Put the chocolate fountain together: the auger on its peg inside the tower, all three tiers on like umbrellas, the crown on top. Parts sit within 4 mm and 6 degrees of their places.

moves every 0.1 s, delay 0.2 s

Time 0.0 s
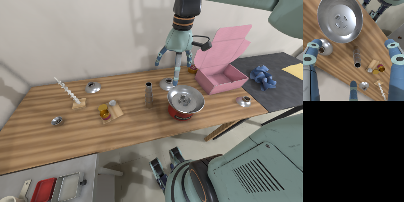C553 R522564342500600500411500454142t500418647i571541647m429541647e543506258

hold
R500498500
R500493500e500494500
R500487500e501486500
R500482500e501481500
R500478500e501480500
R500474500e501480500
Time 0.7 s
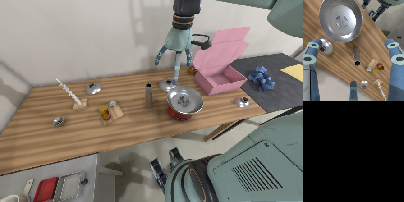C553 R522563343500600500411500454142t500418647i571541647m429541647e543506258

R500476501e500481500
R500479501e500481500
R500482500e500481500
R500480500e500480499
R500479500e500479500
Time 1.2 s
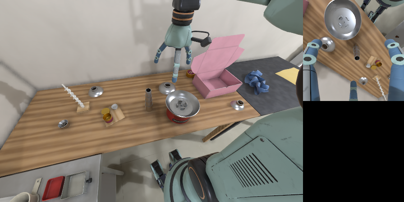C553 R522561344500600500411500454142t500418647i571541647m429541647e543506260

R500477500e500479500
R500479501e500479500
R499480501e500478499
R499479500e501477499
R500479500e501477499
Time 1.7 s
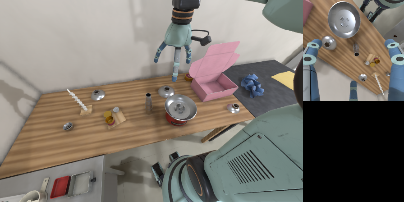C553 R521561344500600500411500454142t500418647i571541647m429541647e543506260

R500481500e501477499
R500482500e501477499
R500487500e501477499
R500495500e501485499
hold
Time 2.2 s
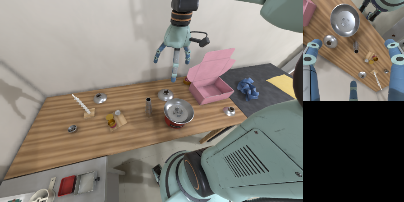C553 R521563345500600500411500454142t500418647i571541647m429541647e543505261

hold
hold
hold
hold
B500501499
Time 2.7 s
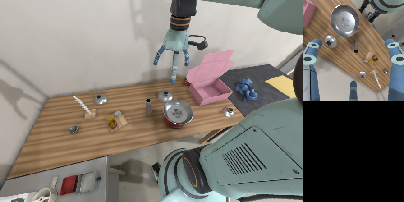C553 R521564345500600500411500454142t500418647i571541647m429541647e542505261

B500505497
B500510494
B500515490
B500521487
B500525485
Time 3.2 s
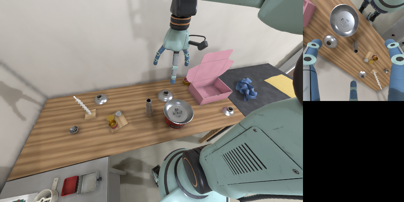C553 R521565345500600500411500454142t500418647i571541647m429541647e542505261

B500529482
B500532480
R499500500 B501534478
B501535477
B500536477
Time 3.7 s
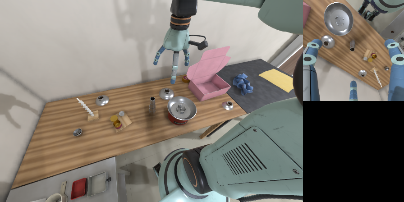C553 R521564345500600500411500454142t500418647i571541647m429541647e543505261

B500535478
B500533479
B500532480
B500529482
B500525484
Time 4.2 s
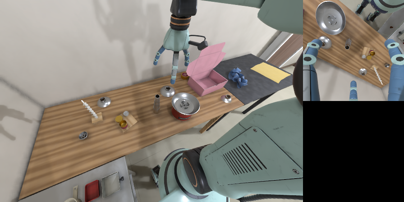C553 R521564345500600500411500454142t500418647i571541647m429541647e543505261

B500520487
B500515490
B500510493
hold
hold
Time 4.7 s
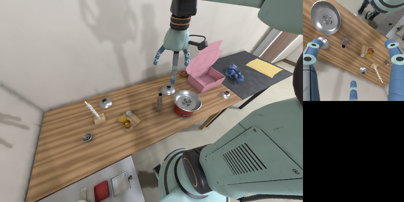C553 R521564345500600500411500454142t500418647i571541647m429541647e543505261

hold
hold
hold
R493503500500504500500t500503500i497498500m503498500
R486506500500510501500t500512500i490494500m510494500
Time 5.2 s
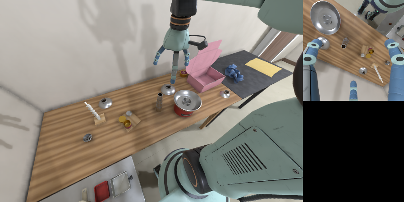C553 R521564345500600500411500454142t500418647i571541647m429541647e543505261

R476510500501517501500i490494500m510494500
R466513500501523501500t500510499i491495499m509495499
R457517500501528502500t500507499i491495499m509495499
R453519500501532502500t500506500i490495500m510495500
R452520500501533503500t500506500i489494500m511494500
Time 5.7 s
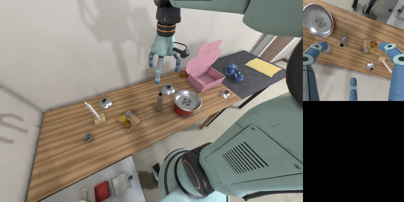C553 R506571345499600502401499488118t500432646i558533647m442533647e542505265

R452519500502533503500t500506500i489494500m511494500
R452519500501533503500t500507500i490494500m510494500
R452519500501532504500t500508500i490494500m510494500
R451520501501533505500t500509500i490494500m510494500
R452519501500533505500t500509500i490494500m510494500
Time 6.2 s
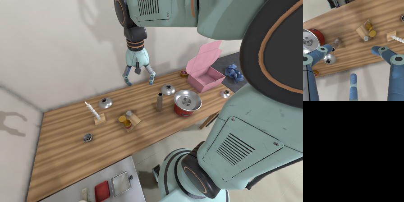C553 R479581345497600505413495549088t500443646i542525647m458525647e535507275

R452520500500533505500t500509500i490494500m510494500
R452520500500533505500t500511500i496497500m504497500
R452520500499532506500t500512500i496497500m504497500
R451520501499533506500t500512500i497498500m503498500
R452519501499532506500t500503500i494497499m506497499
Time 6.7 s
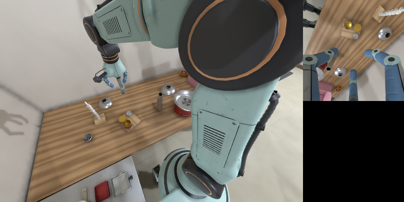C553 R452592344494599508459490591060t500458646i532518647m468518647e521512284

R452519500498532506500t500512497i480489493m520489493
R452520500497533506500t500505499i494497498m506497498
R453520501497532507500t500515496i485492494m514492494
R452520501497532507500t500497502i510506504m490506504
R451520501496533507500
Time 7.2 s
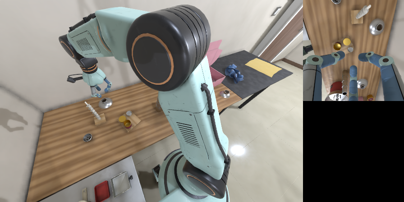C553 R426603344489599509520493598032t500471645i518511643m481511643e504522292

R451520501496533507500i512507504
R453520501496532506500
R457518501496529506500m498501500
R461516501497526506500
R471512501498520505500
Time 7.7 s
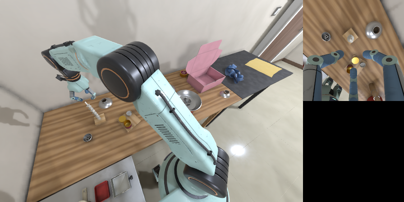C553 R400613344484598509572505569049t500467647i528516647m472516647e485538297

R482508501499512503500
R492503501
R498501501500501501500
hold
hold
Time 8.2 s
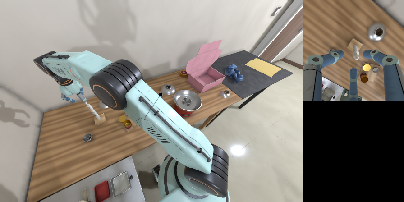C553 R391617344482598510585510552050t500467647i528517647m472516647e479545298

hold
R503504500
R506508501
R508514502
R508518501t500507500i495497500m505497500
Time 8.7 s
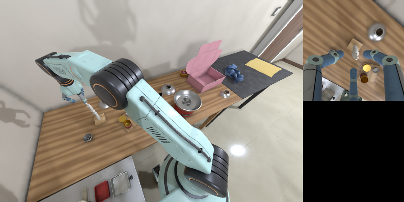C553 R392619344482598510585510552050t500467647i528517647m472516647e480544298

R505518500t500513500i490494500m510494500
R502517500t500513500i490494500m510494500
R501513500t500502499i498498499m503498499
R500508500499501500500t500506498i493496497m508496497
R500504500t500503499i498499499m502499499
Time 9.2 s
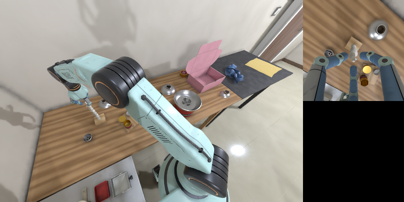C553 R394628345482598510585510552028t500479647i520511647m481511647e480544299

R500501500500500500500t500508498i493496498m507496498
Rt500502501i499500502m501499502
R500500500t500502501i499499501
Rt500502502i499499502m501499502
Rt500504500i497498500m504498500
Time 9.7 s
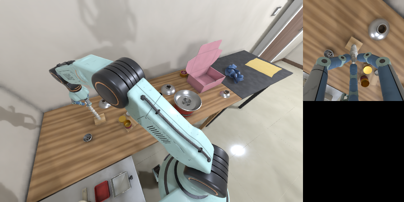C553 R394629345482598510585511552019t500484646i516509646m485509646e480545299

Rt500505500i496498500m505497500
Rt500505500i496498500m505497500
Rt500504500i496498500m505497500
Rt500505500i496498500m505497500
Rt500505500i496498500m505497500
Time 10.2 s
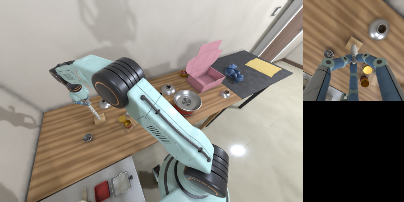C553 R394629345482598510585511552007t500490647i512507647m490506647e480545299

Rt500502499i497499499m503498498
Rt500505496i492495495m508495494
Rt500509493i487492491m513493490
Rt500510494i486492491m514492491
Ri487493492m513494492
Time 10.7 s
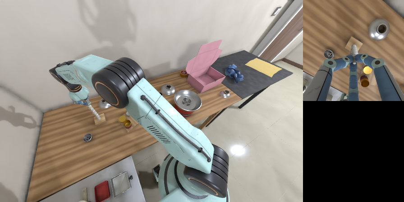C553 R394629345482598510585511552003t500492646i510505646m492504646e480545299

hold
hold
R500495500
R500489500
R500483500
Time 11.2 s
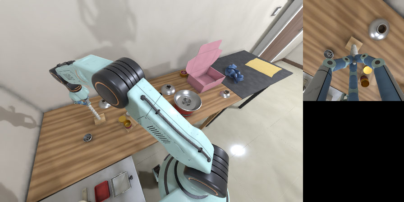C553 R394628345482598510585511552002t500492646i510505646m493504646e480545299

R500480500
R500483500
R500487500
R500493500
hold
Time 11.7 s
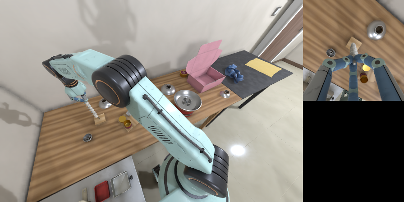C553 R394619345481598510585511552002t500492646i510505646m493504646e481542298

hold
R506499503500501500500
R514497506500503500500
R525494511500505499500
R534492516500507499500
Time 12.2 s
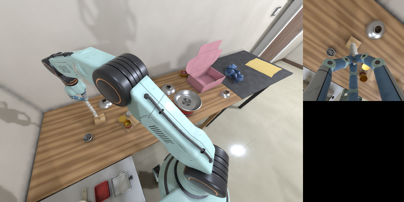C553 R397618346482598510586511550002t500492646i510505646m493504646e484540298

R541490519500509500500
R545489521500510500500
R546488521499510499500
R546489521499510499500
R547489522500511499500
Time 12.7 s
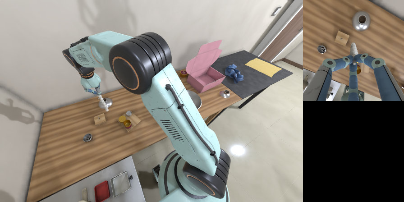C553 R420613357484598512593511535002t500492646i510505646m493504646e497529299

R547489522500511499500
R547489522500510499500
R546489522500510499500i486493491m512495493
R546488522500510499500
R547488522499510499500
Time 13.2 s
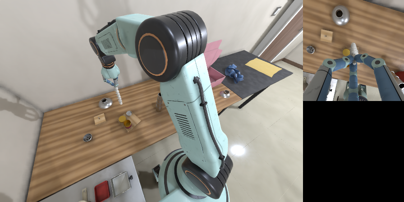C553 R445607369487598515598510516002t500492646i510505646m493504646e511522299

R547489521499510499500
R547489521500511499500
R547489521500511499500
R547489519500510499500
R548490514500510499500
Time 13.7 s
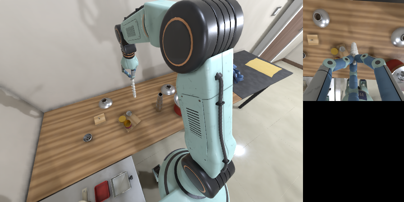C553 R471601381491598516599510496002t500492646i510505646m493504646e521518299

R550491509500510499500
R551491504500510499500
R551492501500510499500
R552492498499511499500
R551492496499511499500
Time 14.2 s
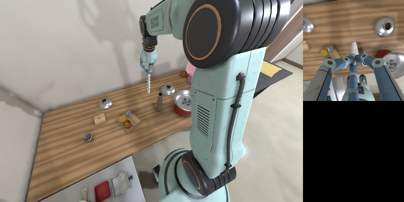C553 R499596386494598517597510477002t500492646i510505646m493504646e531514296

R550492494500510499500
R551492491500510499500
R550492488499510499500
R549494486499510499500
R549497484499510499500
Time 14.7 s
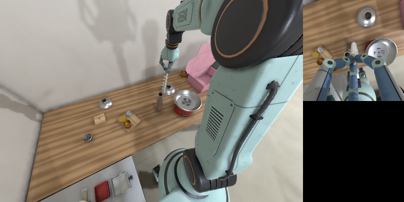C553 R527591382498599517591509459002t500492646i510505646m493504646e539510288

R548501482499510499500
R547505481500510499500
R545509482500509499500
R542512487499507499500
R537514493499505499500
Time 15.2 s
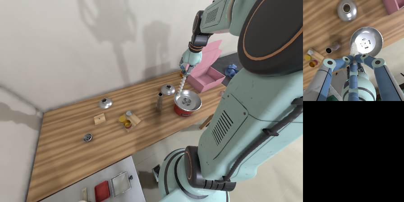C553 R554593373501599517581509442002t500492646i510505646m493504646e543508279

R527512498
R517509500
R508504500
R502501500
hold
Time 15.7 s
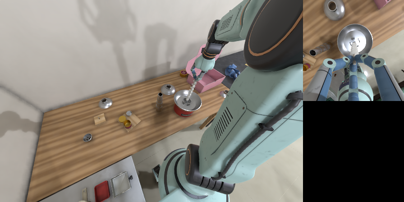C553 R567598371502599516579508439002t500492646i510505646m493504646e545508282

hold
R500501500
R501503500
R502505500
R503506500
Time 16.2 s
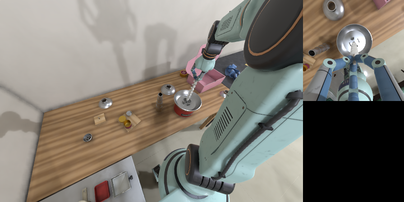C553 R567599371503599516579508439002t500492646i510505646m493504646e545508282

R502505500
R501503500
hold
hold
hold
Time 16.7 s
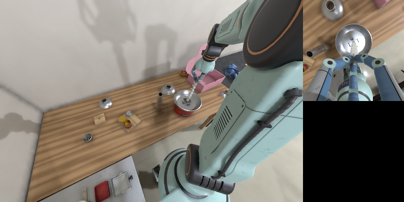C553 R568601371503599516579508439002t500492646i510505646m493504646e546508283

R500501500
R500501501t501509495i486492491m512496493
R500502501
R500504501
R500505500
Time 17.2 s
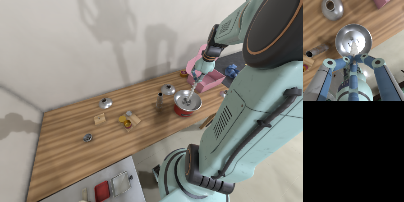C553 R568602372503599516579508439002t500492646i510505646m493504646e546509283

R500505500
R500505500
R500500500
hold
hold
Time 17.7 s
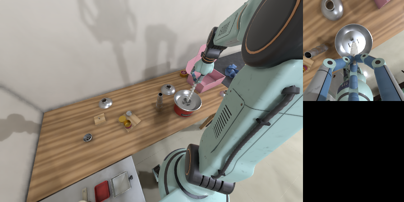C553 R568603372503599516579508439002t500493645i510505646m493504646e546509284

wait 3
R500499500
R500497500
R500496501
R499496501
R499497501
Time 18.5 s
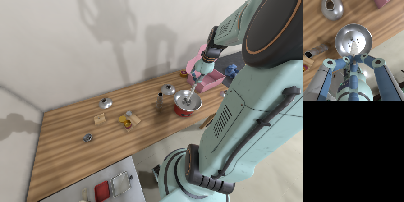C553 R568602372503599516579508439002t500493645i510505646m493504646e546509284

R499498501
hold
hold
hold
R499500499
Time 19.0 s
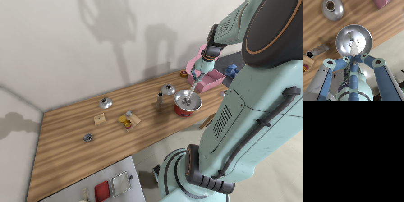C553 R568601372503599516579508439002t500493645i510505646m493504646e546509284

R498500499
R498500498
R498500498t501508496m512495494
R498500498
R498500498
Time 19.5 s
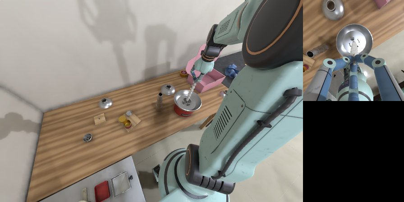C553 R567601371503599516579508439002t500493645i510505646m493504646e545508283

Rt501505498i489495494m507497497
Rt501505497
Rt501506497
Rt501506497
hold
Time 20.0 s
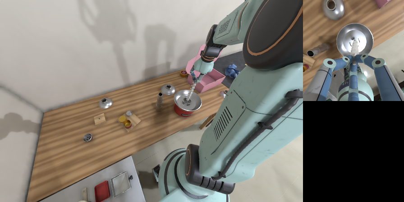C553 R566601371503599516579508439003t500492646i510506646m492505647e545508282

hold
R500501500
R500503500t501506497m509497495
R500505500
R500506500
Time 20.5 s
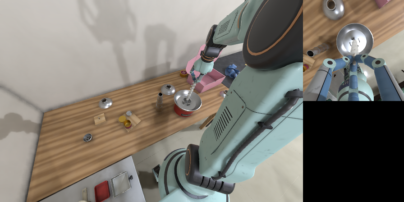C553 R566602371503599516579508439003t500492646i510506646m492505647e545508283

R500506500
R500500500
Rt501507497i488494493m509496495
Rt501507497
Rt501507497
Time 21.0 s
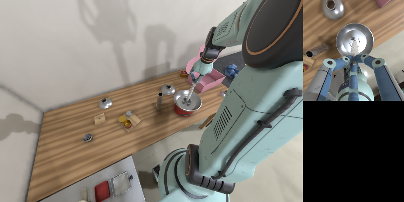C553 R566603371503599516579508439003t500492646i510505646m492504646e545508283

Rt501507496
hold
Rt501506497m509497496
R500499500t501505497i489494494m508497496
R500498500t501505497
R500497499t501506497
R500497499t501506497
R499497499
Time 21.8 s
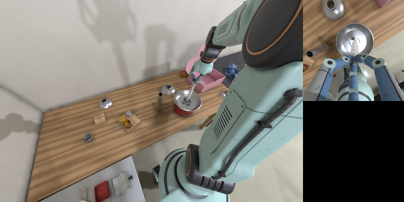C553 R566602371503599516579508439003t500492646i510506646m492504647e545508282

R499498499
R500499499
hold
hold
hold
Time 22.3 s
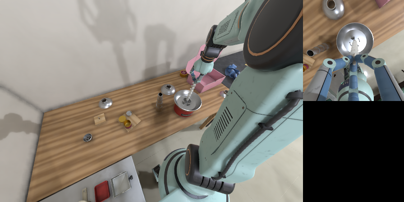C553 R566602370503599516579508439003t500492646i510506646m492504647e545508282

hold
R500500498
R500502498
R500504499
R500505500
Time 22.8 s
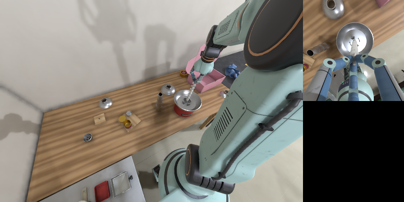C553 R566602370503599516579508439003t500492646i510506646m492504647e545508282

R500506500
R500506500
R500499500t501506497m509496495
Rt501507497i488494493m510496495
Rt501507497
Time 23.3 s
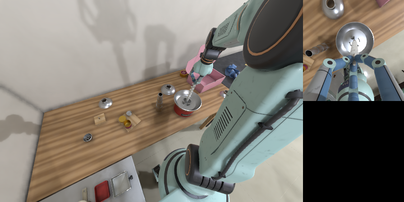C553 R566603370503599516579508439003t500492646i510505646m492504646e545508282

Rt501507496
Rt501507496
hold
Rt501505497i490494494m509497495
R500499500t501505497
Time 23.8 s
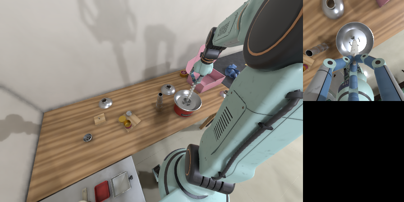C553 R566603370503599516579508439003t500492646i510506646m492504646e545508282

R500498500t501506497
R500497500t501506497m508497496
R501497500
R501497501
hold
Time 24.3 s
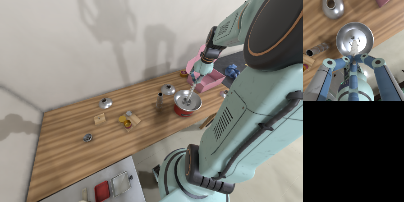C553 R567602370503599516579508439003t500492646i510505646m492504646e545508282

R500499500
hold
hold
hold
R501500501499500501500
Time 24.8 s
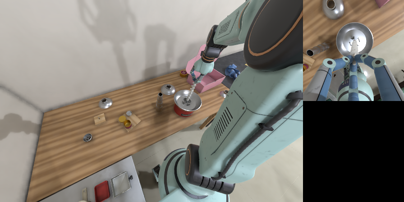C553 R567601370503599516579508439003t500492646i510505646m492504646e545508282

R502499503498500502500
R504499504497501502500
R504500505497501502500
R504500504497501502500
R503500503497500502500
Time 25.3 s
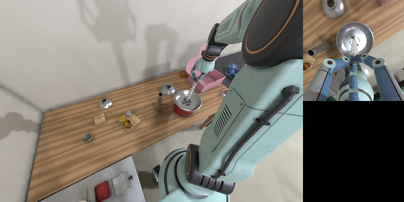C553 R568601371500599512578508438003t500492646i510505646m492504646e546509285

hold
hold
hold
hold
hold
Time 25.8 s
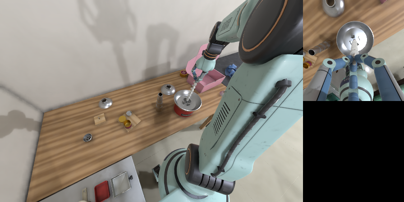C553 R569601372498600509578507438003t500492646i510505646m492504646e547510288

R501502501
R501504501
R500505500
R500506500
R500506500
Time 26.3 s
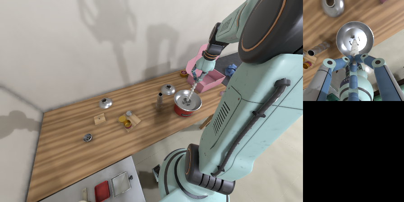C553 R569603372498600509578507438003t500492646i510505646m492504646e547510288

R500506500
R500505500
R500505500
R500505500
R500505500
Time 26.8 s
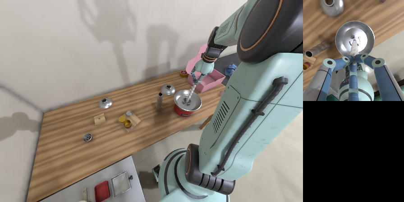C553 R569606372498600509578507438003t500492646i510505646m492504646e548510289

R500506500
R500506500
R500506499
hold
R500499500t501507496i489495494m510496495
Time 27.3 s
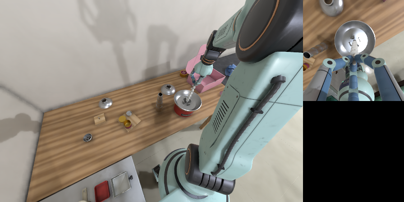C553 R569609372498600510578507438003t500492646i510505645m492504646e548511290

Rt501508496i488495494m510495494
Rt501508496
Rt501508496
hold
hold
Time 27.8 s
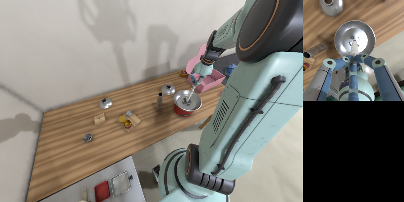C553 R569609372498600509578507438003t500492646i510506646m492504646e548511290

Rt501505497i492495495m507497496
Rt500502499i497499499m502499499
Rt500499500i501501500m499501500
Rt500497500i503502500m497502500
R500501500t500494500i505503500m495503500
Rt500489500i509505500m491505500
Rt500491500i505503500m493504500
Rt500495501i502501501
Ri500500501
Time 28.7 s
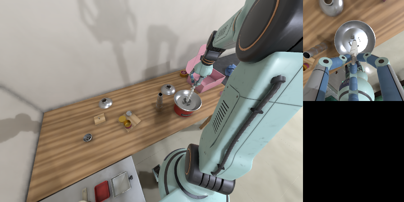C553 R569609372498600509578507438022t500482646i517510646m484509646e548511290

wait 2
R500499500t500499500m499501501
R500494500t500494500i505503500m495503501
R499488500m495503500
R498479500501499500500t500495500
R496472500502497500500t500496500i504502500m496503500
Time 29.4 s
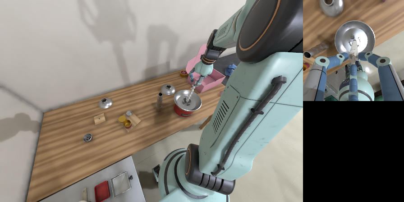C553 R569606372498600510578507438031t500476647i520512647m480511647e548510289

R492469500504495501500t500485500i513507500m487508500
R488469501505493501500t500483500i515509500m485509500
R484472502505492500500
R478478502505492501500
R473484501506493501500
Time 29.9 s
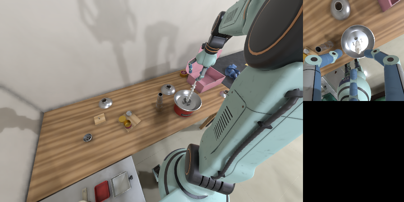C553 R563590373496599517584512447065t500459647i535520647m465520647e545508281

R469487501506492501500
R467489500506492501500
R467489499506492501500
R467490498506492502500
R467491497506492502500
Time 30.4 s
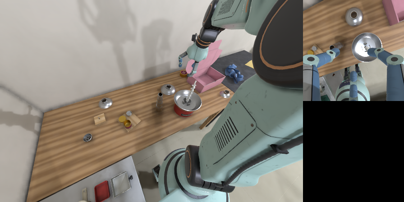C553 R546582373492596527591518462070t500457647i537522647m463522647e542506271

R471496496506492501500
R474504497506492501500
R479514497506492502500
R484523497506493502500
R487529497506493502500
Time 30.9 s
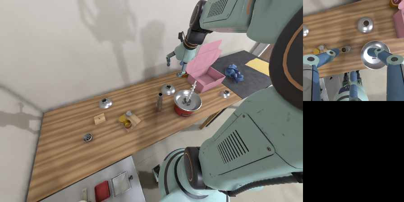C553 R531583372485592536595524478070t500457647i537522647m463522647e541505265

R489532497506492502500
R490534497506492502500
R490534497506492502500
R489534497506492502500
R489534496506493501500
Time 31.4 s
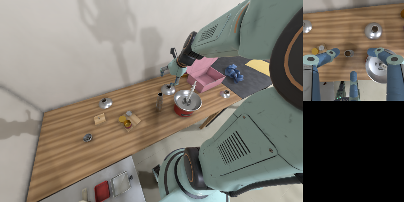C553 R524600370476587543596529495070t500457647i537522647m463522647e541506266

R490534496507493501500
R490533497506492502500
R491530497505493501500
R492527497505494501500
R494520498504495501500
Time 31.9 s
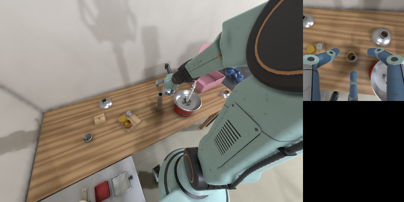C553 R518619369468581548594531512070t500457647i537522647m463522647e541507276

R496513499503497501500
R498505500
R499501500501499500500
R500500500
hold
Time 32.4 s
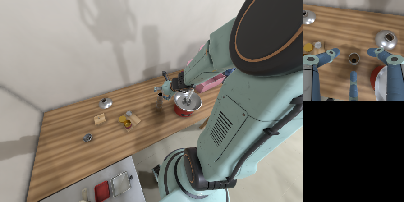C553 R516625368464579550593531518070t500457647i537522647m463522647e540508282

hold
R501503500
R502507499t500505500i496497500m504497500
R502511499
R502515500t500506500i495497500m504498500
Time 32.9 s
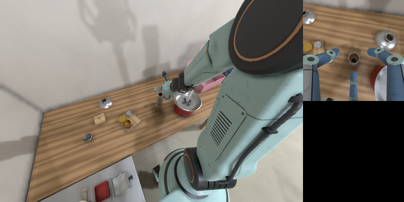C553 R516626368464579550593531518069t500458647i537522647m463521647e540509283

R501517500t500505500i495497500m505498500
R500517500t500504499i495498499m504498499
R500517500t500509498i488493497m512493497
R500517500t500501500i499500500m501499500
R500515500499500500500t500498501
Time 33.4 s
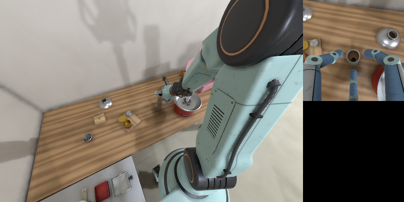C553 R517635368464579550593531518051t500467646i529517646m471517646e540511292

R500513499t500496501
R500510499
R500507500
hold
hold
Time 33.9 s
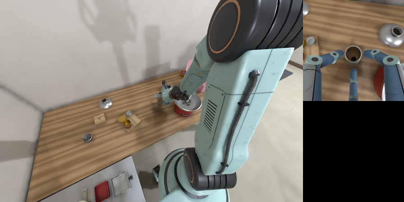C553 R517642368464579550593531518054t500465647i530518647m470517646e540514298

hold
Rt500512500i490494500m510494500
Rt500505499i494496499m505497499
Rt500504500i497498500m503498500
Ri500499500m504498500
hold
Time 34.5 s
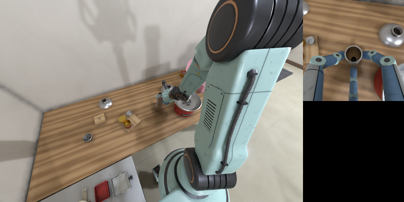C553 R517642368464579550593531518042t500471647i525515647m475514646e540514299

hold
Rt500505498i494497498m504498498
Rt500512496i486492494m511494495
Rt500517493i479488489m518490490
Rt500517493i480486489m516490491
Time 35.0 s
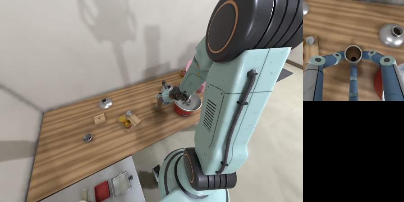C553 R517642368464579550593531518035t500473646i523514646m482511645e540514299

Rt500517493i481484490
Rt500512496i492486495m500500501
R500500500m499501502
Ri492485495
Ri492484494
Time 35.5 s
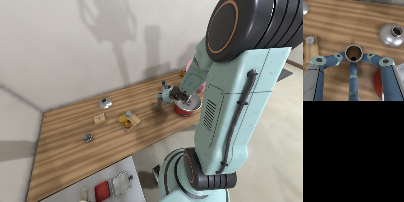C553 R517642368464579550593531518024t500475646i518515645m491505641e539514298

R500498500t500508497i498488498m497502501
R500493500
R500487500t500509497i496487497m499501501
R500481500t500508497i495488496m499500500
R501479500i493488495m501499500
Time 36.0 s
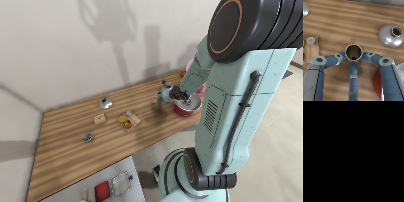C553 R517639368464579550593531518028t500475646i521514647m488507643e540513295

R501484500t500510496i491487494m503498498
R500490500t500512495i489485492m505497497
Rt500513495i487484492m506496497
Rt500515494i485483490m506496496
Rt500517493i484481489m506497496
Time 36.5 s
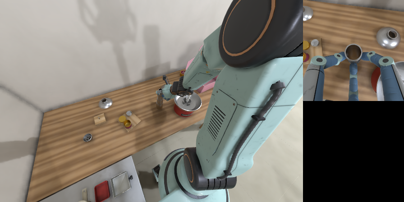C553 R517632368464579550593531518024t500475646i521514646m492505640e540510288

Rm505497497
R502496500m503499499
R505491500500501499500
R509483501500502499500
R514474502500502500500
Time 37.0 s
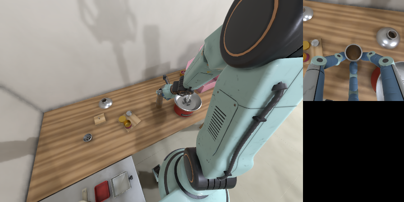C553 R518630368465579550594531517021t500475646i521513646m494503639e540510286

R519465502499503499500t500516493i485480489m501500500
R523459502499504499500
R524457502499505499500t500515494i486481490m500501500
R526456502498505499500
R526456502498504498500
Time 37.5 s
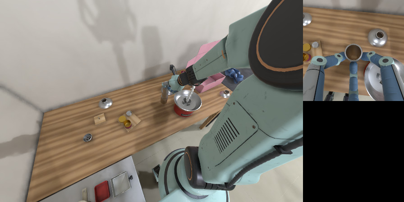C553 R529611369469580551595530511022t500475646i521513646m494503639e541506270

R525456503499504498500
R524456503499505499500
R524456502498505499500t500516493i486480489
R524456501498504499500t500517492m502498498
R524455500499504499500
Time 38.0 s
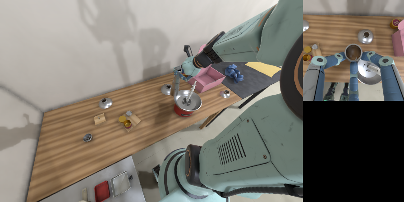C553 R543587370475583551596527502022t500475646i521513646m494504639e540505259

R524455499499504499500i485479489m502499499
R523456498498504499500
R524458498498505499500t500516493
R525462497498505499500
R526469496499504499500
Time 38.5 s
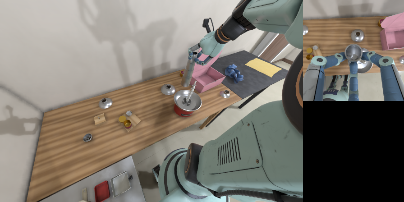C553 R556563369481585550596526493021t500475646i521513646m495504638e537506257

R526480496499503499500
R523491496499503500500
R517500496499502500500
R511502497
R504501499
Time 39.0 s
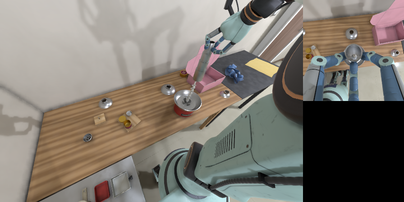C553 R569554367485586549596525487021t500475646i521513646m495504638e537506260

Ri485478488m502501500
hold
hold
R501502501502501501500
R502504501503501502500
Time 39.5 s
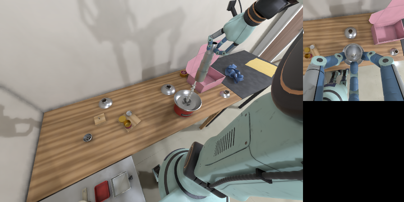C553 R570555367485586549596525486021t500475646i521513646m496505639e538506260

R502504501503500503500
R501503502504500503500t500515494i486478489
R501502501
hold
Ri486479490m499499500
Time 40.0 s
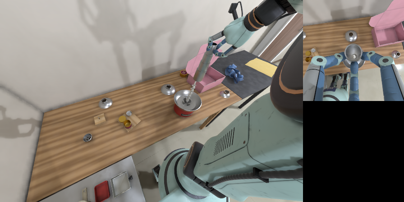C553 R571557368482582554595529487021t500475646i522513646m496505639e537506260

hold
Rt500514494i487481490m498500500
R499501500500500501500i486483490m499499500
R499504499500499501500i486483491
R499509499499499501500
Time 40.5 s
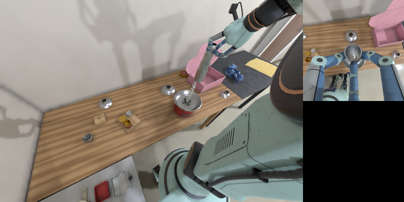C553 R571557368481582554595530487022t500475646i522512646m495504639e537506260

R499512499499499501500t500516493i485481490m501499500
R499516499500499501500
R499518499t500514494i486482490
R499520499i487481490m499501500
R500521500
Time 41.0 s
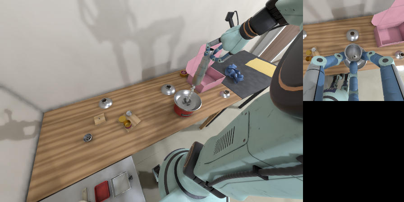C553 R570564367479582553594531489022t500475646i521513646m495503639e538506261

R500525500i487482491m499500500
R500530500
R500535500t500516493i485481490m502499499
R500538500t500517493i485481489m502499499
R500540499t500516493
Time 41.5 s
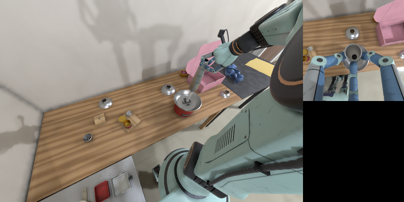C553 R570580368479582553594531489022t500475646i521513646m494503639e539506263

R500541499t500515494i486480490m500501501
R500542499t500514494i486482490m500499500
R500539500i487481490m499501501
R500529499i487482491m500499500
R500518499
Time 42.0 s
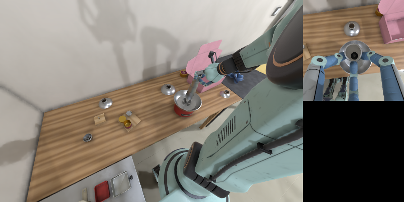C553 R570602368479582553594531489021t500475646i521513646m495503639e544506271

R500508499
hold
Rt500513495i488482491m498502501
hold
R500500500i487483491m499501500
R500502500
R500504500t500514494m501499499
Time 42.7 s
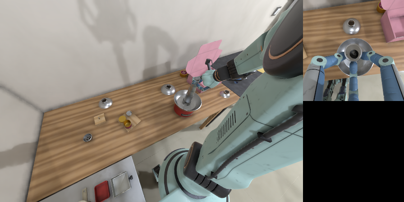C553 R570608367479582553594531489023t500475646i522513646m493504640e545506274

R501505501t500516493i486482490m502499499
R501505501
R501505500499500500500
R500505500t500514494
R500505500
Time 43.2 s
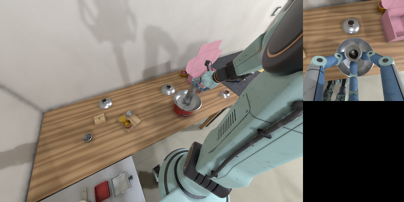C553 R570610368479582552594531489021t500475646i521513646m495503639e547507276

R500505500
R500505500
R500505500
R500505499
R500505499
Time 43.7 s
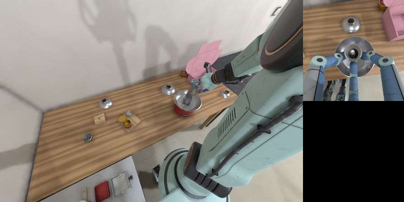C553 R571613368479583552594531488021t500475646i521513646m495503638e548507278

R500505500
R500505500
R500499500
hold
Rt500516493
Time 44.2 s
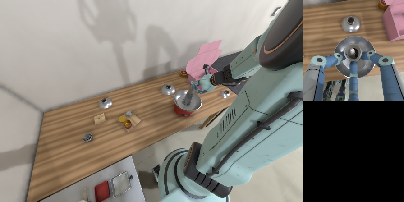C553 R571615368479583552594531488022t500474646i522511646m495503638e548507279

hold
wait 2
Rt500517492i484481489m502499499
R500497500t500518492
R500495499t500517493
R500494499t500516493m501500500
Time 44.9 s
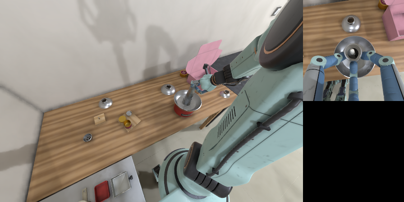C553 R571615368479583552594531488021t500475646i522512646m496503638e548507279

R500494499501500500500
R500494500
R500494500
R500494500
R500493499
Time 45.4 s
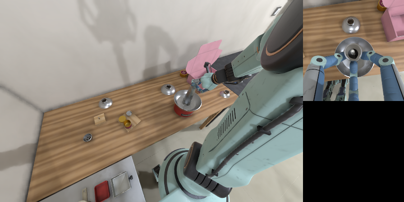C553 R571612368479582553594531489021t500475646i522512646m496503638e547507277

R500493499
R501495500
R501500500
R500503500
R500505500
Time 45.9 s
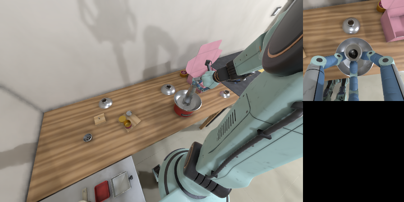C553 R571609368479583553594531489021t500475646i522512646m496503638e546507275

R500505500
R500506500
R500506500m501499498
R500505500
R500505499
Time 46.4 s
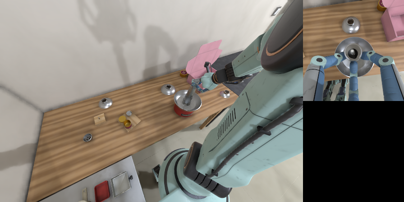C553 R571613368479582553594531489021t500475646i522512646m496503638e547507277

R499505499
R500505500
R500505500m500500501
R500503500
R500499500
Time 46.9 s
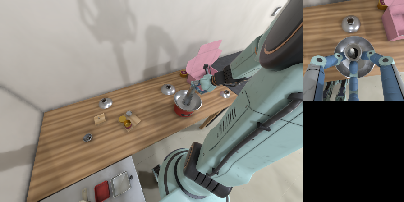C553 R571615368479582553594531489020t500475646i522512646m497502637e548507279

hold
hold
Rt500516494m501499499
hold
hold
R500500500t500512495i487488493m501500499
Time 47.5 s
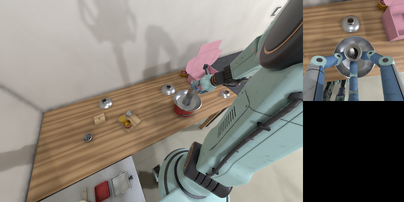C553 R571615368479582553594531489021t500475646i522512646m496502638e548507279

Rt500503499i496496499m501500500
Rt500499500i501501500m499501501
Rt500497500i503501500m497502501
Rt500495500i505502500m493504502
Rt500490500i509505500m481511506
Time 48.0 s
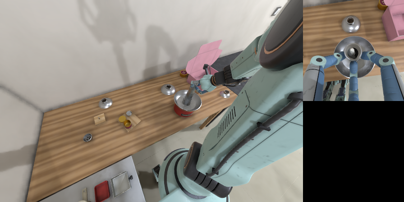C553 R571615368479582553594531489024t500472647i523514647m496503638e548507279

Rt500491500i507504500m480511507
Rt500495500i504502500m482510506
Rt500501500m489506503
hold
Rm497502501
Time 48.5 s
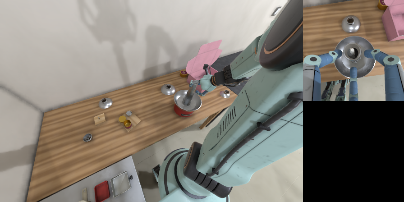C553 R571615368479582553594531489053t500463647i531517647m473515646e548507279

hold
Rm498501500
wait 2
R501495498t500494500i505503500m495503500
R501489496m495503500
R502483495500499499500i504503500
R504479498500497498500t500495500i504503500m495503500
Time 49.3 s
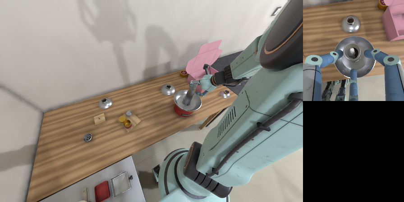C553 R571614367479582553594531489059t500462647i533518647m468519646e547507277

R505484509499491495500t500488500i510506500m489506500
R505491522498485492500t500489500
R505503537498480489500
R506512547498475487500
R506516552498473485500
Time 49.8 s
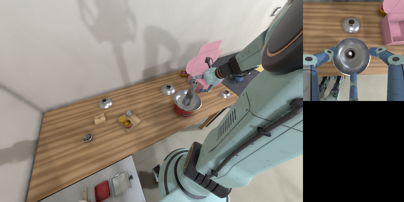C553 R573606373479585548598521505084t500449647i543525647m457525646e550508282

R506517554499472485500
R504518553499472485500
R502520552498472485500
R498524549498472485500
R493528545498471486500
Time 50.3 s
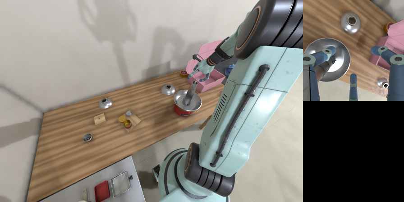C553 R576616401483593533584497554088t500448647i545526647m455526646e558522310

R485532538497471488500
R478536532497471489500
R470537526497470489500
R464536522496470489500
R460534518495470490500
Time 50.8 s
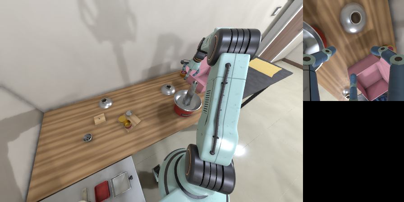C553 R568633422491598519540486591088t500448647i545526647m455526646e556542333

R459534514495470491500
R459535512495470492500
R459536512494470493500
R463535511494472494500
R470530510495477495500
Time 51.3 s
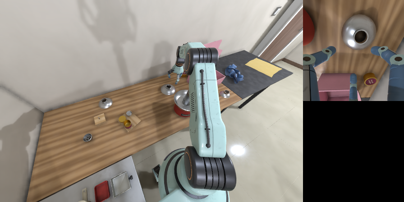C553 R546652430501600507480494598088t500448647i545526647m455526646e543563346

R478522507496483496500
R485515504498489497500
R493507502500495499500
hold
R500500500500500500500
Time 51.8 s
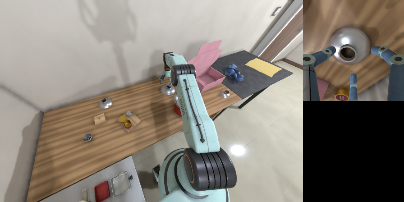C553 R534665434508600500449504586088t500448647i545526647m455526646e536579350

hold
hold
R501504500
R501508500
R501514500
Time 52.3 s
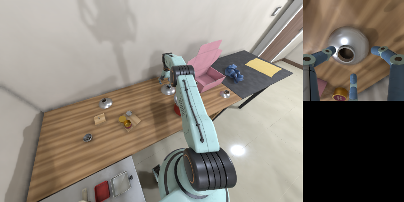C553 R534666434509600500448504586088t500448647i545526647m455526646e536580350

R500518500t500505500i496498500m504498500
R500518500i494496500m507496500
R500516501i496498500m504498500
R501512500t500507499i492495499m508495499
R501507500t500501500i501500500m499500500
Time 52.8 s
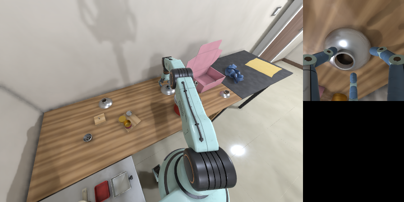C553 R534674434509600500448504586078t500452647i540523647m460523646e536586351

R500503500t500499500i501501500m499501500
hold
hold
Rt500512500i490494500m510494500
Rt500512500
Rt500512500i490494500m510494500
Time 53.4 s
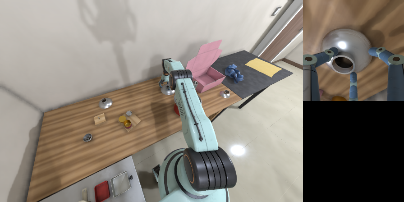C553 R534676434508600500448504586077t500453647i540523646m460523646e537587351

Rt500495500i490494500m499500500
Ri490494500
Rt500505499i498499499m504497499
Rt500515497i492496496m513492497
Rt500522494i486492492m521487493
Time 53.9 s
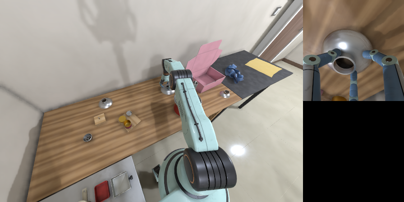C553 R534676434508600500448504586058t500457647i524514647m465520647e536587351

Rt500520494i483490492m523485491
Rt500519494m522481490
Rt500519495i494497498m518478492
Rt500519494i497499499m516476491
hold
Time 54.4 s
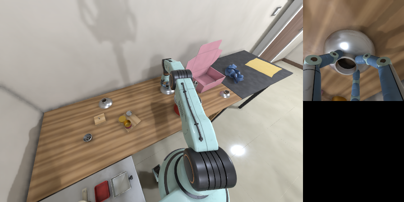C553 R534676434508600500448504586040t500465646i511506640m473524646e537587351

Ri496499499m515475492
hold
R500500500499500498500i496500499m514474492
R500501500499500495500
R499502500500500491500
R499502500500500488500i498500499m515474491
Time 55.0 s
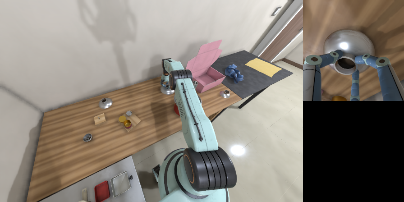C553 R534676434511599500449506586040t500465646i510507640m472523646e535588352

R498503500500500486500
R498503499500500485500
R498502499500500485500m515473491
R499500500500500486500i501500500
R499493499500500490500
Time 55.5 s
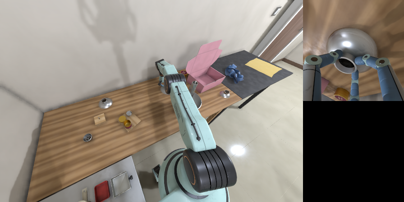C553 R534677434534594501451517586039t500465646i508507639m471522646e528597351

R500483499500500495500
R500478500i499497499m517475490
R500481500
R499488500
hold
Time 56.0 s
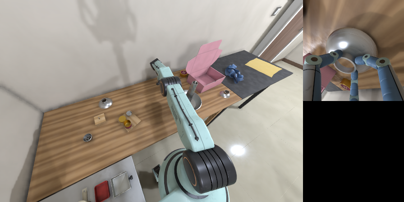C553 R534670434545589501453522586040t500465646i509506639m469521647e525595351

R500499499499500499500i501502501m516474490
hold
R500500500
Ri499498499m517475490
hold
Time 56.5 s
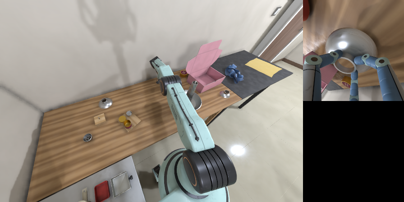C553 R534668434545589500454523585040t500465646i509506640m469521647e525596350

R501496499
R502491496500499501500
R504482491500497501500i501502501m517474490
R506472485500495502500
R508464480499495503500i499500500m517475490
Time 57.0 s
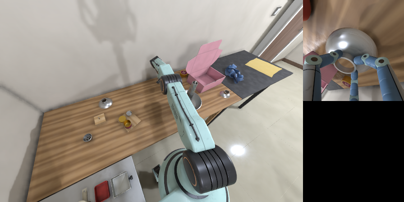C553 R535666433545589501452523585039t500465646i509505639m469521647e525585349

R509458478498494503500
R510455477498493503500
R511455476498493503500
R511455476498494503500i501502501m517474490
R511456476498494503500
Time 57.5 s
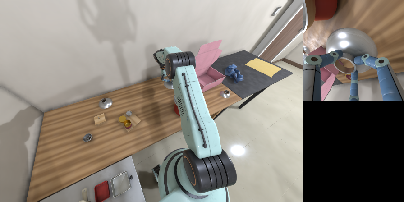C553 R539645422540592505441521578039t500465646i508505639m469521647e530551338

R511457475498493502500
R511457474499493502500i499498499m517475490
R512457473499493502500
R512458474498493502500
R512457473499493502500
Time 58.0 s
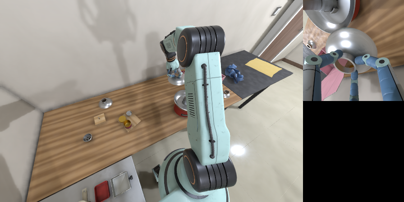C553 R545621408534594509430519569040t500465646i509506640m469521647e535529320

R512458473499494502500i501502500m517474489
R512460472499493502500
R513463470499493502500i499499499m518475489
R515471467500493502500
R516482464500493501500
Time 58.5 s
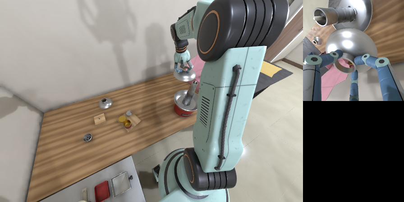C553 R552598392529595512421517558040t500465646i509507639m469521647e540515299

R517491462500493501500
R516498462500494501500i501502501m517474489
R513502469499496501500
R509502479499497500500
R505502488500498500500i499498499m518475489
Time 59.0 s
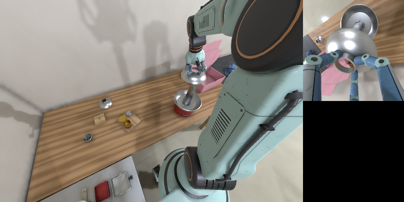C553 R561592373524596516413514548039t500465646i509506639m469521647e542507279

R502501496
hold
hold
R500503500t500519494i501502501m517474489
R500507500
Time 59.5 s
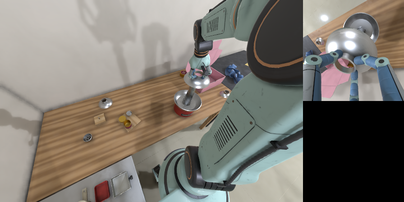C553 R563593368524596517412514546039t500465646i508505639m469521647e542507275

R500513500i499500500m518475489
R500519500499500500500
R500520500
R500520500
R500515500i501502501m517474489
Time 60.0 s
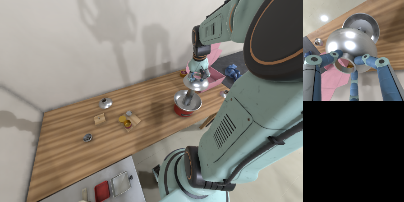C553 R563600368524596516412514546039t500464647i508506639m469521647e542507279

R500509500
R500504500i500499500m518475490
R500501500
hold
hold
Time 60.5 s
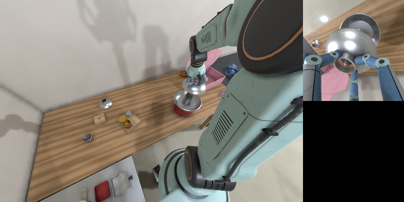C553 R563606369524596516412514546040t500464647i509506640m469521647e542508281

R500500500
R500502500500501499500
R500504500
R500505500
R500505500
R500505499
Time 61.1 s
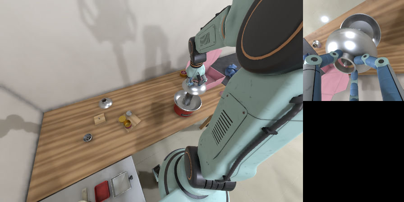C553 R563607369524596516413515546039t500464647i509505639m469521647e542508282

R500505499
R500505500
R500505500
R500505500
R500505500
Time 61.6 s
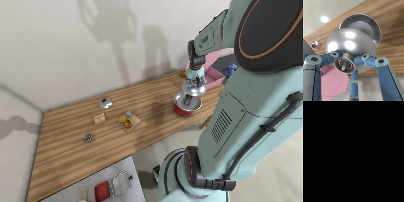C553 R563610368524596516413515546039t500464647i509505639m469521647e542508283

R500505500
R500505500
R500503500
hold
hold
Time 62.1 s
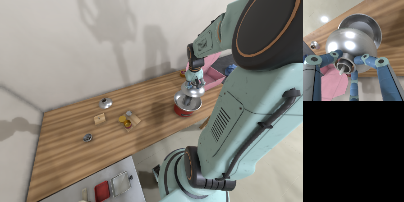C553 R563613368524596515413515546039t500464647i509505639m469521647e542509284

R500501501501500501500
R500504502
R500509501501499500500
R500515500501499499500
R499521500501500498500
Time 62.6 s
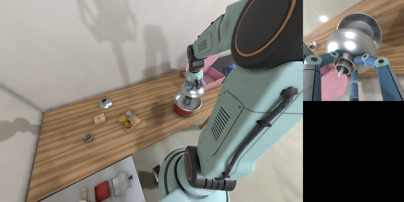C553 R563615369524596517412514546039t500464647i509505639m469521647e543509285

R499525499501500497500
R500522499502500498500
R500517499501500499500
R499508500501500499500
R499502500
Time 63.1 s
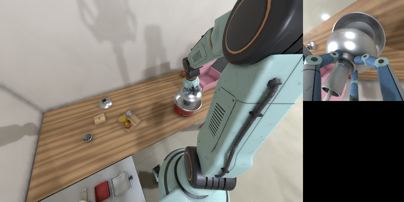C553 R563627369527595519413516546039t500464647i509505639m469521647e542511291

hold
hold
R501500500
R500501499499500500500
R500503499
R500504499499500499500
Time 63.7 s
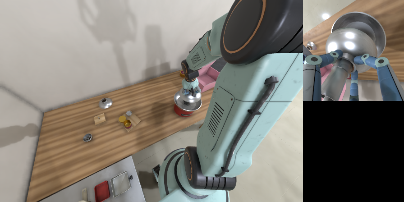C553 R563627369527594519413516546039t500464647i509505639m469521647e542511292

R500505499
R500505500
R500505500
R500504500
R500502500
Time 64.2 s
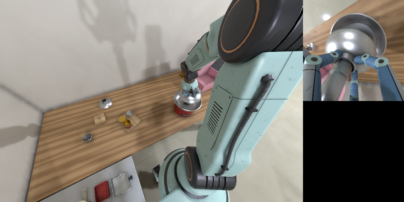C553 R563630369528594518413517546039t500464647i509505639m469521647e542512294

hold
hold
hold
R500502499501501499500
R500504499503501497500
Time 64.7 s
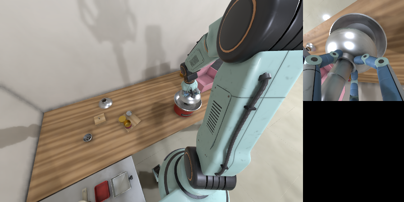C553 R563631369528594518413517546039t500464647i509505639m469521647e542512294

R499505500503500495500
R499506500503500495500
R499506499503500497500
R500505499
R500505500
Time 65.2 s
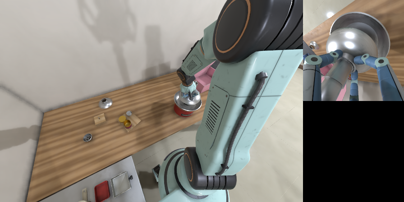C553 R563634369534591523414520548039t500464647i509505639m469521647e541513295

R500506500i500502500m517474489
R500506500
R500506500i499499499m518476489
R500505500
R500505500
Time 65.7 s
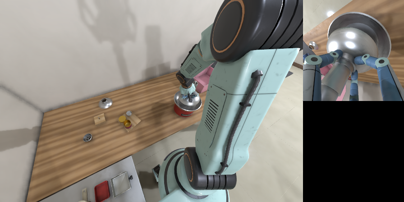C553 R563637369534591523414520548040t500464647i508506639m469521647e541514298

R500505500i501502501m517474489
R500506499
R500506499
R499506500i499498499m518476489
R499505500
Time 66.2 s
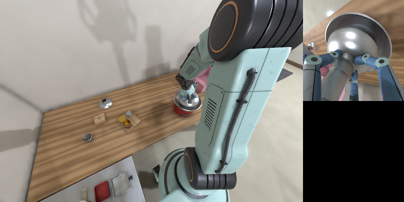C553 R563640368534591523414520548040t500464647i509507640m469520646e541515300

R500505500
R500504500i501501500m517475489
Ri502503502
hold
hold
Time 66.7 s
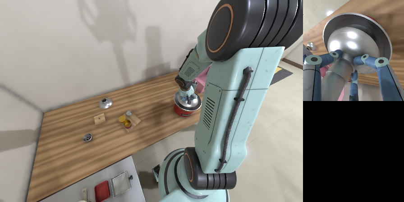C553 R563642369535591523414520547039t500464647i507505638m468520646e541516302

Rt500511497i501502501m512487496
R501500500t500501500i501500500m501499500
R500496499t500498500i502501500m498501500
R499492499t500496500i504502501m497501500
R497490499t500491500i514508504m492503500
R497491498t500490500i523513507m490503500
Rt500496500i523513507m495501500
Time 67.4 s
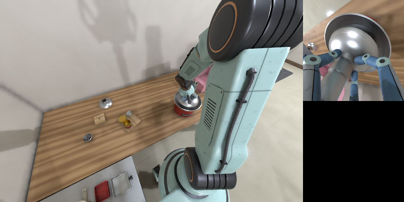C553 R562639368534591523414520548048t500460647i512507639m465522646e541514299

R500498500i517509504m500499500
Ri510505502m503498500
R500500500i505503501
R499500499t500498500i506503501m499500500
R497498498m498501500
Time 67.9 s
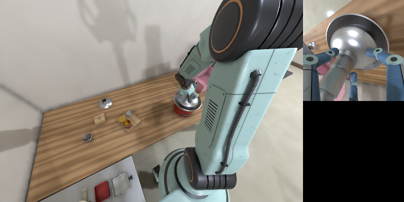C553 R562637368534591523414520548071t500455647i536521646m461523646e541514298

R493495496i503502500
R486492491
R480488487i501501500
R472487485499499500500
R465489485499498500500t500501500i499499500m501499500
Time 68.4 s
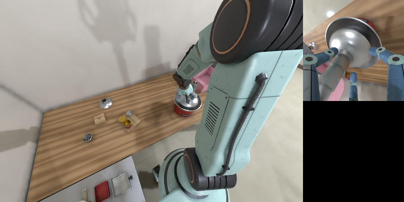C553 R556634364534591523414520548077t500454647i540523647m460523646e539512292

R459496488499495502500t500505499i494496499m506496499
R452503492498492503500t500501500i499500500m501500500
R447510496497490504500i499500500m500500501
R443514499496488504500i502501500
R442516501496487505500m499500500
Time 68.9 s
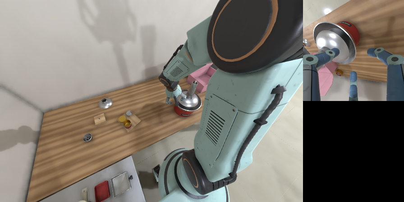C553 R532633358529592524409519537073t500455647i538522647m462522646e534511288

R443517501496487505500
R443517501496487505500
R442516501496487505500
R442516501496488505500
R442517501496488505500
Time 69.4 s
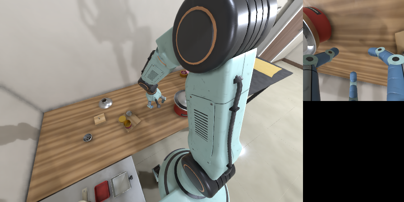C553 R500642358517596523402514513074t500455647i539522646m461522646e522516296

R441517501496487504500
R441517501496486504500
R442517502495487504500
R441517502495487504500
R442516501495487504500
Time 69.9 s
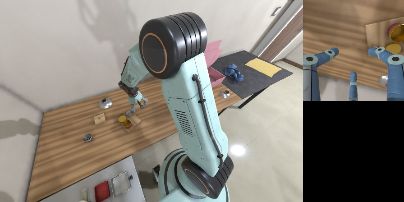C553 R468651358507598517401509488074t500455647i539522646m461522646e506527304

R442516501495487503500
R440517502495487503500
R442517502495487503500
R446516501496488503500
R453514501497490502500
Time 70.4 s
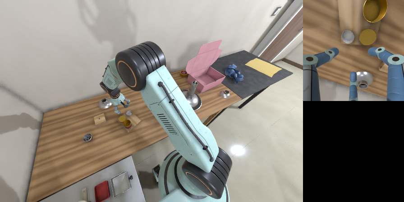C553 R436659357500600508407503465074t500455647i539522646m461522646e490543310

R466510501497492502500
R479507501498495502500
R490504501
R496501501500499501500
hold
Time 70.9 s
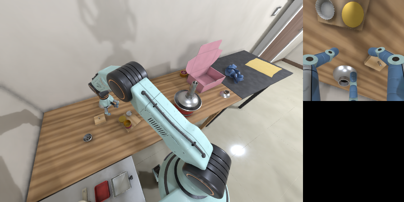C553 R419664357497600503412499453074t500455647i539522646m461522646e481555312

hold
B501500500
B510500500
B524499500
B535498499
B537498499
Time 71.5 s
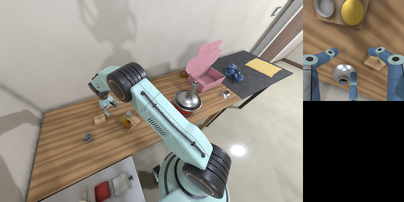C552 R419663358496600504412498453074t500455647i539522646m461522646e480555315

B528499499
B512499500
hold
hold
hold
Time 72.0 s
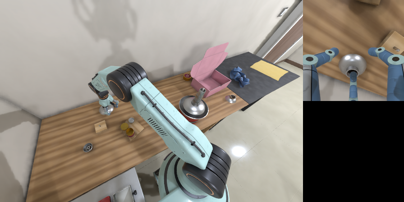C553 R419665357497600503412498453074t500455647i539522646m461522646e482556311

hold
hold
hold
R500500500
R496500503501497500500
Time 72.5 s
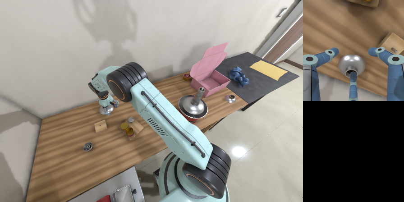C553 R419664357496600503412498453074t500455647i539522646m461522646e481555312

R492501506501493501500
R485502511502488501500
R479503516503483502500
R473505520504478502500
R470505522505476502500
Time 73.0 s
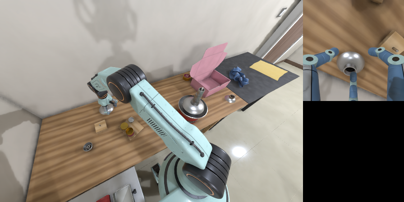C553 R414664361495600505419499441074t500455647i539522646m461522646e478562313

R472504520504478502500
R477503517504481502500
R483503514504486502500
R489502509503491501500
R494501504501496501500
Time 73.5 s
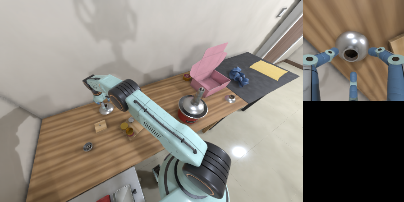C553 R400666371489599509448502414074t500455647i539522646m461522646e473581316

hold
hold
hold
R500504500
R501509500
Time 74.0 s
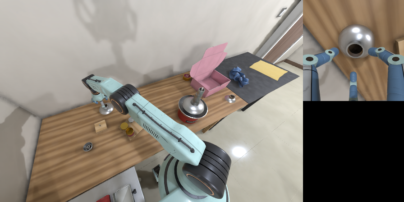C553 R398667373488599509453503412074t500455647i539522646m461522646e473583317

R501514500
R501517499t500505500i496498500m504498500
R500518499
R500516500t500505500i496498500m504498500
R500511500i496498500m504498500
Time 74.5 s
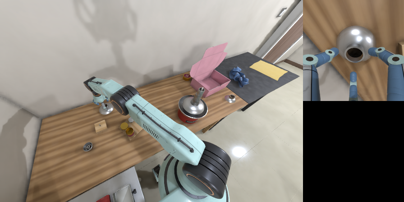C553 R398673373488599509453502412071t500457647i538522646m462521646e472587317

R501507500t500508498i490494498m510494498
Rt500501500i499499500m501500500
Rt500499500i501500501
Rt500498501i497498502m503498501
Ri492495501m510494500
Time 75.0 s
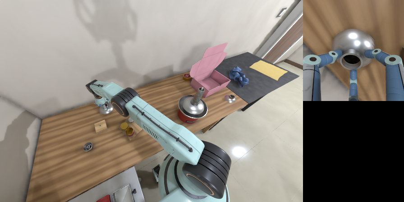C553 R398677373488599509453502412056t500463646i531518645m469518646e472589317

Rm510494500
Ri491495501m503498500
Rt500507498i495498498m506497497
Rt500514496i489494495m514493494
Rt500519495i485492493m520489491
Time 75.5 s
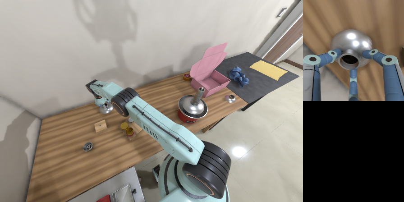C553 R398677373488599509453502412052t500460647i526514647m472516647e472589317

Ri488493495m519488491
Rt500517495i490494497m519485491
Rm518484491
hold
Ri491495497m518483491
R500497499
R502490499
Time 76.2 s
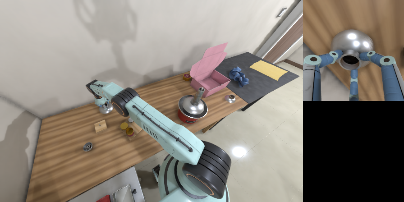C553 R398677373488599509453503412045t500464646i521512644m474517646e472589317

R509481499500502500500m516483491
R519474499500504500500
R531473498500506499500
R540475496500508499500m515482491
R546475495499509499500
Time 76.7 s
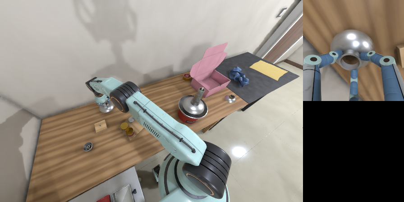C553 R404669372488599510450503414045t500464646i521512644m474516646e477571317

R548476495499509499500
R549476496499509499500
R548476496498509499500
R548476496498509499500i492496497m516481491
R548476496499509498500
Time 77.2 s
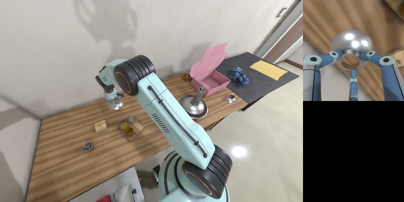C553 R430656370490599511436502423044t500464646i520512644m474516646e492545314

R548476495499510498500
R547476495499510499500i493496498
R548476496499509499500
R548476497498509499500
R548476496498509499500
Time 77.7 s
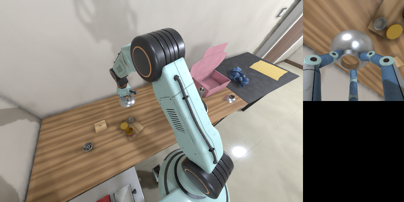C553 R456642368493599512423502436045t500464646i520512644m473515646e508528307

R548476496499509498500
R547476496499509498500i494496498m516481491
R547476497499509499500
R548476497499510499500
R547477496499510499500
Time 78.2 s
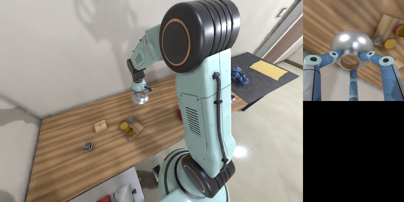C553 R483630366496599511413502450045t500464646i520512645m473515646e524516297

R548476496498509499500t499517495i495497498
R548476497498509499500
R549475497499509499500
R548476497499509499500
R548475497499510499500
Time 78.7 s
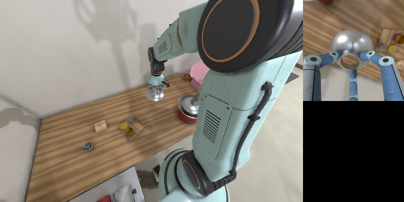C553 R510617363498600509406501466045t500464646i520512645m473515646e535510285

R548476497499510499500
R548476497499509499500
R547476497499509499500
R548475497499509499500
R549476497499509499500
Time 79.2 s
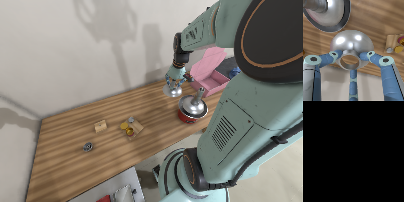C553 R536604361499600508401501484045t500464646i520512645m473515646e541507276

R549480497498509499500
R549483497498509499500
R546490498499509499500
R542495498499508499500t499517495i496496498
R532499499499505499500
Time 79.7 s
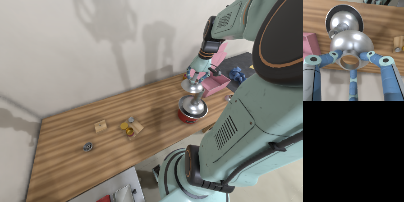C553 R563593359501600506400501501045t500464646i520512645m473515646e543507274

R521500499500503499500
R511500500500502499500
hold
hold
hold
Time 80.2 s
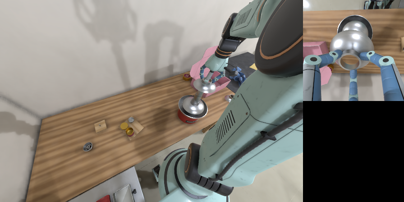C553 R575593358502600505400501508045t500464646i521512645m473515646e545507277

R499505500
R498512500499500500500
R497519501497500500500
R496523501496500500500
R497521501497500500500
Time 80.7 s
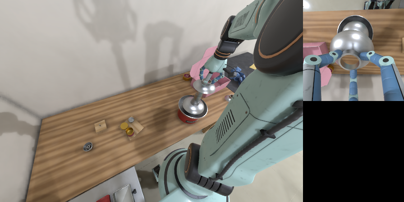C553 R575596359502600504400502508045t500464646i521512645m473515646e546508279

R498514500498500500500
R499507499
R499502500
hold
R500500500
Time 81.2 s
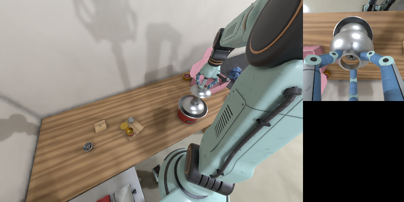C553 R573604359502600499400502508045t500464646i521512645m473515646e547508283

hold
R499501497501501498500
R498503495502501496500
R499506497502500497500
R500510499
R500516500
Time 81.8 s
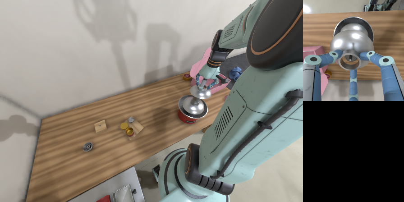C553 R573606357506600501401505509045t500464646i521512645m473515646e546508281

R500520500
R500518500
R500513500
R500506500
hold
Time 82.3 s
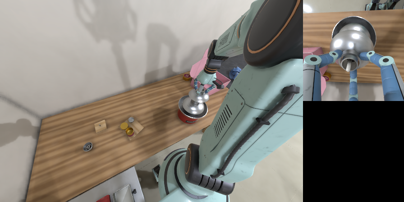C553 R573614357506600501401506509045t500464646i521512645m473515646e547509285

hold
hold
R500501498
R501503496501500499500
R501504497
R500504499
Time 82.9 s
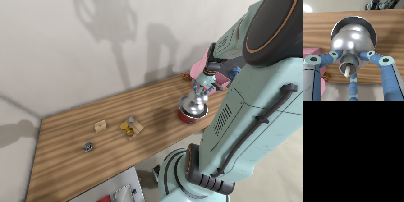C553 R573616357506600502401506509045t500464646i521512645m473515646e547509284

R500505500
R500500500
R500498500
hold
hold
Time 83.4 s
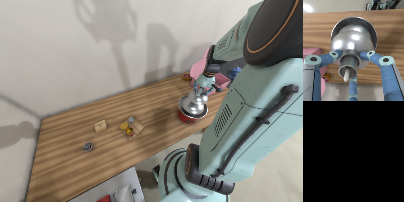C553 R573617356507600503401506509045t500464646i521512645m473514646e547509284

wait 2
R500499500
R500499501502500501500
R500499501503500502500
R501502500502500502500
R500504500
R500505500
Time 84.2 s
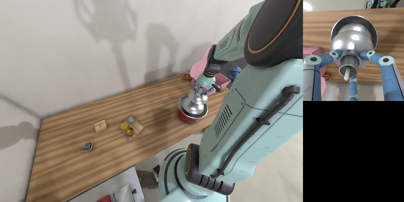C553 R573617357505600505401504509045t500464646i521512645m473514646e547509284

R500506500
R500506500
R500505500
R500505500
R500506500
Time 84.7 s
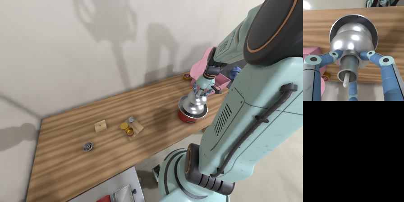C553 R573620357504600505400504509045t500464646i521512645m473514646e547509285

R500505500
R500505500
R500505499
R500506499
R500506500
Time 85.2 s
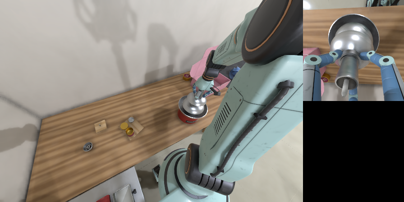C553 R574623357504600505400504509045t500464646i521512645m473514646e548510287

R500505500
R500505500
R500505500
R500505500
R500505500
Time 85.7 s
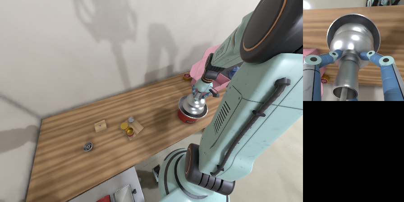C553 R574626357504600505400504509045t500464646i521512645m473514646e548510289

R500506500
R500505500
R500500500
hold
R500500500
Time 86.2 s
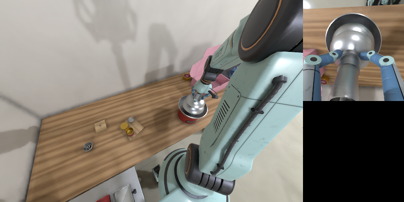C553 R574628357504600506400504509045t500464646i521512645m473514646e549511290

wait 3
Rt499513497i497498499m513489495
Rt500504499i499499500m504495499
Rt500499500i501501500m499500500
Rt500497500i503502500m497501500
Rt500496500i504502500m496502500
hold
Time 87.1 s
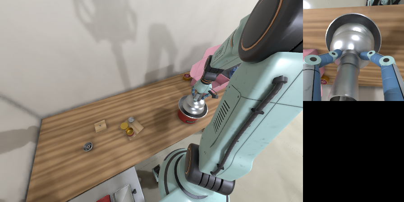C553 R574628357504600505400504509049t500462647i523513645m471516646e549511290

Rt500499500i505503500m496502500
Rt500502500i507504501m497502500
Ri507504501
Ri505503501
Rm500501500
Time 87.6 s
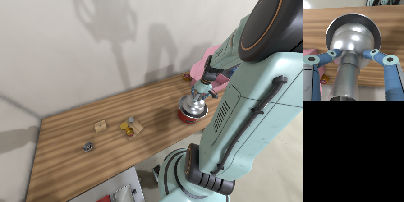C553 R574628357504600505400504509059t500461647i530517646m467518646e549511290

Ri502501500m500501500
Ri501501500
Rt500494500i506504500m495503500
R500495500m494503500
R500488500m495503500
R500479500
R500472500
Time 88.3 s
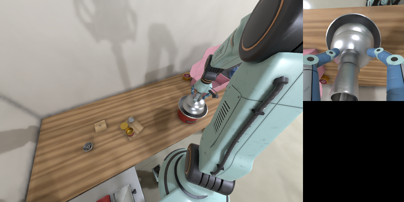C553 R573625357504600505400504509072t500456647i538522646m462522646e548510288

R501466501
R504464502
R513469505500501500500
R523479509500503500500
R535491513500504501500t500507499i491495499m509495499
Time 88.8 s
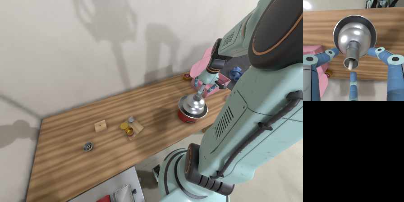C553 R576608358504600506401504510073t500455647i538522646m461522646e546508281

R545501517500506501500t500503500i498499500m502499500
R549512519500507500500t500510499i488493498m512493498
R548520518500506499500t500499501i502501501m498501501
R547528517500506499500
R543534516501507500500
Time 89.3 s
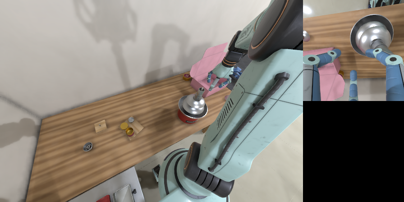C553 R599610367504600505402502520056t500463646i531518646m469518646e557513294

R542538516501507500500t500498500
R541540516501507499500
R541540515501507499500
R541541515500507499500
R540541515501506499500
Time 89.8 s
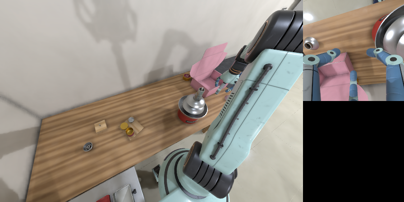C553 R623630376503600505406502533067t500458647i536521647m464521647e575527311

R540541515501506500500
R540542515501507500500
R539542515501507499500
R535538514501506499500
R530533512501505499500
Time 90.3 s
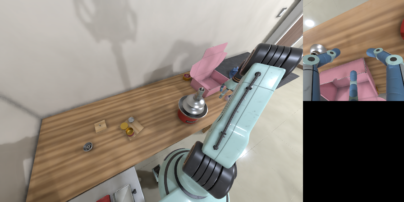C553 R644652384503600504410501544067t500458647i536521647m464521647e592549323

R521523509501504499500
R514515506
R507508503501501499500
hold
hold
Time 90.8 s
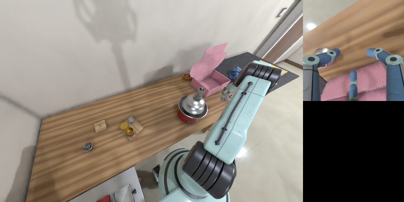C553 R655664388504600505413501550067t500458647i536521647m464521647e600564327

R499500500500500500500
hold
R500500500
B499496500
B498488500
B497480500
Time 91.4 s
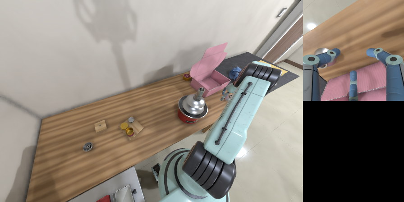C553 R655663388504600505413501550067t500458647i536521647m464521647e600564327

B496474500
B495471500
B494469500
B494471500
B495474500
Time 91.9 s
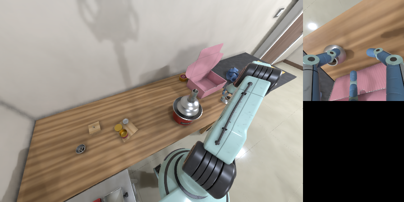C553 R655664388504600505413501550067t500458647i536521647m464521647e600564327

B497479500
B498487500
hold
hold
hold
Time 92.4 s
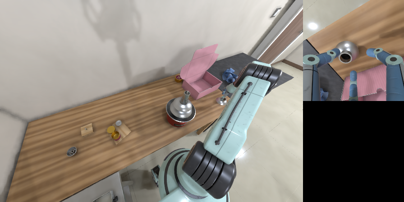C553 R655664388504600505413501550067t500458647i536521647m464521647e599564326

hold
hold
hold
hold
R504502505
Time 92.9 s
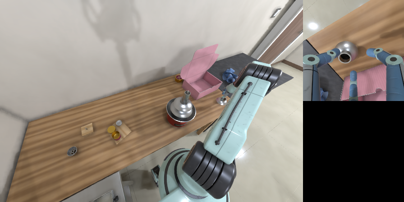C553 R655664388504600505413501550067t500458647i536521647m464521647e600564327

R509504510
R513506514
R515507517500501500500
R514506516
R511505512
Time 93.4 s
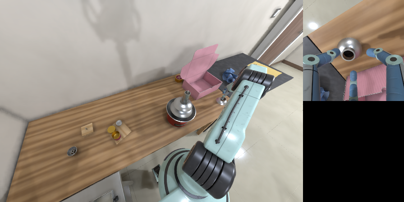C553 R660666394504600504414501550067t500458647i536521647m464521647e603576329

R506503506
R502501502
hold
hold
R500504500
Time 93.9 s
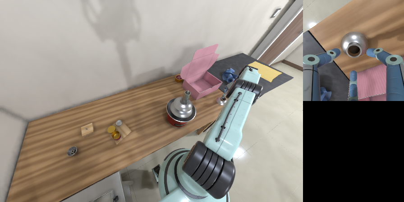C553 R663667397504600505414501551067t500458647i536521647m464521647e605586330

R500509500
R500515500
R500518500t500505500i496498500m504497500
R500518500t500504499i495497499m506497499
R500517500t500505500i496498500m504498500
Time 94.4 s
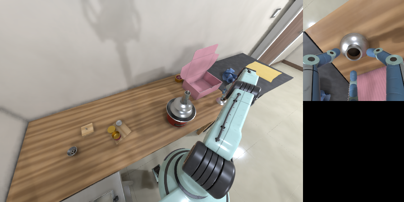C553 R663673397504600505414501551066t500459647i535520647m464520647e605590330

R500512500t500506499i493496498m507496498
R500507500t500500501i499500500m501500500
R500503500t500499500i501500500m499500500
hold
hold
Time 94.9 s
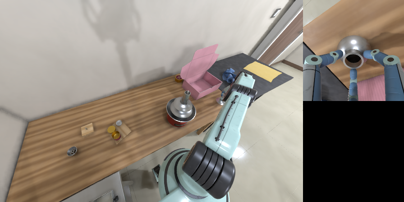C553 R663678397504600505414501551054t500464647i530517646m470517646e606594330

Rt500512500i490494500m510494500
hold
Rt500512500i490494500m511494500
Rt500502499i498499499m502499499
Rt500507496i491495495m509495495
Rt500511495i486492493m514492493
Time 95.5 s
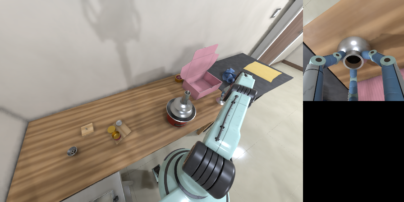C553 R663678397504600505414501551042t500471648i525515647m475514648e606594331

Rt500510496i487493494m513493494
Rt500511496i486492494m514492494
Rt500512495i484491493m516491493
Rt500514495i482490492m518490492
hold
R500497500t500513495
R499492500
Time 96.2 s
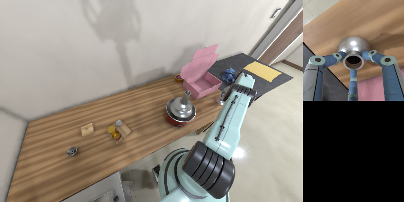C553 R663678397504600505414501551040t500472646i524514646m476514646e606594330

R495483498
R489475495500498500500
R480468492500497500500
R470465488499496500500
R463465485499495500500
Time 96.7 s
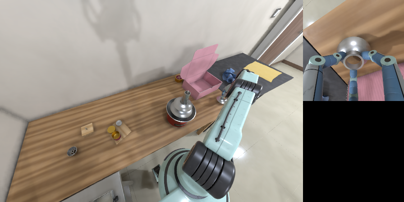C553 R660670396504600505413501549040t500473646i524514646m476514646e602576330

R462467484500494500500
R461466484499494501500
R460467484499494501500
R460467484499494501500
R461467484499494501500
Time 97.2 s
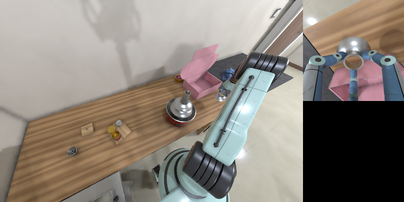C553 R639651387504600506408501540040t500473646i524514646m476514646e587545323

R460466485499494501500
R461467485499494501500
R460467484499494501500
R460466484499494500500
R461466485499494500500
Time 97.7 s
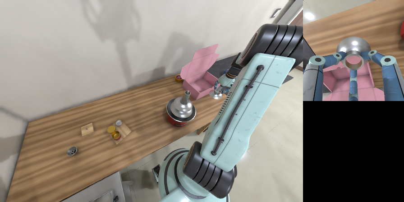C553 R618633378503600506404501530040t500473646i524514646m476514646e571526311

R462466485499494501500
R462466485499494501500
R461466485499494501500
R461465485500494501500
R462465486500494501500
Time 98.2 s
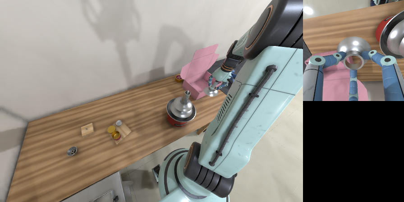C553 R596615369503600506402502519040t500473646i524514646m476514646e556513295

R461465486499494501500
R461466485499494501500
R460470485499494501500
R458479484499494501500
R458488484499494500500
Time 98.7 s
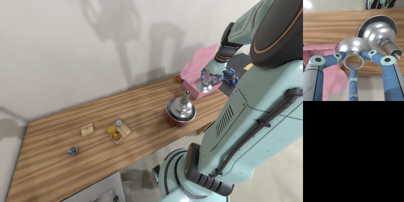C553 R575596360502600507400502508040t500473646i524514646m476514646e545507277

R460497484499495500500
R466502487499496501500
R476503492500497501500
R486502496500498501500
hold
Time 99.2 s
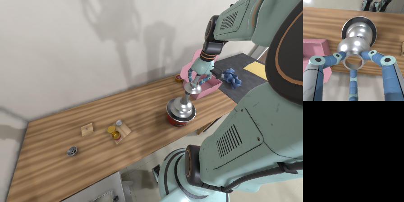C553 R555593352502600506400502498040t500473646i524514646m476514646e541506265

hold
hold
R500505501
R499511501499500501500
R499518502
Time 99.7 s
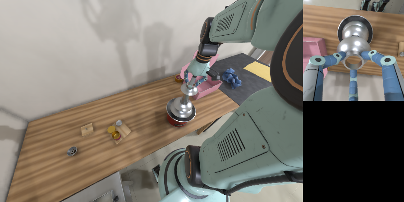C553 R552594351501600506400501497040t500473646i524514646m476514646e541506265

R499523503499499501500
R499521502499499501500
R499514501
R500507500499500500500
hold
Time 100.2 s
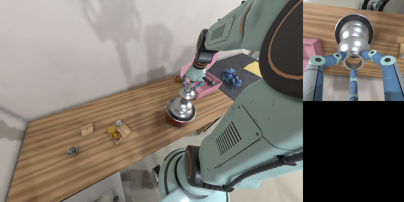C553 R552604352499600504400500496040t500473646i524514646m476514646e542506271

R500500500500500500500
hold
hold
R501501498
R502502496
R502503496501500500500
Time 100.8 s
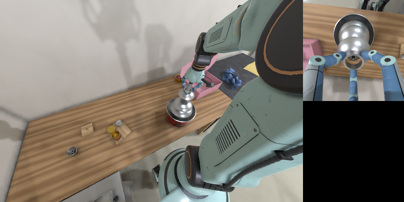C553 R552605352499600503400500496040t500473646i524514646m476514646e542506271

R501504498
R500504500
R500505500
R500506500
R500506500
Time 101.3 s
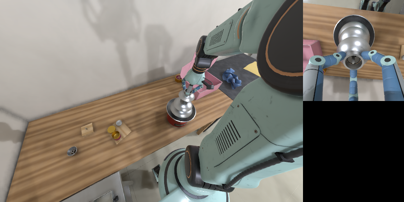C553 R552607351499600504400500496040t500473646i524514646m476514646e542506271

R500505500
R500505500
R500505500
R500506500
R500506500
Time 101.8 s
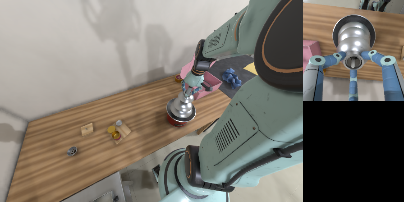C553 R552610351499600504400500496040t500473646i524514646m476514646e542506272

R500505500
R500505500
R500505500
R500505500
R500506500
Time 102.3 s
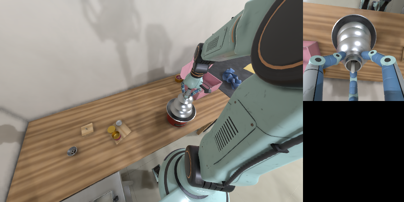C553 R552613351499600504400500496040t500473646i524514646m476514646e542507274

R500506500
R500505500
R500505500
R500506500
R500506500
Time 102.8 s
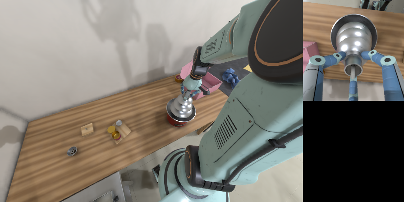C553 R552617351499600504400500496040t500473646i524514646m476514646e542507276

R500504500
R500500500
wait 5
Rt500508497i489493496m512493495
Rt500502499i497498499m503498499
Rt500498500i501501500m499501500
Rt500497500i503502500m497502500
Rt500495500i505503500m495503500
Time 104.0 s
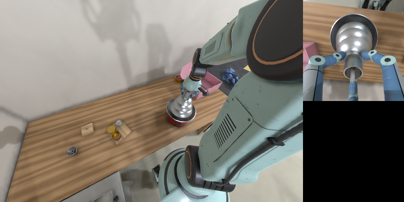C553 R552618351499600504400500496042t500471646i525514646m475514646e542507276

Rt500494500i506503500m494504500
Ri504502500m496503500
hold
Rt500499501i500500501
hold
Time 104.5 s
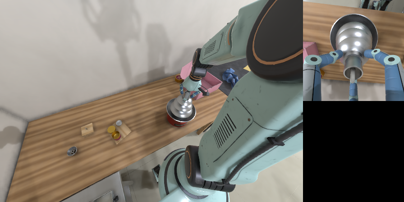C553 R552618351499600504400500496056t500464647i531518647m469518646e542507276

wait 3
R500494500t500494500i505503500m495503501
R500487500
R497478499
R492474497t500496500i504503500m496502500
R481477493t500495500i505503500m495502500
R468484488t500496500
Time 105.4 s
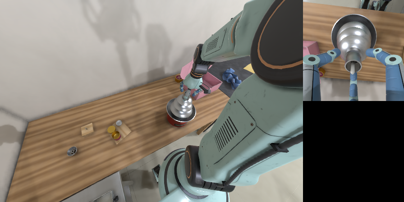C553 R551611350499600505400500496066t500458647i535520647m464521647e542506271

R455494484
R445502481500500501500
R442509480
R442513479500500502500
R443517479
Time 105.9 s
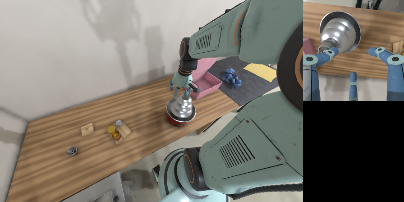C553 R529606342500600505400500497076t500454647i540523647m460523647e542505262

R444519480500500502500
R443521480500500503500
R442521479
R442521479
R443521480500500502500
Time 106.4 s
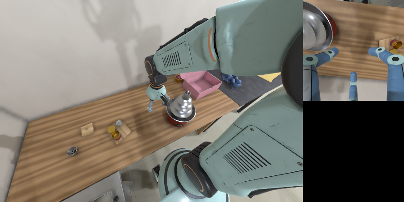C553 R498616331498600506400499497076t500454647i540523647m460523647e540506268

R442521480500500503500
R444521480
R444522480499500503500
R442524480
R443524480499500502500
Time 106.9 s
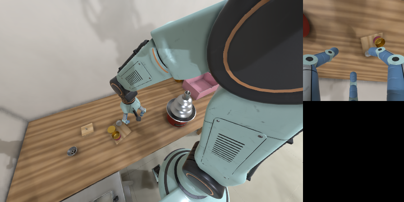C553 R467627319497600507400497497076t500454647i540523647m460523647e523510279

R444524480499500503500
R445525480
R444526480499499502500
R444526481498499502500
R444526481499500503500
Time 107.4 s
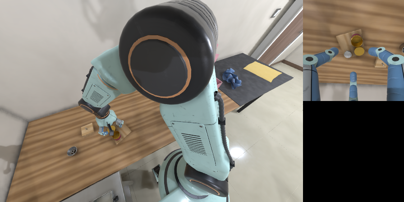C553 R436639308494600505400495497076t500454647i540523647m460523647e499521283

R445526481499500503500
R443526480
R444526480499500502500
R443526480499500503500
R444526481
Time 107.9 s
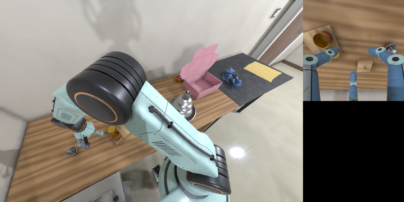C553 R406653297492600503400492496076t500454647i540523647m460523647e476539281

R446525481499500502500
R449525482499500502500
R455522484
R467516489500500503500
R479511493
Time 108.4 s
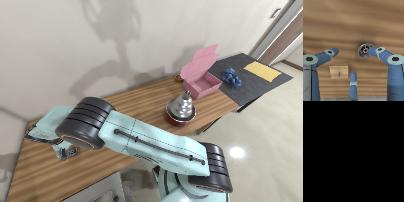C553 R377666286491600502400491497076t500454647i540523647m460523647e459566275

R489506497
hold
hold
hold
R501505502
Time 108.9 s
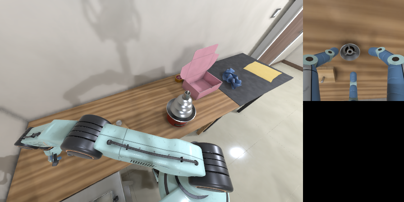C553 R369669283488599502401488497076t500454647i540523647m460523647e456574274

R501511503
R501517503499499500500
R501521503t500501500i499500500m501500500
R501522502t500505499i494497499m507497499
R501519500t500504500i497498500m504498500
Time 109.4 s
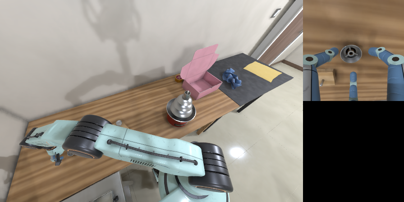C553 R369675284488599501401488496076t500454647i540523647m460523647e455578275

R501514500t500506499i492495498m508495498
R500509500t500501500i500500501m499500500
R500504500i501501500m499501500
hold
Rt500505500i495497500m505497500
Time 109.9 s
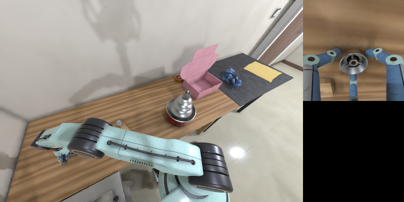C553 R370683284488599501401488496064t500460646i534520646m466519646e454582275

Rt500511500i490494500m510494500
Rt500511500i490494500m510494500
Rt500511500i490494500m510494500
Rt500511500i490494500m510494500
Rt500503499i495497498m504497498
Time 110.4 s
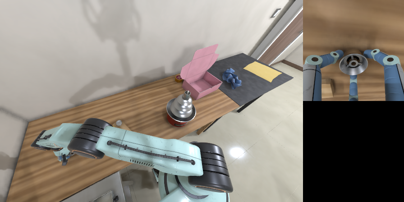C553 R370683284488599501401488496046t500469646i527516647m473515647e454582275

Rt500508496i488493494m510494495
Rt500509496i487491493m512493494
Ri488492494m512494495
Rt500511496i487491494m513494494
Rt500513495i485490493m515493493
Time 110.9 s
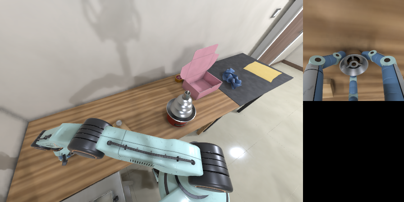C553 R370683284488599501401488496040t500472646i524514646m476513646e454582275

Rt500514494i483489492m516492492
Rm515492493
R500499500
R500495500
R502489501
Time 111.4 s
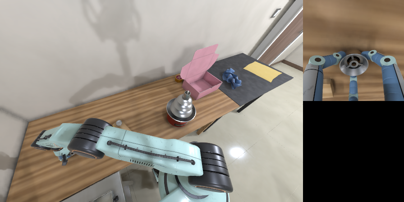C553 R370683284488599501401488496039t500472646i524514646m477513645e454582275

R509482503500502500500
R517478506500504500500
R527476509500506500500
R536477512500508500500
R541478515500510499500
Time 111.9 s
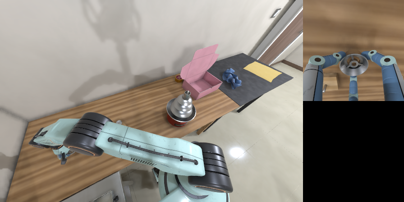C553 R375674286488599502401488500039t500472646i524514646m477513645e459567277

R544479516500510499500
R545479516500510499500
R546479516500511499500
R545478515500511499500
R544479515500510499500
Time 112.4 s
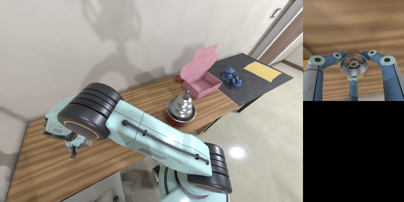C553 R398663295488599504403487518039t500472646i524514646m477513645e474543281

R544479516500510499500
R544479516500510499500
R544479516500510499500
R544479516500510499500
R544479516500510499500
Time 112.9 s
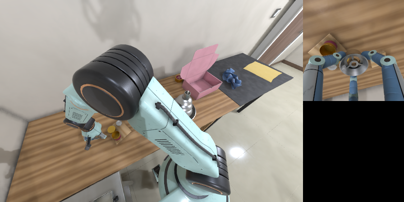C553 R423651304488599506408487537039t500472646i524514646m477513645e492526284

R544479516500511499500i484488492m514491494
R544479516500511499500
R544478516500510499500
R545478516500510499500
R544479516500510499500
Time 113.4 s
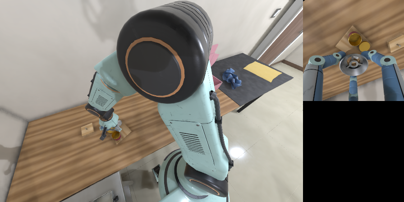C553 R447639313490599508417487554039t500472646i524513646m477513645e512515282

R543480516500510499500
R543479516500511499500
R544478516500511499500
R544479516500510499500
R544479516500510499500
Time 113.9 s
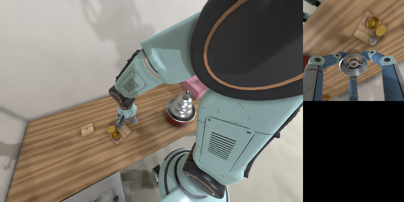C553 R472628321491599510429487570039t500472646i524513646m477513645e531508275

R543479517500510498500
R544478517500511498500
R544479516500510499500
R544479516500510499500
R545478517500511499500
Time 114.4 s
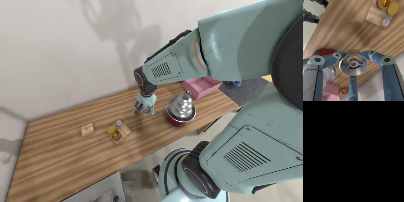C553 R496616330494599511444488582039t500472646i524513646m477513645e543505264

R545478517500511499500
R544479517500510499500
R543479517501510498500
R544479517500510498500
R546482518500510499500
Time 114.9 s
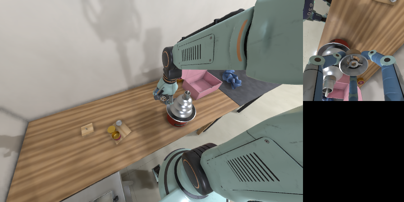C553 R521605339495599511461488591039t500472646i524513646m477513645e544505256

R546487518500510499500
R543493517500510499500
R539498515500509499500
R529500512500506499500
R518501508500503499500
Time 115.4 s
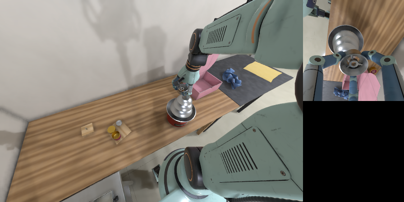C553 R545598348498599512479488597039t500472646i524513646m477513645e541505260

R509500505501502499500
hold
R500500500500500499500
Rt500515494i484488492m513492495
hold
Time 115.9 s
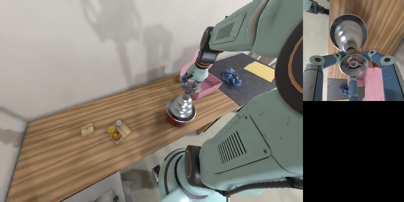C553 R552598351499599512484488598039t500472646i524513646m477513645e541505263

R502501501497501501500
R503502502494501502500
R502504502495500501500
R501506500
R500505499
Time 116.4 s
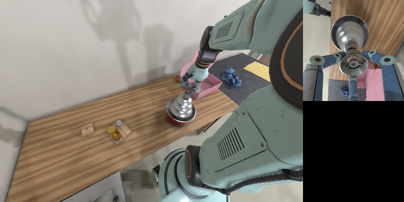C553 R552599351498600507484493599039t500472646i524513646m477513646e541506267

R500505499
R500506500
R500506501
R500505500
R500505500
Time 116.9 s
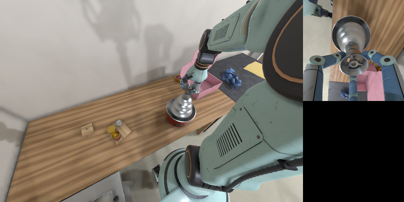C553 R553602351498600506484494599039t500472646i524513646m477513646e541506268

R500506500
R500506500
R500505500
R500505500
R500505500
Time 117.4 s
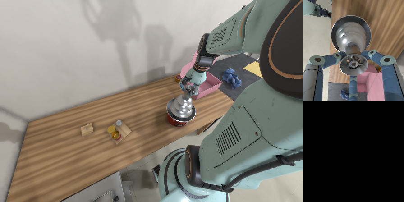C553 R553605351498600506484494599039t500472646i524513646m477513646e542506270

R500506500
R500506500
R500505500
R500505500
R500505500
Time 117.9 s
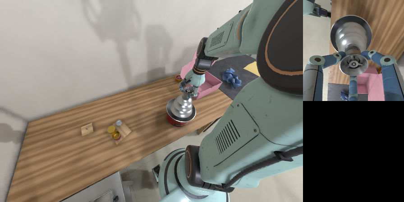C553 R553609351498600506484494599039t500472646i524513646m477513646e542506271

R500500500
hold
hold
hold
hold
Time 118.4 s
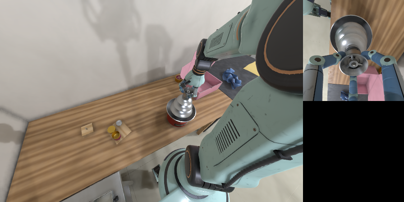C553 R553609351498600506484494599039t500472646i524513646m477513646e542506271

hold
Rt500514495i486488493m512493495
Rt500506498i493495497m506497498
Rt500499500i501500500m499500500
Rt500497500i502501500m498501500
Rt500496500i503502500m496502500
Rt500487500i511507500m487508500
hold
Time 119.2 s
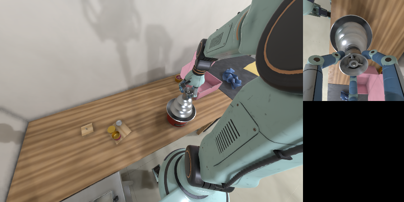C553 R553609351498600506484494599044t500469646i527515646m475514646e542506271

Rt500492500
Ri503502500m496503500
hold
Rm500500501
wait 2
R500494500t500494500i505504500m495503500
R500488498
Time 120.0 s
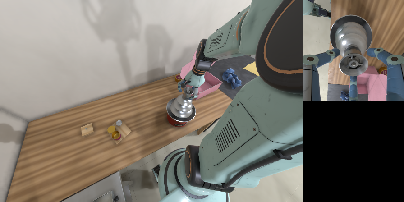C553 R553609351498600506484494599069t500458646i537521646m463521647e542506271

R500483493
R499480486
R498482475
R497487469
R498493479
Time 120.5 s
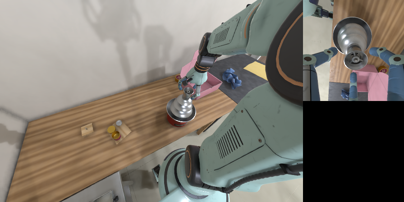C553 R552601346498600506484494599080t500452646i541524646m458524647e540505261

R499498493
hold
hold
hold
hold
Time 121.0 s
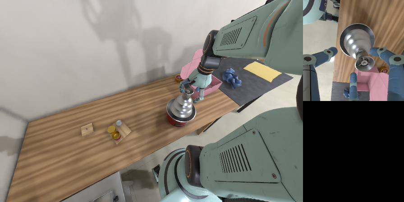C553 R552599339498600506484494599080t500452646i541524646m458524647e539505255

R493493504t500488500i511506500m490506500
R484484507t500476500i521511500m479512500
R473477508t500470501i528516500m472516500
R464472508i521512500
R456472506500500501500t500490500
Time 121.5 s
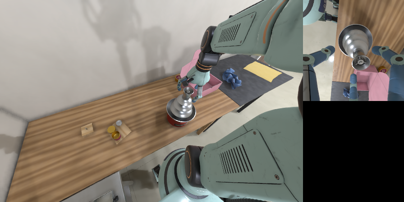C553 R547594341498600506484494599111t500435647i555532647m445532647e540505254

R453475503t500495499
R453481499
R455486496t500498499
R464491495
R478495496t500501500
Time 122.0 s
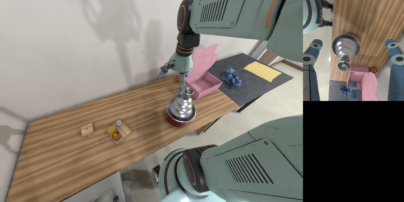C553 R522581342499600506484494599142t500417646i571541647m429541647e544505255

R489498498
hold
hold
hold
hold
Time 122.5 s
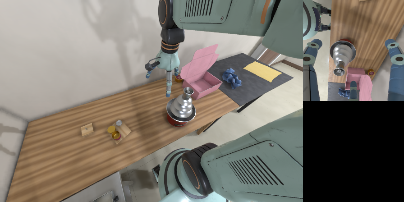C553 R514578341498600506484494599142t500418646i571541647m429541647e545505256

hold
hold
hold
hold
hold
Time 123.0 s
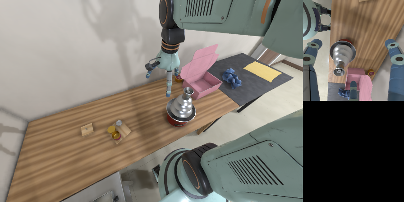C553 R514579341498600506484494599142t500418646i571541647m429541647e545505256

hold
hold
hold
hold
hold
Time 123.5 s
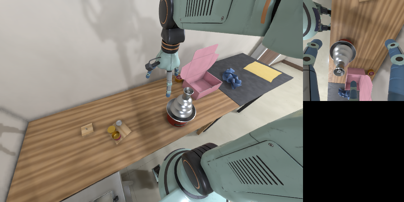C553 R514579341498600506484494599142t500418646i571541647m429541647e545505256

done
